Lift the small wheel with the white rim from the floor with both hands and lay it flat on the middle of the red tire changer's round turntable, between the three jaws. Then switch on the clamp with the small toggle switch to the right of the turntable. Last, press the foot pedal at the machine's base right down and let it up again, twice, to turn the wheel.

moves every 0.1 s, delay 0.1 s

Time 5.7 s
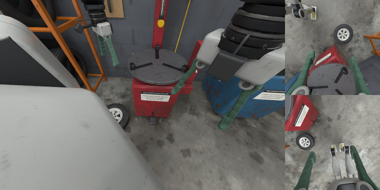C551 R540555285500600500566500425124e583473227 L458569369500600500434500575124e395476333

hold
R498507505502502507500e514506495 L502512502498501497500e495504501
R495518512504506517500e535516488 L505530504495502491500e488518506
R495526514503511523500e548531488 L504547505493501488500e479537513
R496530512500514525500e551545491 L499558505491499489500
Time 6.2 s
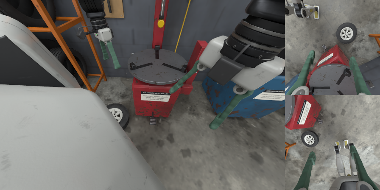C550 R538561289481598504558515420124e595480225 L459580370510599494436512576124e390484337

R498531508497517523500e547554494 L494564504490497491500
R501530504494520519500 L491565503491495493500
R502529501491522516500 L488565501492495496500
R502528499489523514500 L486565501494495498500
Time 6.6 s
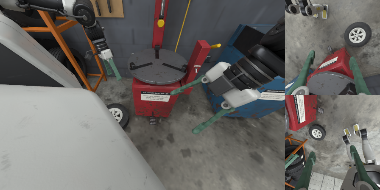C551 R538574291455589505527519406124e612501222 L455608371522596480434529569124e385504344

R504527498488523511500 L485566500495495499500
R505526496486522509500 L485565500496495501500
R505526495484521509500 L484564500497496502500
R506526494484521508500 L484565499498497503500
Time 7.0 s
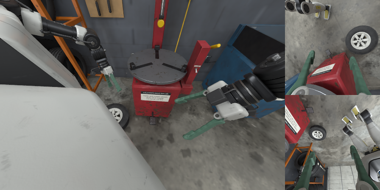C551 R540586290444583504493500400124e619517220 L449636371523594474430534562124e385521349

R506526494483521507500 L484565499499497504500
R506525494483521507500 L483565498500498505500
R506525494483521506500 L483565498501500507500
R506525493482521506500 L483565497501501509500
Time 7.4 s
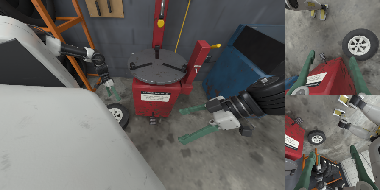C551 R543597287437578503464474411124e622531217 L442664370517595473426531560124e387544351

R506525493482521506500 L484565496501502511500e518561498
R506524493482521506500 L483565495501505513500e526558499
R506524494482521505500 L484561495501507514500
R507524494482520505500 L485555495502509515500
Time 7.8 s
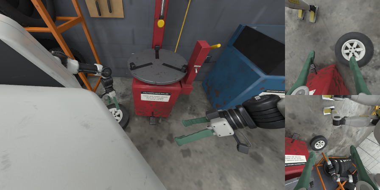C551 R545607284431573503442448437124e625543212 L434692368500596472426519564124e397570350

R506524493482520506500 L487546495502510515500
R506524493482521506500 L488538495502510515500
R507524493482521505500 L492525497502507511500
R507524493482520505500 L497510500
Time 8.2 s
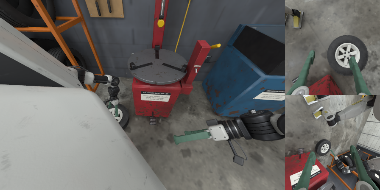C551 R548616282427568505434432468124e625551208 L429708365479594474432506573124e409582349

R506524493482520506500
R506524494482520506500
R507525495481521506500
R506525495482521506500
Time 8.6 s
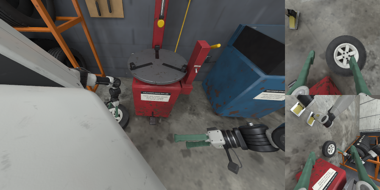C551 R551628279423564510438423514124e625564200 L429709365477594475433503574124e411585349

R506524494482520507500
R507524495483520507500
R507526495483521507500
R507526495483521507500
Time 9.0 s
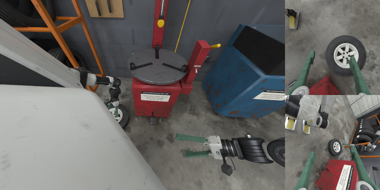C551 R554639276421559517456426551124e624575192 L429709365477594475433503574124e411585349

R507526495483521508500
R507527496483521508500
R507527495483521509500
R508528495484521509500
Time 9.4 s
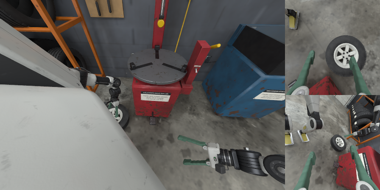C551 R557650274421555527485440578124e621584183 L429709365477594475433503574124e411585349

R508529496484521509500
R509530496485521509500
R510531496486522510500
R510533495486523510500
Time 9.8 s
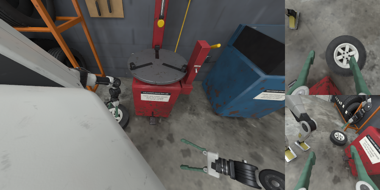C551 R560661273423552537514457589124e618591176 L429709365477594475433503574124e411585349

R510536495487523510500
R512538495488522510500
R512537495490521509500
R511534495492519507500
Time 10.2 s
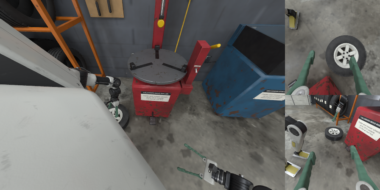C551 R566679271431549553552482584124e609602165 L429709365477594475433503574124e411585349

R508524495495513505500
R504510498498506502500
hold
hold
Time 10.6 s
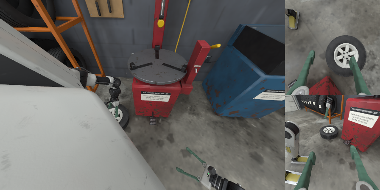C551 R568685270436549559562488578124e605605162 L429709365477594475433503574124e411585349

hold
R500502500 L500502500
R499506500e499506501 L500506500e502507500
R499511500e499514500 L499511499499500501500e500513500
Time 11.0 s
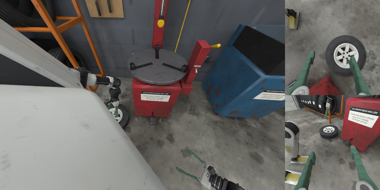C551 R568685270436549559562488578124e605606162 L429710365477594475433503574124e412585349

R499516499e499520498 L499515499e499518500
R500520500e500523499 L499519500e498521500
R500523500500500500500e499525500 L499524500e499524499
R500526500e499527502 L500527500e500526499
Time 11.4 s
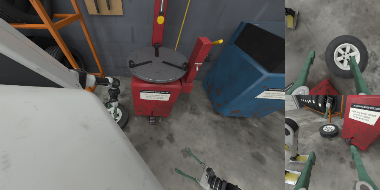C551 R566686268436549559562488578124e603607160 L426710363476594474433503574124e410586347

R500526500e500526501 L501525500e500525500
R500523500e501525499 L500522500e498522501
R500519500e502524497 L499519500e496520502
R500519500499500500500e502524497 L500519500e496520502
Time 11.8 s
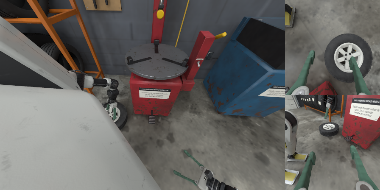C551 R563686266436549559562488578124e600606158 L424710361476594474433503574124e408585345

R500521500e502525498 L500521500e498521502
R500521500e502525498 L501521500e498521502
R500519500e502524497 L500519500e497520502
R500520500e502524498 L500520500e498520502
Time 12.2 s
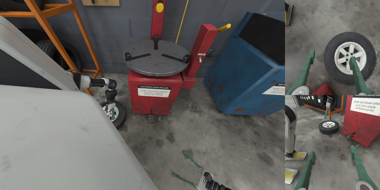C551 R561684263436550558562489578124e599606154 L422708359476594474433503574124e404584343

R500520500e502524498 L500520501e498520502
R500519500e502524497 L500520501e498520502
R500520500e502524497 L500520501e498520502
R500521500e502524498 L501521500e498521502
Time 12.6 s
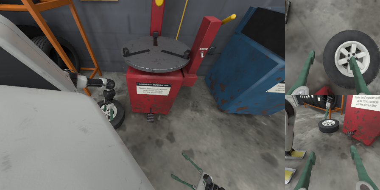C551 R558682261436550558562489578124e597608151 L419706356476594474433503574124e400583342

R501520501e502524498 L501521500e498520502
R501519501e502524498 L500520500e498519502
R500520500501500500500e501523498 L500520501e498520502
R500521500e501523499 L501520501e499520501
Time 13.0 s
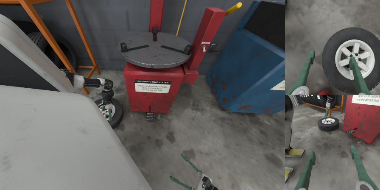C551 R555681258436550558562488578124e595608148 L416705354476594474433503574124e397582340

R501519501e501522499 L501519501e499519501
R501519501e500521500 L500520500e499519501
R500520500e499520500 L500521500e500519500
R500518500e499519500 L501519500e499518499
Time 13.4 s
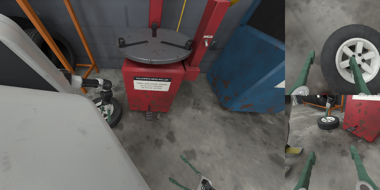C551 R554681257436549559562488578124e593608146 L415705353476594474433503574124e395581339

R500514501e499517499 L501515500e498514499
R500510500e498511500 L500510500e498510499
R499506499 L499505500e499505498
hold
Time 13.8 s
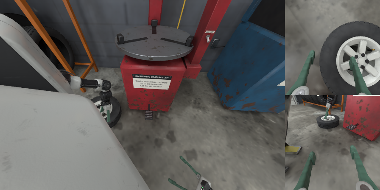C551 R553681256436549559562488578124e592609145 L414705352476594474433503574124e394581338

L500501500
hold
hold
L500506501501499499500
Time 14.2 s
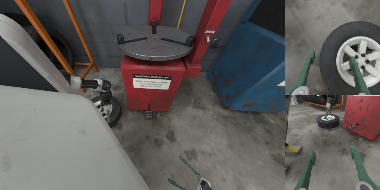C551 R553681256436549559562488578124e592609145 L414705352476594474433503574124e394582338

L500512503
L500515502500498500500
L501514502500498500500
L500513502
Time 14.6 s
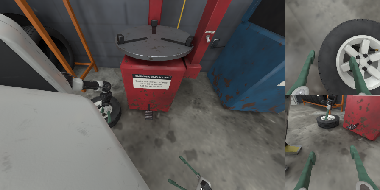C551 R553681256436549559562488578124e592609145 L414710353477594474431503572124e396585337

L500511503501499500500
L500507502
hold
hold
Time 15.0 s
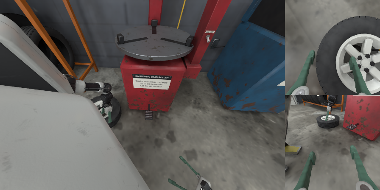C551 R553681256436549559562488578124e592609145 L414714354478594474430503571124e399588336

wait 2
L499502500
L499505500500499500500
L500506499
L501505499
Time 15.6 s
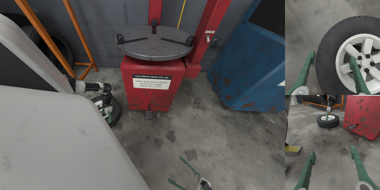C551 R553681256436549559562488578124e592609145 L413715354478594474430503571124e399588336

L500505500
L500505501
L500505500
L500505500
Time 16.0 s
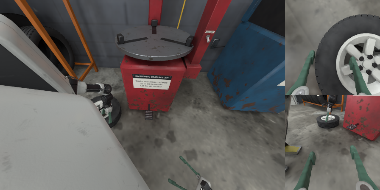C551 R553681256436549559562488578124e592609145 L414717354478594474430503571124e401590336

L500506500
L500500500
hold
L500500500
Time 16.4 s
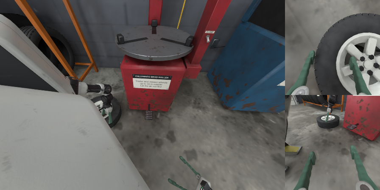C551 R553681256436549559562488578124e592609145 L414718354479594474430504571124e401590336

hold
L500500500500500500500
L500500500
hold
L503499498
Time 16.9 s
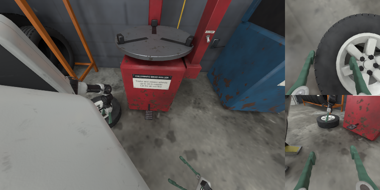C551 R553681256436549559562488578124e592609145 L414718354478594474430503571124e401590336

L506498494499500500500
L509498491
L510499490
L510500490
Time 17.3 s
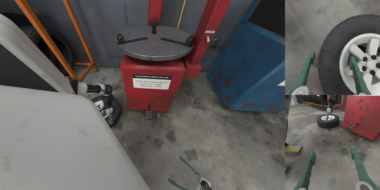C551 R553681256436549559562488578124e592609145 L416717351478594473430504571124e401590335

L511501490
L514502487
L514503486
L514502485
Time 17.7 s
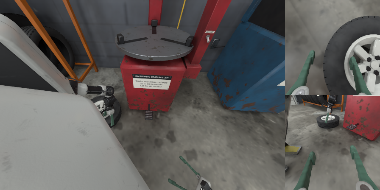C551 R553681256436549559562488578124e592609145 L421717347477594474429502571124e401591334

L515503484
L514503485
L515502484
L514502485
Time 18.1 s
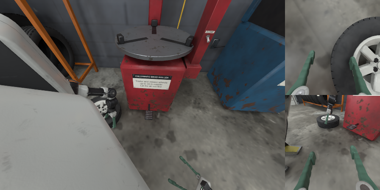C551 R553681256436549559562488578124e592609145 L426717342476594475430501571124e401593333

L513502486
L513502486
L513502487
L512502487
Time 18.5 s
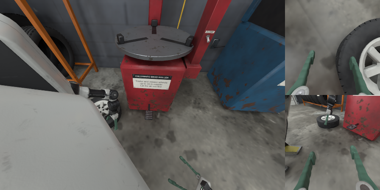C551 R553681256436549559562488578124e592609145 L431717338477594475430501571124e402595332

L513502486
L513502486
L513502486
L513502486
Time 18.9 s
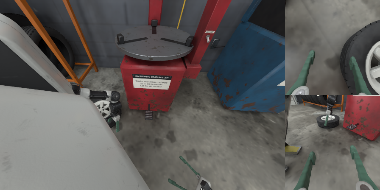C551 R553681256436549559562488578124e592609145 L436717332477594474429502571124e403597330

L512502487
L512502487
L511502488
L510500490
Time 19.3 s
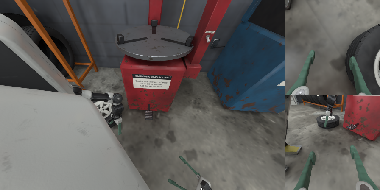C551 R553681256436549559562488578124e592609145 L441717327478594474430503571124e405599329

L511499490500499500500
L511499489
L510500489
L510500489
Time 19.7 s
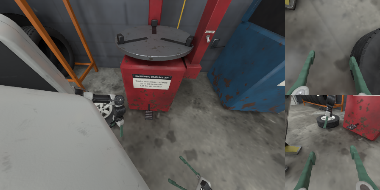C551 R553681256436549559562488578124e592609145 L445717323478594474429503570124e406601328

L511500489
L511500489
L510500490e507501503
L510500490e508498507
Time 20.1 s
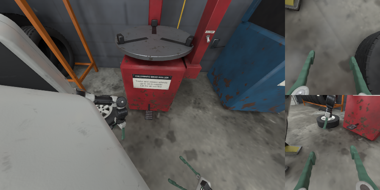C551 R553681256436549559562488578124e592609145 L450717318478594474429503570124e409603327

L510500490e507500504
L510499488
L511499489e507502501
L511500489e509500504
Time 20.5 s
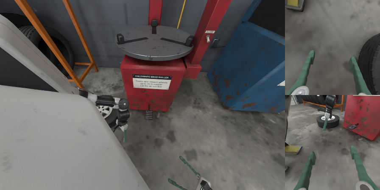C551 R553681256436549559562488578124e592609145 L455717313478594474429503570124e412603328

L511500490e509501503
L511500489
L511500489
L510500489e508503500
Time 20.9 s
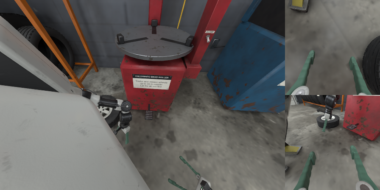C551 R553681256436549559562488578124e592609145 L459717309478594474429503570124e415604328

L510500489e510500504
L511499490e510501503
L511499489
L511500489
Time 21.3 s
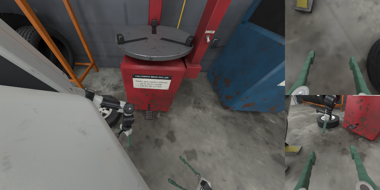C551 R553681256436549559562488578124e592609145 L464717304478594474429503570124e420606328

L510500489
L510500489e509502500
L510500489e511499504
L511500489e511500503
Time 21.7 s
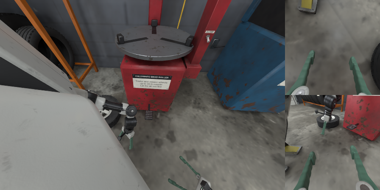C551 R553681256436549559562488578124e592609145 L468717299478594474429503570124e424607328

L511500489
L511500489
L511500490e510502499
L510500490e512500503
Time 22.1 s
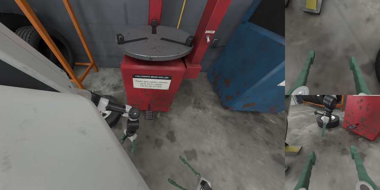C551 R553681256436549559562488578124e592609145 L473717295478594474429503570124e427608327

L510500489e512501502
L511499489
L510499489
L511500489
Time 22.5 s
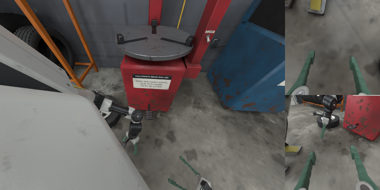C551 R553681256436549559562488578124e592609145 L477716291478594474429503570124e432609328

L511500489
L510500489e511501499
L510500490e513498503
L507500493e510498503
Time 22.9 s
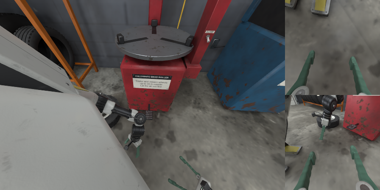C551 R553681256436549559562488578124e592609145 L482717286478594474429503570124e438610326

L504500496
hold
hold
hold
L490493511
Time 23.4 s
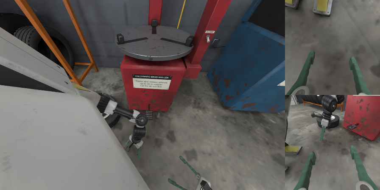C551 R553681256436549559562488578124e592609145 L483717285478594474429503570124e440610326

L479487523e479483521
L470485531e473475529
L467487534e470474526
L465489536
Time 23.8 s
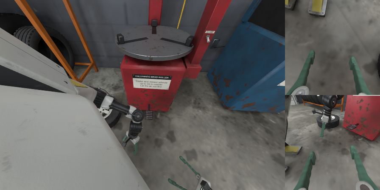C551 R553681256436549559562488578124e592609145 L474712294478594474429503570124e429601336

L464492535499500500500
L464495535
L464496536
L463497536
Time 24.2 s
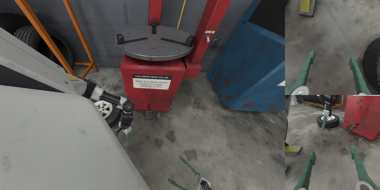C551 R553681256436549559562488578124e592609145 L458708309478594473429504570124e416592341

L463499536
L464500536
L462500535
L462500534
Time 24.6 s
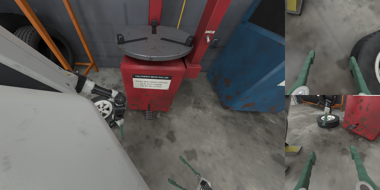C551 R553681256436549559562488578124e592609145 L442708325478594473429504570124e406583344

L463500534500501500500
L464500535
L466501536
L470502533
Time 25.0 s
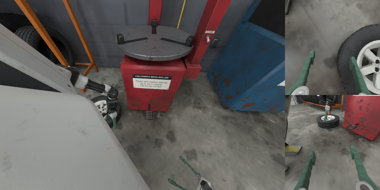C551 R553681256436549559562488578124e592609145 L428708337478594473430504571124e401578345

L476504528
L480505524
L483505520
L490503512
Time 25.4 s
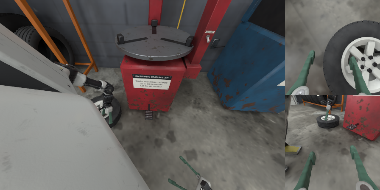C551 R553681256436549559562488578124e592609145 L416710351478594473430504571124e401577346

hold
hold
hold
hold
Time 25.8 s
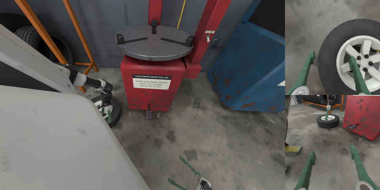C551 R553681256436549559562488578124e592609145 L414710353478594473430504571124e401577346

L499502499
L499504499
L500505499501501500500
L500505500
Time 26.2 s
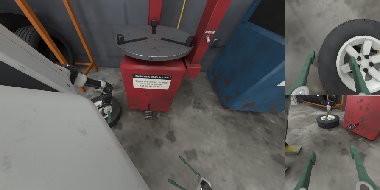C551 R553681256436549559562488578124e592609145 L414712352478594474430504571124e401578345

L499505500500501500500
L499505500500501500500
L499505499
L499505499501501500500
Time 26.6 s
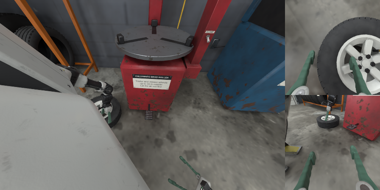C551 R553681256436549559562488578124e592609145 L414713352478594474431503572124e402579345

L499505499
L499505499500501500500
L500505500
L501505500
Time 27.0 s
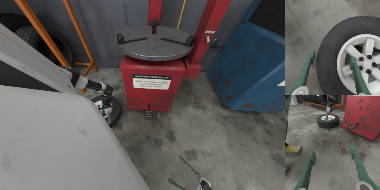C551 R553681256436549559562488578124e592609145 L413716352477594475432503573124e403581344

L500505500
L500505500
L500506500
L500506500
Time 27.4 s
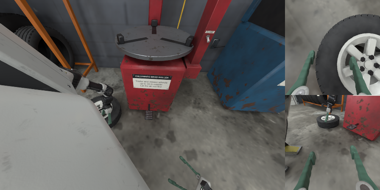C551 R553681256436549559562488578124e592609145 L413718352477594475432503573124e404582344

L500505501
L500505501
L500506500
L500500500
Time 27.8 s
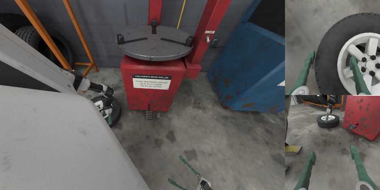C550 R553681256436549559562488578124e592609145 L413720352477594475432502573124e405584343

hold
hold
hold
hold
hold
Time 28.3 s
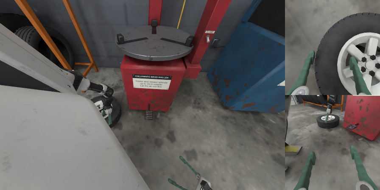C551 R553681256436549559562488578124e592609145 L413719352477594475432503573124e405584343

L500501500
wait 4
L503500498499501500500
L505499495
L509499492
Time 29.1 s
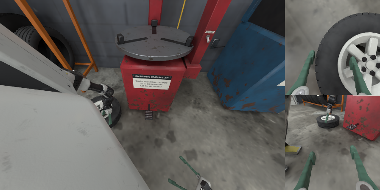C551 R553681256436549559562488578124e592609145 L414719352477594475432503574124e405584343

L510500491
L512500490499499500500
L515501486499499499500
L519502482
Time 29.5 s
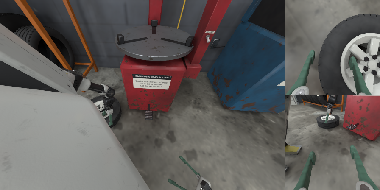C551 R553681256436549559562488578124e592609145 L416719350475594476432501573124e405584343

L523502479
L527502476497499497500
L530503473
L531503472
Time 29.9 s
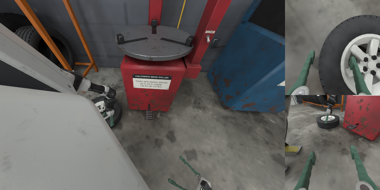C551 R553681256436549559562488578124e592609145 L419718347474594477430498572124e405585343

L533504471
L534505471495501495500
L534506471495501495500
L525507478
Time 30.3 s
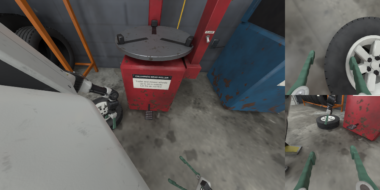C550 R553681257436549559562488578124e592609146 L427718341474594477430498571124e406586343

L519507482
L519507481495500495500
L521507479
L518507481
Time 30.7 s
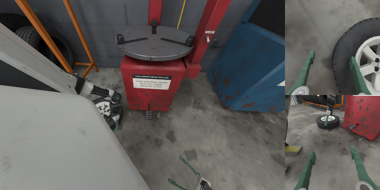C551 R553681256436549559562488578124e592609145 L432718336474594478430497571124e408588341

L518506481
L517506482494500495500
L518506481
L518507481e507506498
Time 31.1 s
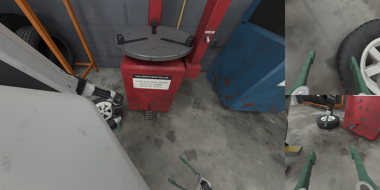C551 R553681256436549559562488578124e592609145 L438718331474594478429498571124e410590340

L516507482e506504499
L518506481
L519506480
L519506480495500496500
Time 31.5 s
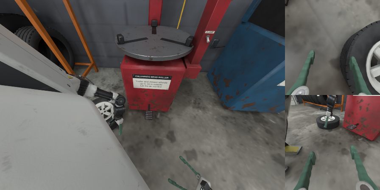C550 R553681256436549559562488578124e592609145 L442718328474594478429497571124e412592341

L519506479
L516506482495500496500
L510501489
L511500490
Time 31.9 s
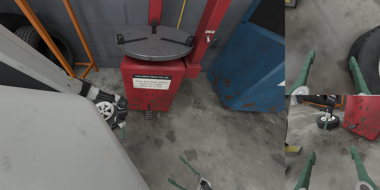C551 R553681256436549559562488578124e592609145 L449719320478594474429503570124e415595339

L511500490
L512500489500499500500
L512500489
L511500490
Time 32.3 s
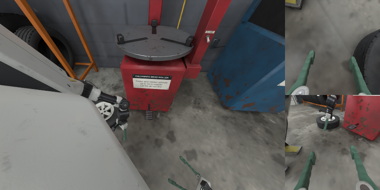C551 R553681256436549559562488578124e592609145 L454719316478594473428503569124e417597337

L511499490
L511499489
L511500490
L511500490
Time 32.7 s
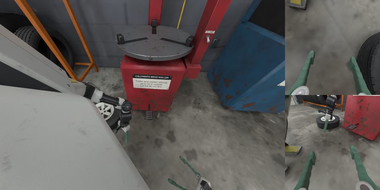C551 R553681256436549559562488578124e592609145 L459719312478594473428503569124e420599336

L511500489
L511500489
L511500490
L511500490500499500500
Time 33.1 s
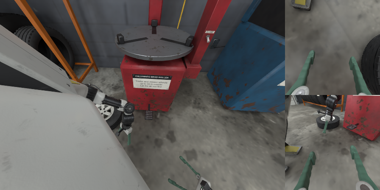C551 R553681256436549559562488578124e592609145 L463719308478594473428503569124e422601335

L511500490
L511500489
L511500489
L510500490
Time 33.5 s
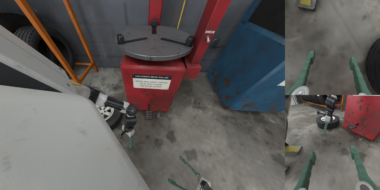C551 R553681256436549559562488578124e592609145 L468719303479594473428503569124e426604332

L511500490e510503499
L511500490
L511500490
L511500489
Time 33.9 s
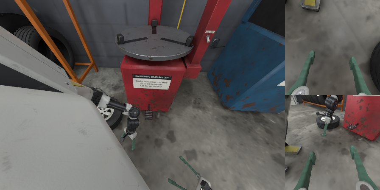C551 R553681256436549559562488578124e592609145 L473719298479594473428503569124e430606331

L511500489
L511500490
L511499490
L511499490
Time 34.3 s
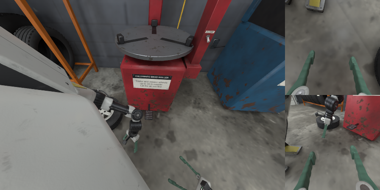C551 R553681256436549559562488578124e592609145 L478719294479594473428503569124e434608329

L511500489
L511500489500499500500
L511500490
L512500490
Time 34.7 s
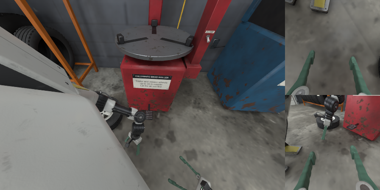C551 R553681256436549559562488578124e592609145 L482719290479594473427503568124e437609327

L511500490
L510500489
L509500490
L506500494
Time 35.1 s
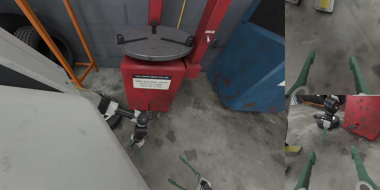C551 R553681256436549559562488578124e592609145 L487719285479594473427503568124e442612324

hold
L500500500
hold
L498499502
L488493511
L476487523e478483523
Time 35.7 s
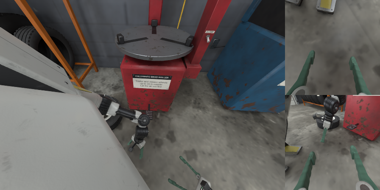C551 R553681256436549559562488578124e592609145 L487718285479594473427503568124e443612324

L467485531e472475531
L463485534e468474528
L462487536e466476522
L462490537499501500500
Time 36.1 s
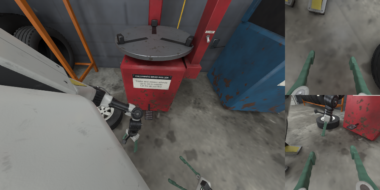C551 R553681256436549559562488578124e592609145 L473712298479594473427503568124e427600337

L462493538
L462494537500502500500
L461496537
L460499537500501500500
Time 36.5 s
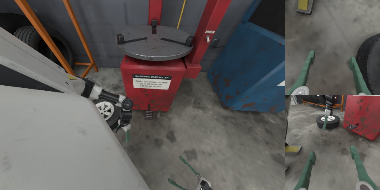C551 R553681256436549559562488578124e592609145 L456709314479594473429504570124e414591342

L459500537500501500500
L460500536500502500500
L461500536
L461501536
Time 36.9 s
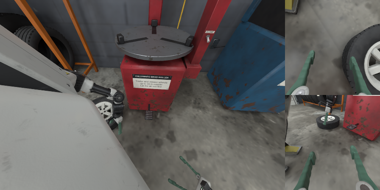C551 R553681256436549559562488578124e592609145 L439709330478594473430504571124e405582344

L466502534
L471503530
L477504525
L481504520
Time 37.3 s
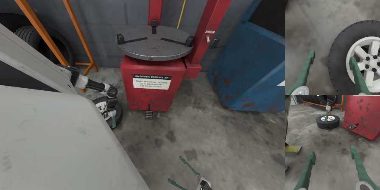C551 R553681256436549559562488578124e592609145 L424710343478594473430504571124e401579345

L489503512
hold
hold
L500500500
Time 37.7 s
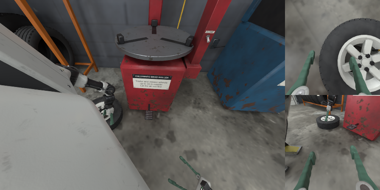C551 R553681256436549559562488578124e592609145 L421711347478594473430504571124e401579345

L499501500
L497507500
L496514500501501501500
L497517500
L499516500
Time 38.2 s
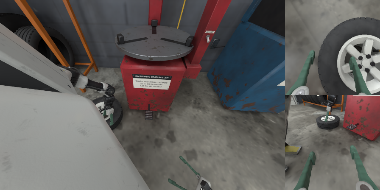C551 R553681256436549559562488578124e592609145 L419715347477594474431503572124e404582344

L500512501
L501509500
L501505499
L503502496
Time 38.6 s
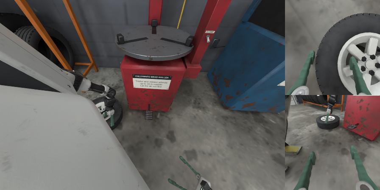C551 R553681256436549559562488578124e592609145 L419719348477594474431503572124e406585343

L507501493
L509501491
L510501491
L513501488499499499500
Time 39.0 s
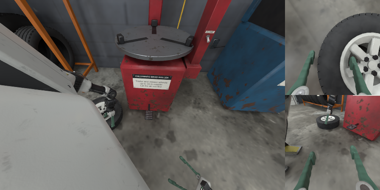C551 R553681256436549559562488578124e592609145 L421720346476594476431501572124e406585342

L517500485
L521501481
L524502478e507505500
L527503476
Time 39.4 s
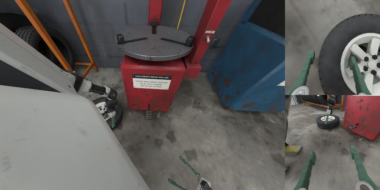C551 R553681256436549559562488578124e592609145 L423719345474594477430499572124e407586342

L529503475
L530503474
L531503473496500496500
L531503474
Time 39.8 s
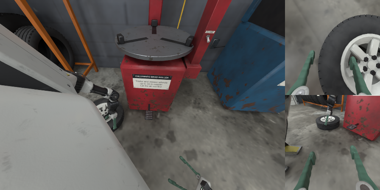C551 R553681256436549559562488578124e592609145 L426719341474594477429498571124e408587342

L529503475496500495500
L531503474
L531503473
L529503476
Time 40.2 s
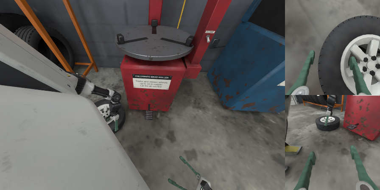C551 R553681256436549559562488578124e592609145 L431719337473594477429497570124e409588342

L530503474
L530504474
L527504478
hold
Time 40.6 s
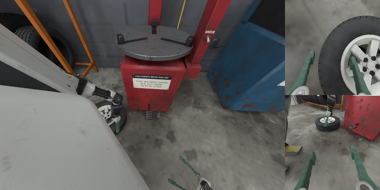C551 R553681256436549559562488578124e592609145 L435719333473594477428496570124e410590341

hold
L519504485
hold
hold
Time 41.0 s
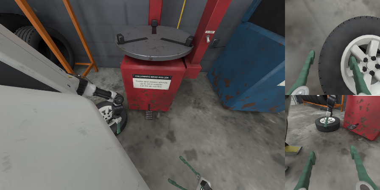C550 R553681256436549559562488578124e592609145 L436719332473594477428497570124e410590341

hold
L518506486
L519507484
L522507482495501494500
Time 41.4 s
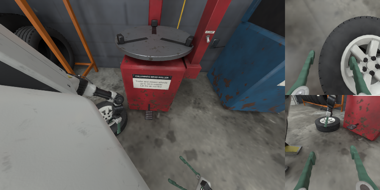C550 R553681256436549559562488578124e592609145 L437719332473594478428496569124e411591341

L524508480
L526509477
L529509474
L532509471
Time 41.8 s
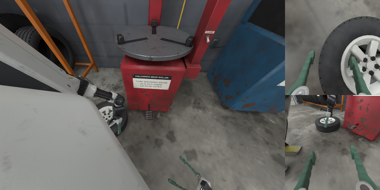C550 R553681256436549559562488578124e592609145 L438719331472594479428494569124e411591340

L533508470
L531509471
L523509478493501494500
L524509477
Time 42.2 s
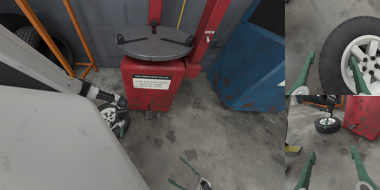C550 R553681256436549559562488578124e592609145 L444719326472594480428493569124e415594339

L528508473
L531508470
L533509468
L532509468e511509495
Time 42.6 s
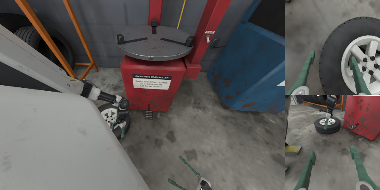C550 R553681257436549559562488578124e592609146 L447719323471594481428492569124e417596338

L534509467
L531510470491501492500
L522511478
L519511480
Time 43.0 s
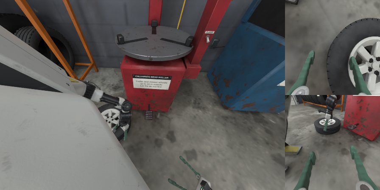C550 R553681257436549559562488578124e592609146 L453718318472594480428493569124e420598338

hold
hold
hold
L505504493495500496500
L500496499499500500500
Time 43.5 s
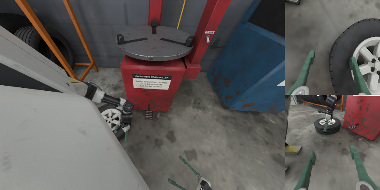C550 R553681257436549559562488578124e592609146 L455719316472594481428493569124e422599337

L492483506500501501500
L488472512498501498500
L478475520495501493500
L466483530493502490500
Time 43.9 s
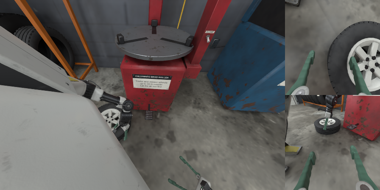C551 R553681256436549559562488578124e592609145 L452711318472594481428493569124e414592341

L459491537493506487500
L456497540494511485500e459458509
L455500542496516485500e467461507
L455502542499519485500e474467504
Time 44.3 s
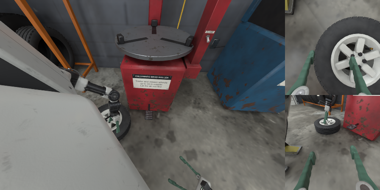C551 R553681256436549559562488578124e592609145 L434708334487596475437512577124e396575344

L456502540502522487500
L457502538505523489500
L460502536506524491500
L462501534507524493500
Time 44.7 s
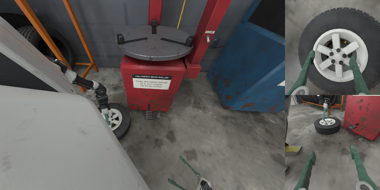C551 R553681256436549559562488578124e592609145 L416709350497598480468518593124e389566344

L464501533507524494500
L463501533508524496500
L464501531509524497500
L465501531509524499500
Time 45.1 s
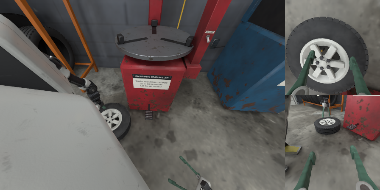C551 R553681256436549559562488578124e592609145 L400709364499600491505509599124e386562344

L466501531509524500500
L467502530510524501500
L467502528510523502500
L470503526510521503500
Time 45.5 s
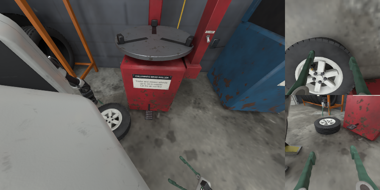C551 R553681256436549559562488578124e592609145 L387709376499600503536498593124e385562343

L474505522509517504500
L479506518508514504500
L488504511506508502500
hold
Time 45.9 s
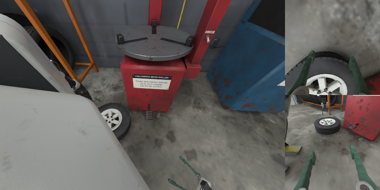C551 R553681256436549559562488578124e592609145 L375712386496599517561489578124e384566341

hold
hold
L501514502
L503527504500499500500e517533496
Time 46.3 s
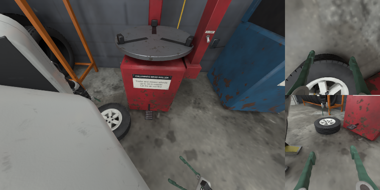C551 R553681256436549559562488578124e592609145 L374712386496598518562488578124e385568340

L505534501e521539492
L505530500
L504523496
L505515496
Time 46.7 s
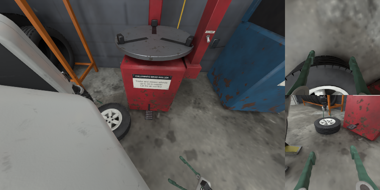C551 R553681256436549559562488578124e592609145 L376725387497598518561488578124e393583336

L505507495
L506502495
L507500494500500500500
L509501491499500499500
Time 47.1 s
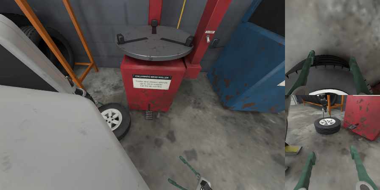C551 R553681256436549559562488578124e592609145 L378728385496598518561488578124e393583336

L512503487498501498500
L517504482497501496500
L522504477496501495500
L527505475496502495500
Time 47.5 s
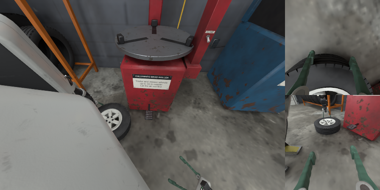C551 R553681256436549559562488578124e592609145 L379728383497598517560488579124e393583336

L529504475496502495500
R498500500499500502500 L529504474496503495500
R489502502494501509500 L529503473496503494500
R479504503489502517500 L529502473495503494500
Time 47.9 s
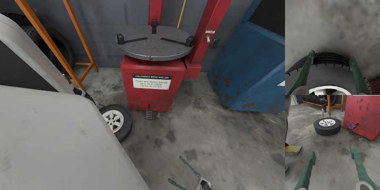C551 R552681256435549558562489578124e592609145 L384728378503599512559488580124e391581336

R473504504485502520500 L529502473495504493500
R472504506482501519500 L529501473494504492500
R472506508480498516500 L531501470493504491500
R472510508478496512500 L530500471494504491500
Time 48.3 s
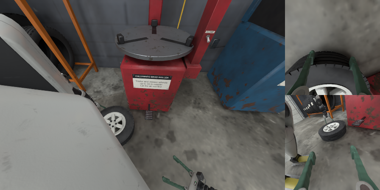C551 R542683258425542551563522575124e589613156 L391728371510599507559488580124e390580336

R472515510476495506500 L530499471493504490500
R473519513475494500500 L531499469492504489500
R474525516477494492500 L533498470493505489500
R475531518480494485500 L528497472493505490500
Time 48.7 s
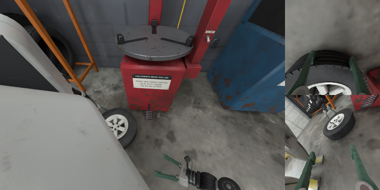C551 R529690263418550527554555563124e584613184 L399728363519598500559489580124e389579335

R474537521488496479500 L529497472493505489500
R474540526498498476500 L529497472494505489500
R474537525509500479500 L530497470493505488500
R475529523519501485500 L527496473494505489500
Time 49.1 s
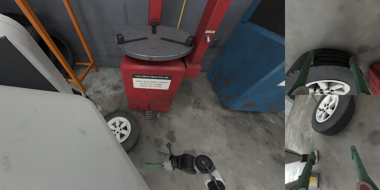C551 R519704271432572515565548559124e576613196 L405728357527596493559489580124e389580335

R478519516525500491500 L528495473494505489500
R481510510527499496500 L529496472494505489500
R485502504527497499500 L528496473495505490500
R487496500528496501500 L525496475495504491500
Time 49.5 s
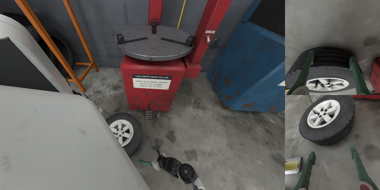C551 R509713279442572538569519570124e569619186 L412728350536592486559490580124e389582333

R488491497528494501500 L522496479496504491500
R489489495525493501500 L519496483
R494492496516496501500 L515498486499504494500
hold
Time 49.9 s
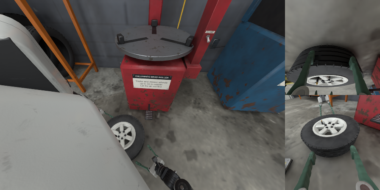C551 R503710278436552557561489578124e567622176 L416727345541589481559490580124e389583333

hold
hold
hold
hold
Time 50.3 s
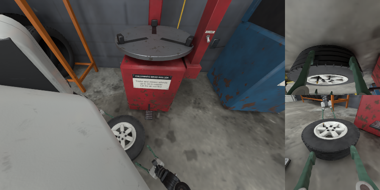C551 R503710277436550558561488578124e567622176 L417727344542589480559490580124e390584333

R501511505501499501500 L508498494
R501521510501498501500 L506498495
R499522511 L505497497500502497500
R498519507 L504497499
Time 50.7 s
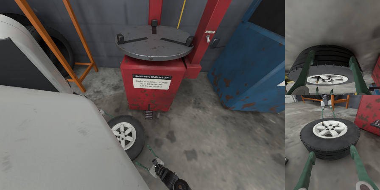C551 R503715279435549558560488579124e564621182 L417727344542588480559490580124e390584332

R496517505 L504497501
R496515505 L502497502
R496514504 L501497503
R496512503 L499498504501500499500
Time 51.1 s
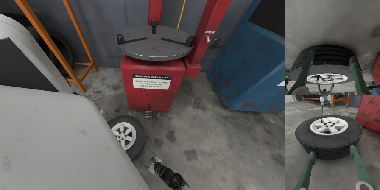C551 R501723282434548558560488579124e554619197 L418726345544588480560489579124e390584333

R494507504 L499499502
R493502505 L501500499
R492499506 L505501496
R490498506 L508502494
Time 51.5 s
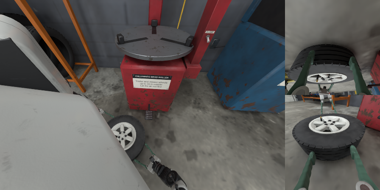C551 R499725284434549558560488579124e549618203 L418726346544588480559488579124e389583333

R489498507 L511503492e504501503
R488497508 L514503490e504502503
R487497508 L515504489e502503499
Le501505497
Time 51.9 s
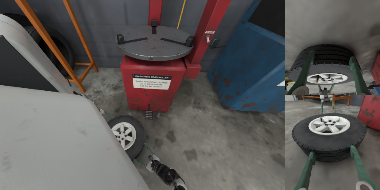C551 R498725285434550557559488580124e549617204 L418726346542589481561488579124e390582334

hold
hold
R484496510 L518504487
R481495512 L520505486
R478493514 L523504484
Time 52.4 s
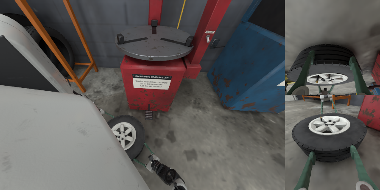C550 R498725285434550556559488580124e549617204 L418726346542589482561488579124e390582335

R475490517 L525503483
R474487518 L526500483
R474483519 L526497484
R474479519 L526493484
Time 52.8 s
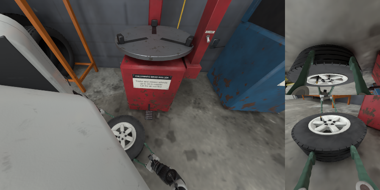C551 R498725285435552556559488580124e552619199 L418726345540590483561488579124e389580335

R474473520 L526488485
R475466520e506502491 L526481485
R476461521e508501491 L526475486
R477458521e507502491 L526473485
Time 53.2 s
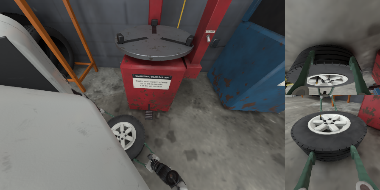C551 R498722284436554555560489579124e556620194 L418723345539590483561488578124e387577336

R477456521e504502491 L525471486
R477457519e502502492 L525471486
R477460518e500502495 L524473485
R477465517 L523478484
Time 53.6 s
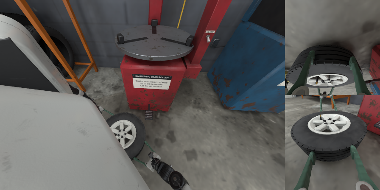C551 R499711285436554555559489580124e564621185 L419713346539590483561488578124e383566339

R477468517 L523482484
L523487485
R477478518
L524493485
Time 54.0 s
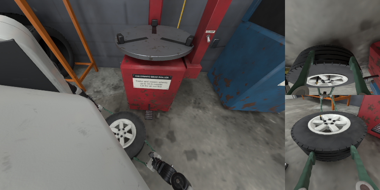C551 R499707285436554555559489580124e566620183 L419709346539590483561488579124e382562340

hold
hold
R477478517e486500507 L523491485e499501498
R476473517e484497505 L523485484e496496496
R476465517e483492504 L523478485e494490495
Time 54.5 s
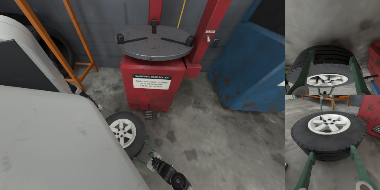C551 R499707285436554555559489580124e565620182 L419708346539590483561488579124e382562339

R477459518e483487503 L523471485e493484495
R478453518e484485502 L524466485e493478496
R477452518e485483502 L524465485e493477496
R477455518e485482505 L524468485e494480495
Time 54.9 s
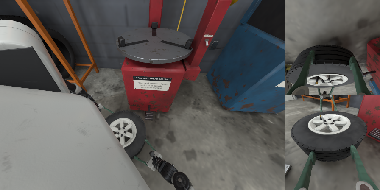C551 R500704286436554555559489580124e565621181 L420706347539590483561488579124e381560339

R477459518e484481507 L524471485e495483494
R477460518e483480508 L524472485e495484494
R477459518e483479508 L524472485496499493500e496484494
R477459518e483479509 L523472485e496484493
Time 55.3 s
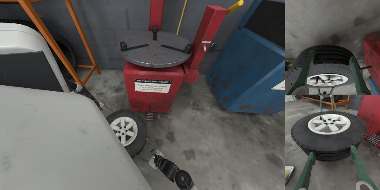C551 R502703288436554555560489580124e565620182 L423704349539590483561488579124e380559339

R477461517505500503500e482478509 L523473484e495485493
R477461517e482477509 L523472484e495485492
R476461517e482476510 L523473484e495486492
R476460517e482476511 L523472484e496486492
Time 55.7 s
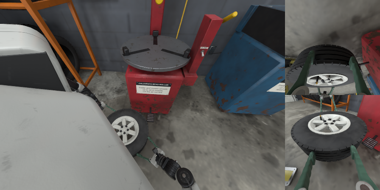C551 R505704291436554555559488580124e565620185 L425705351540590483561488579124e381562339

R476462517e481476511 L523473484e496487491
R476465517505500504500e479476514 L522477484e497491490
R475472516504500504500e479480515 L522484483496499495500e498497490
R476479516504500504500e483490513 L522491483e499502493
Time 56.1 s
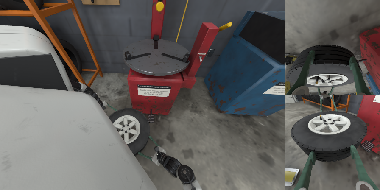C551 R508707293436553555559488580124e564621189 L428708354540590483561488579124e382567338

R476482517 Le499504496
hold
hold
hold
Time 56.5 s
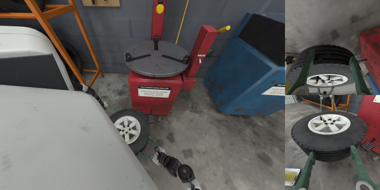C551 R508708293436553555559489580124e564622189 L428710354539590483561489579124e383569337

hold
R479476518 L524488485
R481471518 L525482486
R483467518 L525478487496499494500
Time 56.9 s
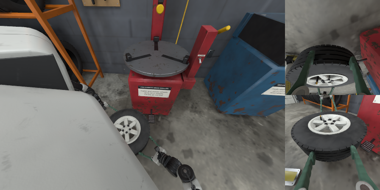C551 R508707293436553555559489580124e565622189 L428708354539590483561488579124e382568338

R485466518 L525476487
R487463518 L526473488
R488460518505500504500 L527469488496498494500
R490455517505499504500 L528463488
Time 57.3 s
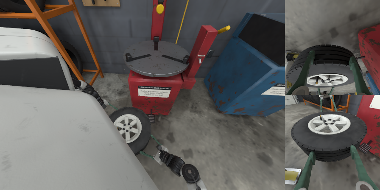C551 R511698294435553555559489580124e569621185 L431700354540590483560489579124e381559341

R492449517 L530458489
R495443517 L532451490
R496439516 L532446489
R498437517505500503500 L533443490497498494500
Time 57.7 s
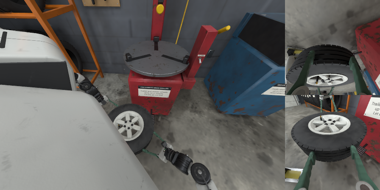C551 R517682295434553554558490581124e576620182 L436683354540590483559488580124e382542346

R499437516505499503500 L533443489
R499438515 L533443489
R499438513 L533443490
R499439512 L533443490
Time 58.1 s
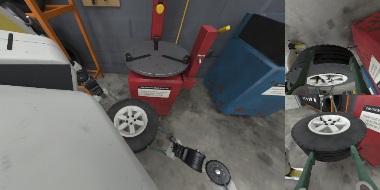C551 R523662296434553553557490581124e584616182 L442663355541590484558488580124e389520351

R500438513 L532443490496499495500e512454498
R500439512 L532443490
R500439512 L532443490
R500439511 L532443490
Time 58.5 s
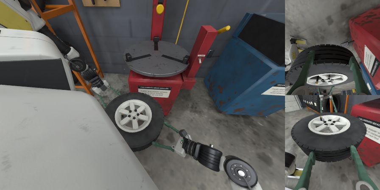C551 R530642297433552553557490581124e591611184 L448643356541590484558488581124e395501350

R501439511 L532443490
R501440511 L532444491497500495500
R501441511 L532444492
R501441511504501501500 L532444493
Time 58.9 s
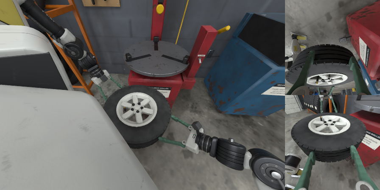C551 R536622298433552553557490581124e599603188 L455623357541590483558488580124e399483343

R502440511e516478519 L532444494497500495500e507466478
R502440513505501501500e523470518 L531445496e507469478
R502441516e521469518 L531445499497501495500e502474478
R502442517505501501500e516470521 L531446502e491485479
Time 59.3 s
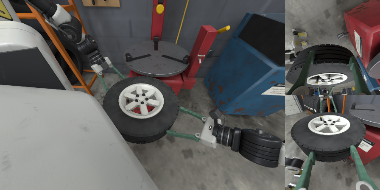C551 R542605300434552554558490581124e607594193 L461606359541590483559489580124e403473337

R503443519504502501500e518465520 L532448505498501495500e483495482
R504446523e515464521 L532449510498501495500e485500489
R505448528505502502500e509466524 L533451515
R504451533505502502500e508463524 L532455521499501495500
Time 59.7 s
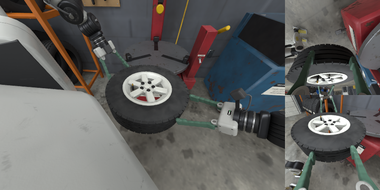C551 R550584307435552555560490580124e617576201 L470586368541589480561490579124e401467330

R504455536504502501500e505463526 L532459525499501496500
R504459540504503501500e499468530 L533464531499502496500
R504464544505503501500 L532468535
R503470547504503500500 L531473538499502496500
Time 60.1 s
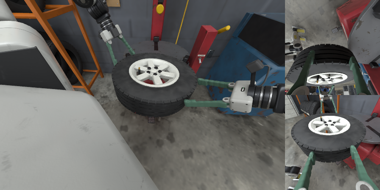C551 R556573319436551557562491578124e619564208 L478575382540589479563490577124e408466334

R501474548504503500500 L530477539500502496500
R498477549504503501500 L528481541500502496500
R496481550504503501500 L526483542500502496500
R492484550504503501500 L523487543500502496500
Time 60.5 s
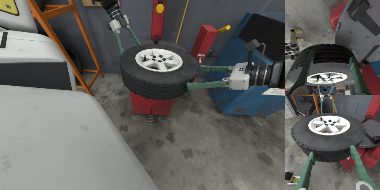C551 R562569337438552559564490576124e615553220 L486571402540589477565490575124e421472344

R489487549504503501500 L519490541500502496500
R486488544504503501500 L516492536500502496500
R485487538504503501500 L516491531
R484488535504503501500 L516491527500501497500
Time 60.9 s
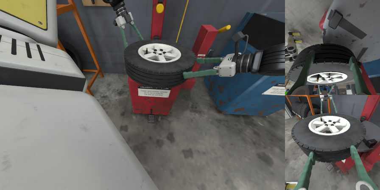C551 R563570354440551562567490574124e605544232 L489572422540588475568490573124e434485355

R484489532e475482522 L515492523500501497500
R484492529504502501500e478484519 L514496519500501497500
R483495525 L513499514500501497500
R484499518 L512503505
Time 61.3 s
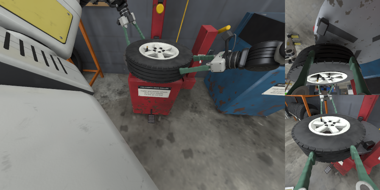C551 R563573364442551564569490571124e597538240 L491575435539589475570490571124e445502364

R484502512 L512506498
R484504508 L511507494
R484504508 L511507493
R483504507503500501500 L510506492
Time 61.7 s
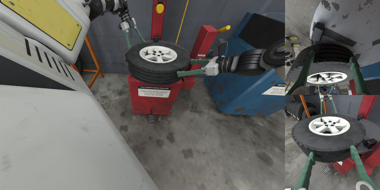C551 R562581367443551564570489571124e593539243 L492583438539589475570489570124e448512366

R483501507 L510504491
R484495507 L510498491
R484494508 L511498492
R484494509 L511500492
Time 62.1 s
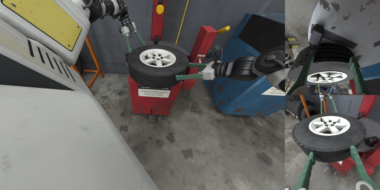C551 R563586367444552564570488571124e592543244 L492587439541588477570486570124e447514368

R484495507 L510503490
R484497506 L510506490
R486500505 L509508490
R488502504 L507510491
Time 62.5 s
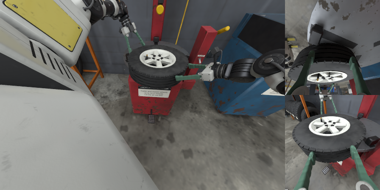C551 R563587368443550565570488570124e592544244 L492588439541588476570485570124e447516368

R490503502 L505510492
R494504499 L503509494
R498504497 L502507496
R501503496 L501505498
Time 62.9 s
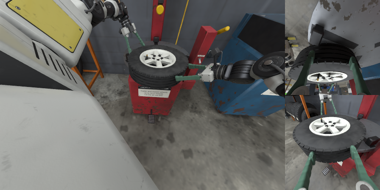C551 R563587368443549566570488570124e593546243 L492588439542587475570487570124e448518369

R505501496 L499503500
R509495493500500500500 L495497505
R510491491 L492491509
R507493493 L494493506
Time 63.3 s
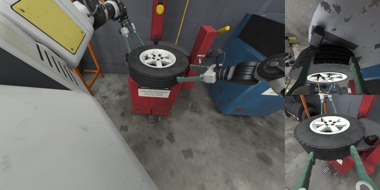C551 R565586365443549566570488570124e597547240 L490587440541587475570488571124e450524369

hold
L499500500
hold
R500499500 L500498499
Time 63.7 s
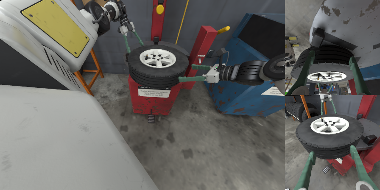C551 R566586364443549566570488570124e598547239 L489587441541587474570488571124e451526369

R501492499 L496494497e485480499
R501485498 L491490493e475468497
R502481497 L488487490e474467496
R502481497501499500500 L489486488e476468495
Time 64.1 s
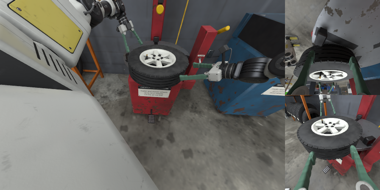C551 R566582363443549566570488570124e599545239 L487584439541588474570488571124e446519369

R505482497505498498500 L486484484499499499500e473467492
R507481497509496495500 L483480480499499498500e471467490
R507483495512494493500 L486480477497498495500e469472489
R508484496517492490500 L502484477492494489500e468488492
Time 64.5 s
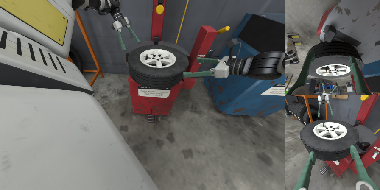C551 R569573362442545568565475572124e603543236 L481576430545586474568486572124e432502364

R509490497520492488500 L517489477487491484500
R509493499521493487500 L525492478484490481500
R508494499521494487460 L528491478483490481500
R508494499521495486460 L529490475482490482500
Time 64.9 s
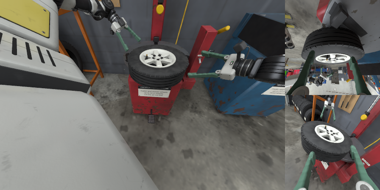C551 R572569361442536573551447567124e608547230 L488572421565568467555487582124e421504362

R508495499521496485460 L533489471481490484500
R509496500520497484460 L536487465480491487500
R510496500520498484460 L538486460481493490500
R509496500519499484460 L538487455485495495500
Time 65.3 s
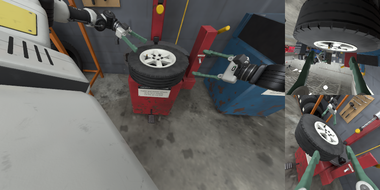C551 R576567361445524580530416546081e613553223 L505567406583540462540503591124e406513360

R509498500518500483460 L535491452491497500500e490487493
R509497501517501483460 L530495451498500504500e498473492
R509497501515501483460 L524501451504502506500e504464491
R509497502515502482462 L519505451512505508500
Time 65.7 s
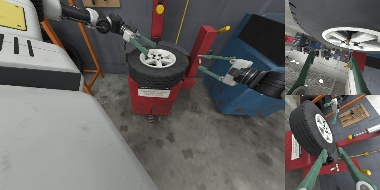C551 R580566361450518585510404526030e615556219 L517564388583540461539510592124e403508357

R510497502515503481500e506501491 L514507453518509510500
R510498502515504480500 L509507458522511510500
R511496502515505479500 L505507465522512509500
R510498502513505478500 L501506471522513508500
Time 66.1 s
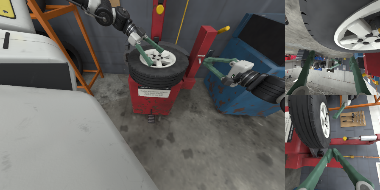C551 R585564362459511591477403501000e618557215 L523568367570562466552489585124e413481349

R510498503512505477500 L500506474522513508500
R510497504511506477500 L500505476522514507500e519468480
R511497503510507477500 L500505478521515507500e512480486
R510498503508507477500 L499505481520516506500e509485489
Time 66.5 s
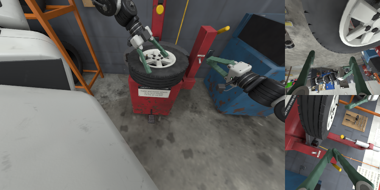C551 R589563364470507595446417489000e619556213 L524570357556579476570471566124e421468341

R510499504507507476500 L499506482520516506500e510487490
R510498504506507476500 L499507483520517506500e511490493
R511498503505507476500 L499508484519517506500e511493496
R511498503504508476500 L499510486518517505500e513496498
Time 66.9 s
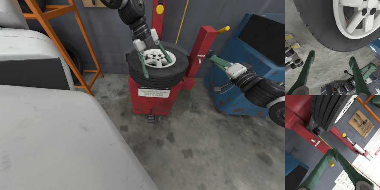C551 R594563365483506598419443489000e620552213 L523573350544589488585462536124e425463338

R510498504503508475500 L499512487518518505500e514498501
R509498504501508475500 L500514487518519505500e516501505
R510497503500508475500 L501516489517519505500e519505509
R511499502499508476500 L501525495511514504500e517516518
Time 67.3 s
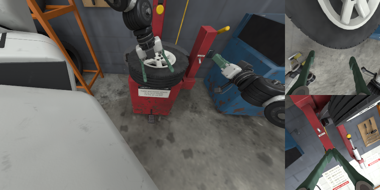C551 R597562367495507600404472497000e620548215 L523578345537593499593463505124e430463339

R511499502498508476500 L502533502505506502500e512529528
R507500503498506484500 L501533507501501500500e505533529
L500527509e501530523
R500499500500500499500 L500521509e499527519
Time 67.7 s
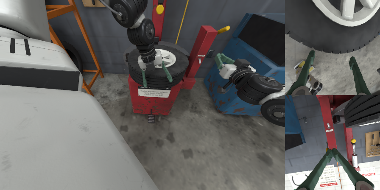C551 R601561367507509599400500507000e619542217 L524592346534594503594466494124e435476351

L501518508500500500500e500522514
R501500500500500500500 L501512506
L500506503
hold
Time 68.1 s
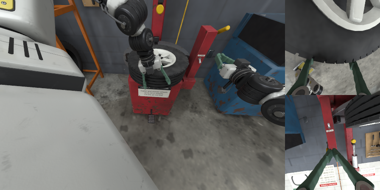C551 R601561367506509599400500506000e619541217 L524597349534594503594466494124e435482355

hold
L500500504
L500501508
L501500510
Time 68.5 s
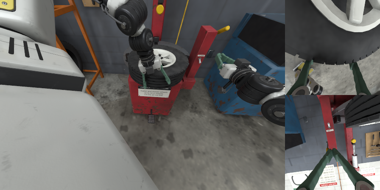C551 R601561367506508599400500506000e619542217 L524597350534594503594466494124e435482355

L501499513501499500500
L502499518
L503498522
L503498528
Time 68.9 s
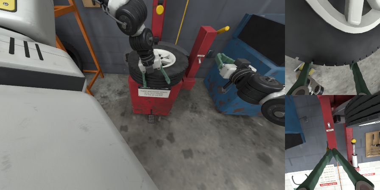C550 R601561367506508599400500506000e619542218 L524597352534594503594466492124e435483356

L504497531
L504497532
L505497529
L504496531
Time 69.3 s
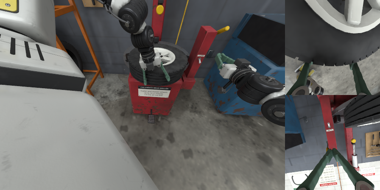C550 R601561367506508599400500506000e619542218 L524597358533594503594467492124e435483356

L505496532
L505495536
L505495537
L505494538
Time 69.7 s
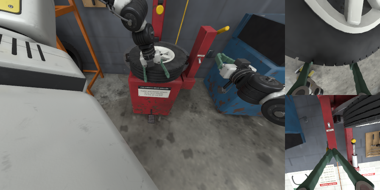C550 R601561367506508599400500506000e619542218 L525597365533594502594467493124e436484357

L504494538
L502493540
L502493538
L500501501500500500500
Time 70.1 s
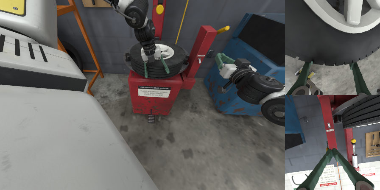C551 R601561367506509599400500506000e619542217 L526596373532595502594468492124e437485357

L500502500
hold
hold
hold
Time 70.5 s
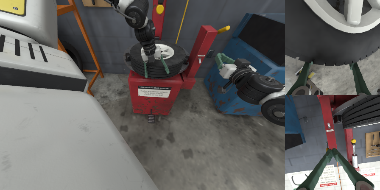C551 R601561367506509599400500506000e619542217 L526597373532595502594468492124e437485357

hold
L500499501
L501498503500499499500
L501497506500498498500
L501496508
L502495510500498498500
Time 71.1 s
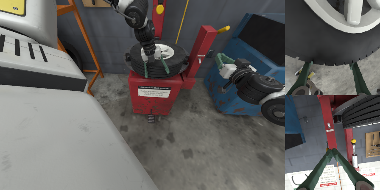C551 R601561367506508599400500506000e619542218 L526597373533594502594467493124e436485357

L504495512
L505495514
L506495515
L507495515
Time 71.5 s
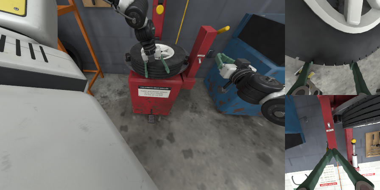C550 R601561367506508599400500506000e619542218 L527597374533594502594467493124e437485357

L506494516
L506494517
L505494518
L504494519
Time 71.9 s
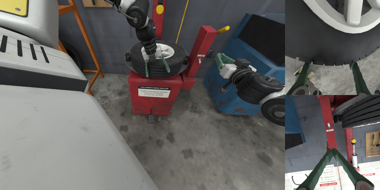C550 R601561367506508599400500506000e619542218 L528597376533594501594467494124e438486358

L502494520
L501494520
L501494520
L501494520
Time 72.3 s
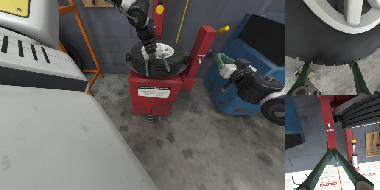C550 R601561367506508599400500506000e619542218 L528597378533594501594467494124e439486358

L501494520
L502494520
L502493520
L501493521
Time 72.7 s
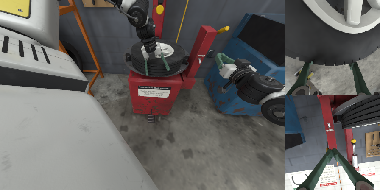C550 R601561367506508599400500506000e619542218 L528597380533594501594467493124e439486358

L501493521
L502493520
L501494516
L501494517
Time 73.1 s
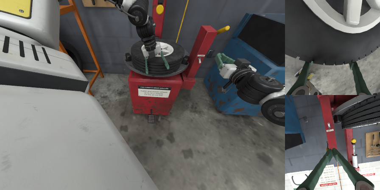C550 R601561367506508599400500506000e619542218 L527596383533594502594467493124e439486358

L501494518
L501494519
hold
hold
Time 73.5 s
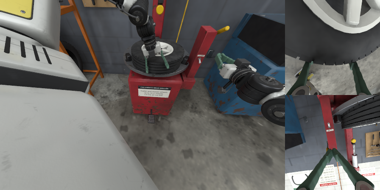C550 R601561367506508599400500506000e619542218 L527596385533594501594467493124e439487358

hold
L502494512
hold
hold
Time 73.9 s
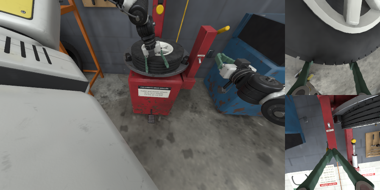C551 R601561367506508599400500506000e619542218 L527596387533594502594467493124e440487358

hold
L502494512
L502494515
L503494520
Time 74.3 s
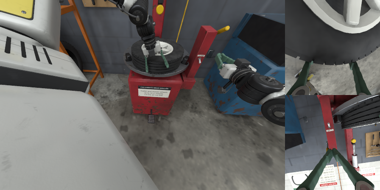C550 R601561367506508599400500506000e619542218 L527596387533594502594467493124e440487358

L503493524
L503493528
L504493530
L503493527
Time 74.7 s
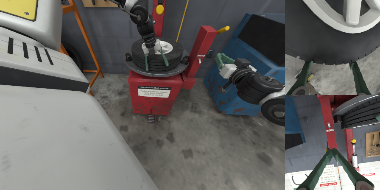C550 R601561367506508599400500506000e619542218 L528596393533594501594467493124e442488359

L503493528
L503493529
L503493529
L502493526
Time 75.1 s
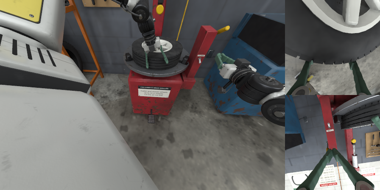C550 R601561367506508599400500506000e619542218 L528595399533594501594467494124e444489360

L503493528
L502493527
L502493531
L502493527
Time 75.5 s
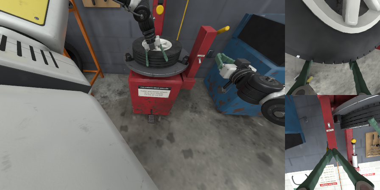C550 R601561367506508599400500506000e619542218 L529595405533594501594467494124e446490360

L502492529
L502493526
L503493528
L502494523
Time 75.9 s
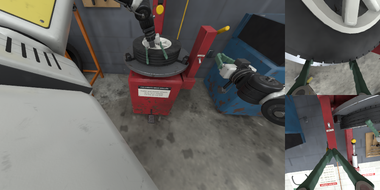C550 R601561367506508599400500506000e619542218 L529594411533594501594467494124e450492361

L502494525
L502494524
L502494521
hold
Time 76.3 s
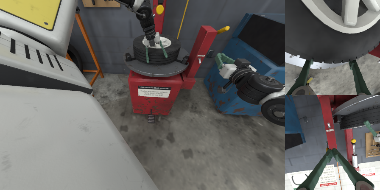C550 R601561367506508599400500506000e619542218 L529594415533594501594467494124e452493361

L501494515
hold
hold
hold
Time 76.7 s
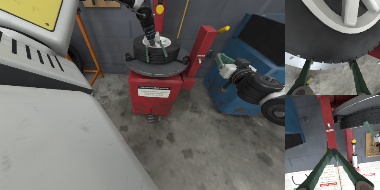C550 R601561367506508599400500506000e619542218 L529594416534594502594467494124e453493361

L500497502501500499500
L499498494500500500500
L498493483499500500500
L495488472
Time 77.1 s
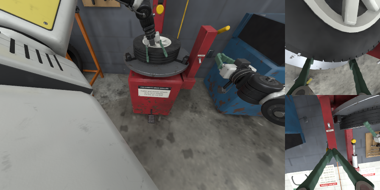C551 R601561367506509599400500506000e619542217 L529593413534594501594467495124e450491360

L481491468498500496500
L466500466497501491460
L461509468496500488460e426510497
R499500501 L464512471495499486460e429516493
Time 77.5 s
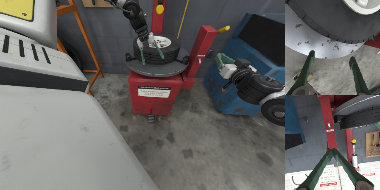C551 R601561367506508599400500506000e620542217 L518592399544590499590456496122e426491358

L470514473495498486460e434527493
R500500500 L477518478495496488460
L483521483496495489460
L485523485496495490460
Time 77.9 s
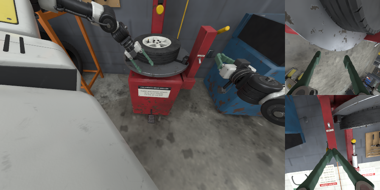C551 R601561367506508599400500506000e619542217 L508598391558581497581442503076e406500356

R501500500 L489528484496494491460
L493539482496493491460
L497547481495491492460
L501547484495491495500
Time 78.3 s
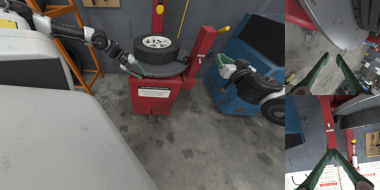C551 R601561367506509599400500506000e619542217 L504615382570571499570430516012e387528351

L504543488496491498500e492556492
L505543490497492499500e496556491
L509543493498493501500e504559491
L511547494498494505500e511560492
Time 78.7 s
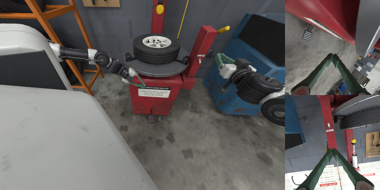C551 R601561367506509599400500506000e619542217 L506634378571570504566430527000e386552347

L515548495500496508500
L516553494501498511500
L518555493502501514500
L520558493504503518500
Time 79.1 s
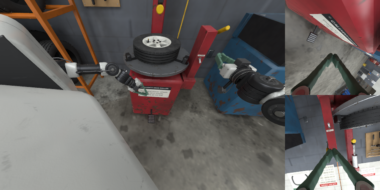C551 R601561367506509599400500506000e619541217 L513656375560579506575441529000e398576346

L520557493506505522500
L519555491507508524500
L516549491509510525500
L513543491510511524500
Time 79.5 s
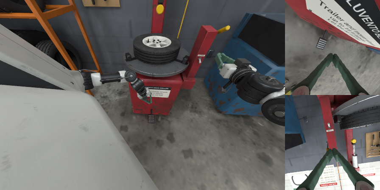C551 R601561367506509599400500506000e619541217 L521680372533594509593466514000e426591347

L511537492510512524500
L508532491510512524500
L506523493509510519500
L502511497506505510500
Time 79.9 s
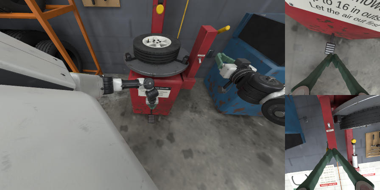C551 R601561367506509599400500506000e619541217 L526693368504598519600497495000e452596345

hold
hold
hold
hold
R500500500
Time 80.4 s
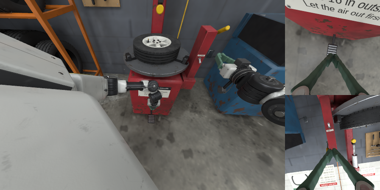C551 R601561367506509599400500506000e619542217 L526694368502598521600500494000e454596344

hold
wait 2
R500502500 L499502499
R500507500e501515499 L499507499e500506501
R500515501e503530499 L499514499e501514502
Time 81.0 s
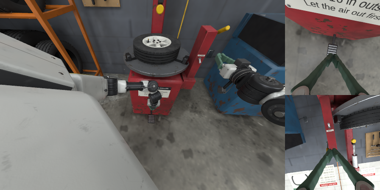C550 R601561367506508599400500506000e619543217 L525695368502598521600500494000e454597344

R501523501e505538499 L499521500499500501500e500522503
R501526501e505540500 L500525500e500526503
R500527500e505541500 L500527500e500527503
R500525500500500501500e505539500 L500525500e499526503
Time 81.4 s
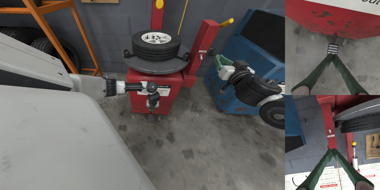C551 R598562365506509599400500506000e619550215 L522695365501598520600500494000e451597343

R501521500e505534501 L500522501e499524504
R500520500500500500500e505531501 L500520500e499523504
R500517500e505528501 L501518500e499522504
R500518500e505528501 L501518500e499522504
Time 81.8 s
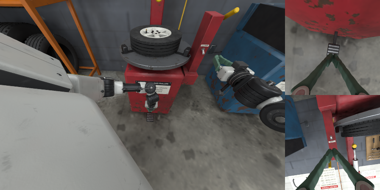C551 R596561363506509599400499506000e618554213 L520694363501598520600500494000e448597342

R500519500e504529501 L501520501e499522504
R500520500e504529501 L501520501e499522503
R500517500e503528501 L501519501e499521503
R499518500e502529501 L500518500e498520503
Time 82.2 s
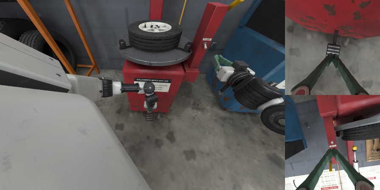C551 R594560361506509599400500506000e618557211 L518693361501598520600500494000e446597342

R499520499e501530500 L500520500501500499500e498519502
R499518499e500528500 L500519500e498517502
R499513500501500499500e500524500 L500514500500500500500e499515501
R499508500e498518500 L500507500e500510500
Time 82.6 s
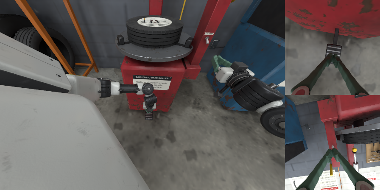C551 R592560359506509599400500506000e616559210 L517693360501598521600500494000e444596341

Re498510500 L500503500
L500501500
hold
hold
R500501502
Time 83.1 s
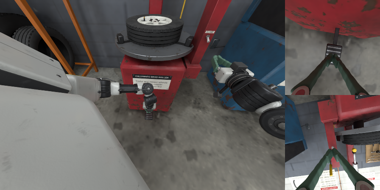C551 R592560359506508599400500506000e616563210 L516693360501598520600500494000e444598341

R501502513
R502503525
R502504535
R503505540
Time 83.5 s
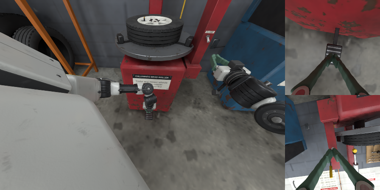C551 R592561366506508599400500506000e611562218 L516693360501598520600500494000e444598341

R503504540499500501500
R502503537
R502502531
R502502526
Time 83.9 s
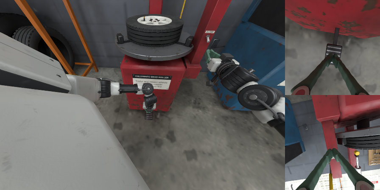C551 R593562381506509599400499506000e603559228 L516693360501598520600500494000e444598341

R502501521
R501501518
R501501516
R502500515
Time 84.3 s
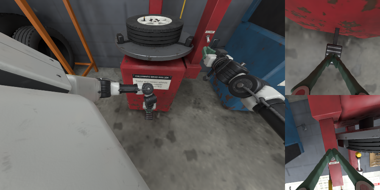C551 R594563391506509599400499506000e594556237 L516693360501598520600500494000e444598341

R501497512
R500494508
R500491504
R501488502
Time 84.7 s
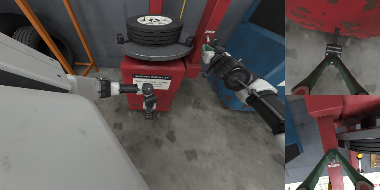C551 R594561397506509599400499506000e588552243 L516693360501598520600500494000e444598341

R501487500
R500486500
R500484500
R500483500
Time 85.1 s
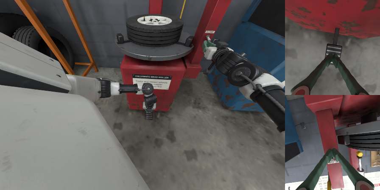C551 R594556397506509599400499506000e589548243 L516693360501598520600500494000e444598341

R500485500
R501488500
hold
R501489500
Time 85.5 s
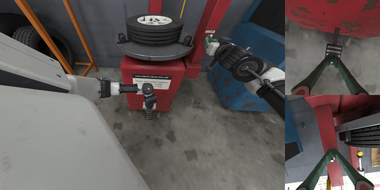C551 R594553396506511599400499506000e589547242 L516693360501598520600500494000e444597341

R500495497
R500501493
R499506485
R498512477
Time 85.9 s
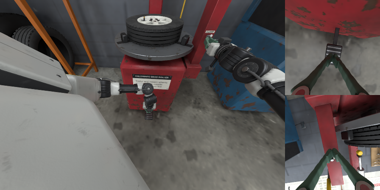C551 R594553395506510599400499506000e591548241 L516693360501598520600500494000e444598341

R499512470
R497508465501500500540
R496503459501500500540
R496502456500499500540
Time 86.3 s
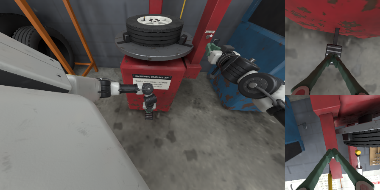C551 R593557381507509599400499507001e605557227 L516693360501598520600500494000e444598341

R497501456500499500540
R497501460500499500540
R497501467500499500540
R498501475500500500540
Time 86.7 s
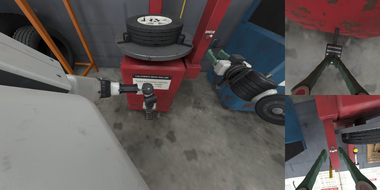C551 R592557363506509599400499507054e615561212 L516693360501598520600500494000e444598341

R498501487500500500540
R499501496500500500540
R500501500500499500534
hold
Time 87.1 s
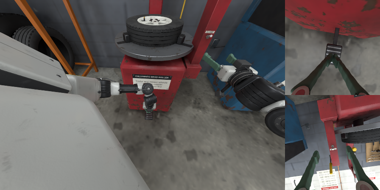C551 R591557358507508599400499507112e617562209 L516693360501598520600500494000e444598341

hold
hold
hold
L500506500
L500513501
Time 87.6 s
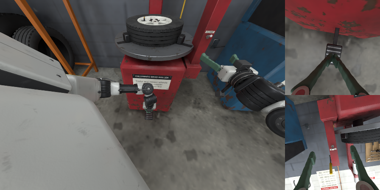C551 R592557358506508599400499506124e617562209 L516693360501598520600500494000e444598341

L499516500
L500516500501501500500
L500518500
L500521500
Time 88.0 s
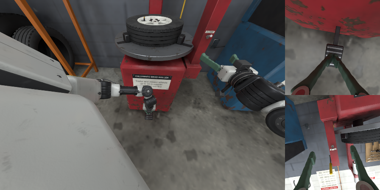C551 R592557358506508599400499506124e617562209 L516700360501598521600500493000e445599340

L500521500
L500519500
L500519500
L499521500
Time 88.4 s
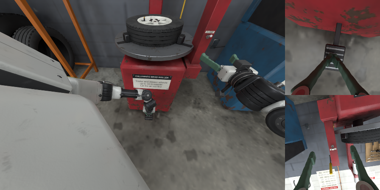C550 R592557358506508599400499506124e617562210 L517708360501598521600500493000e446601338

L499521500
L499520500
L499518500
L499516499
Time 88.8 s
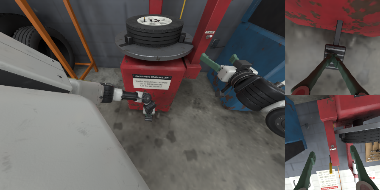C550 R592557358506508599400500506124e617562210 L517715361501598521600500493000e448602336

L499515499
L499515499
hold
hold
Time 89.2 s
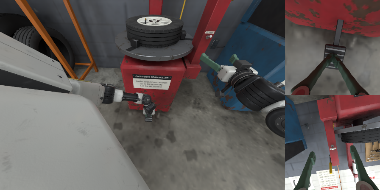C550 R592557358506508599400500506124e617562210 L517716361501597523600500493000e449603336

hold
hold
L499508499
L499500498
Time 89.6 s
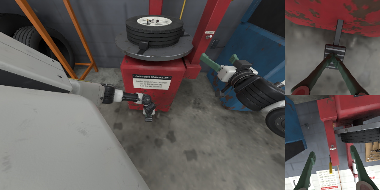C550 R592557358506508599400500506124e617562210 L517716361501597523600500493000e449603336

L499490499
L499484499
L499480500
L499478500
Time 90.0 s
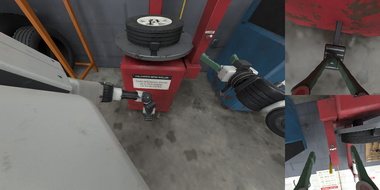C550 R592557358506508599400499506124e617562210 L517710360501598521600500493000e447601338

L499480500
L500483500
L500488501
L500497501
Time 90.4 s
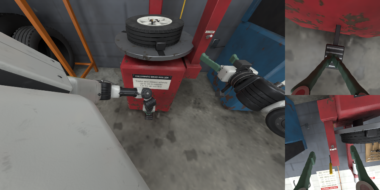C551 R592557358506508599400499506124e617562209 L516701360502598521600500493000e444599340

L500509500
L500517499
L500519500
L500519500
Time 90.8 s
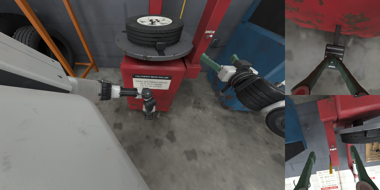C551 R592557358506508599400499506124e617562209 L516705360501598521600500493000e445600338

L500519500
L499521500
L499521500
L499520500
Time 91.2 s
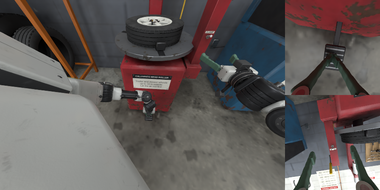C550 R592557358506508599400500506124e617562210 L517712361501598521600500493000e447602337

L499518500
L499516499
L499515499
L499515498
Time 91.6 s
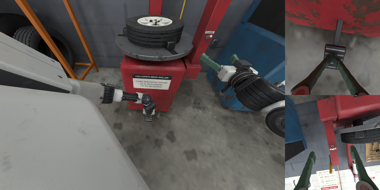C550 R592557358506508599400500506124e617562210 L517716361501597522600500493000e448603336

L499515498498500500500
hold
hold
L499513498
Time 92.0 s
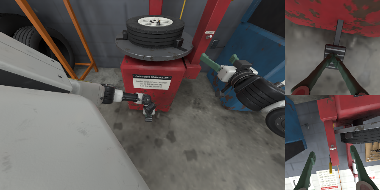C550 R592557358506508599400500506124e617562210 L517716361501597523600500493000e449603336

L499508498
L499500498
L499491498
L499484499
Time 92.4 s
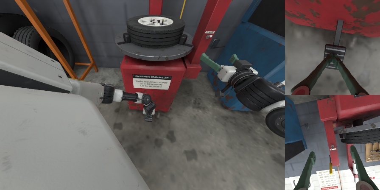C550 R592557358506508599400499506124e617562210 L517714361501598521600500493000e447602337

L499480500
L499478500
L499480500
L500481499500500500540
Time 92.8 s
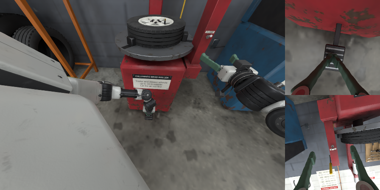C551 R592557358506508599400499506124e617562209 L516705360501598521600500493000e445600339

L500475497500500500540
L500469494500500500540
L499464492500500501540
L499462491500500501540e505489510
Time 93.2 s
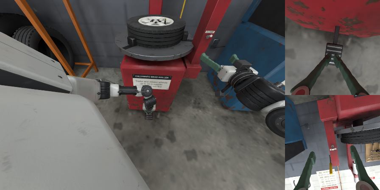C551 R592557358506508599400499506124e617562209 L516695359502598521600499493014e443599340

L500464492500500501540e508481517
L501467493499500501540e512469526
L499474494499499501540e512465527
L498486497499499501540e508477517
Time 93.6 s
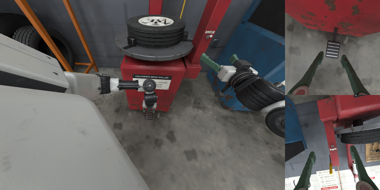C551 R592557358506508599400499506124e617562209 L517680355503598521600499493071e445591347

L498496499499500501538
hold
L500500500
hold
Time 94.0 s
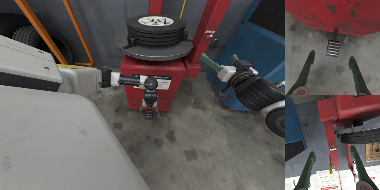C551 R592557358506508599400499506124e617562209 L516676354502598521600500493124e446585351

hold
L501500500
hold
hold
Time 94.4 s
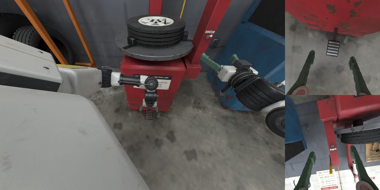C551 R592557358506508599400499506124e617562209 L516676354502598521600500493124e447585351

hold
hold
hold
hold
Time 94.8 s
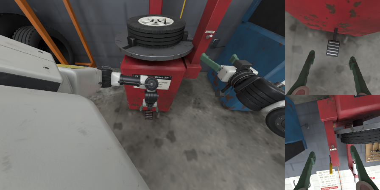C551 R592557358506508599400499506124e617562209 L516676354502598521600500493124e447585351

hold
hold
hold
hold
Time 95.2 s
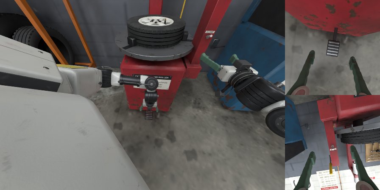C551 R592557358506508599400499506124e617562209 L516676354502598521600500493124e447585351

done
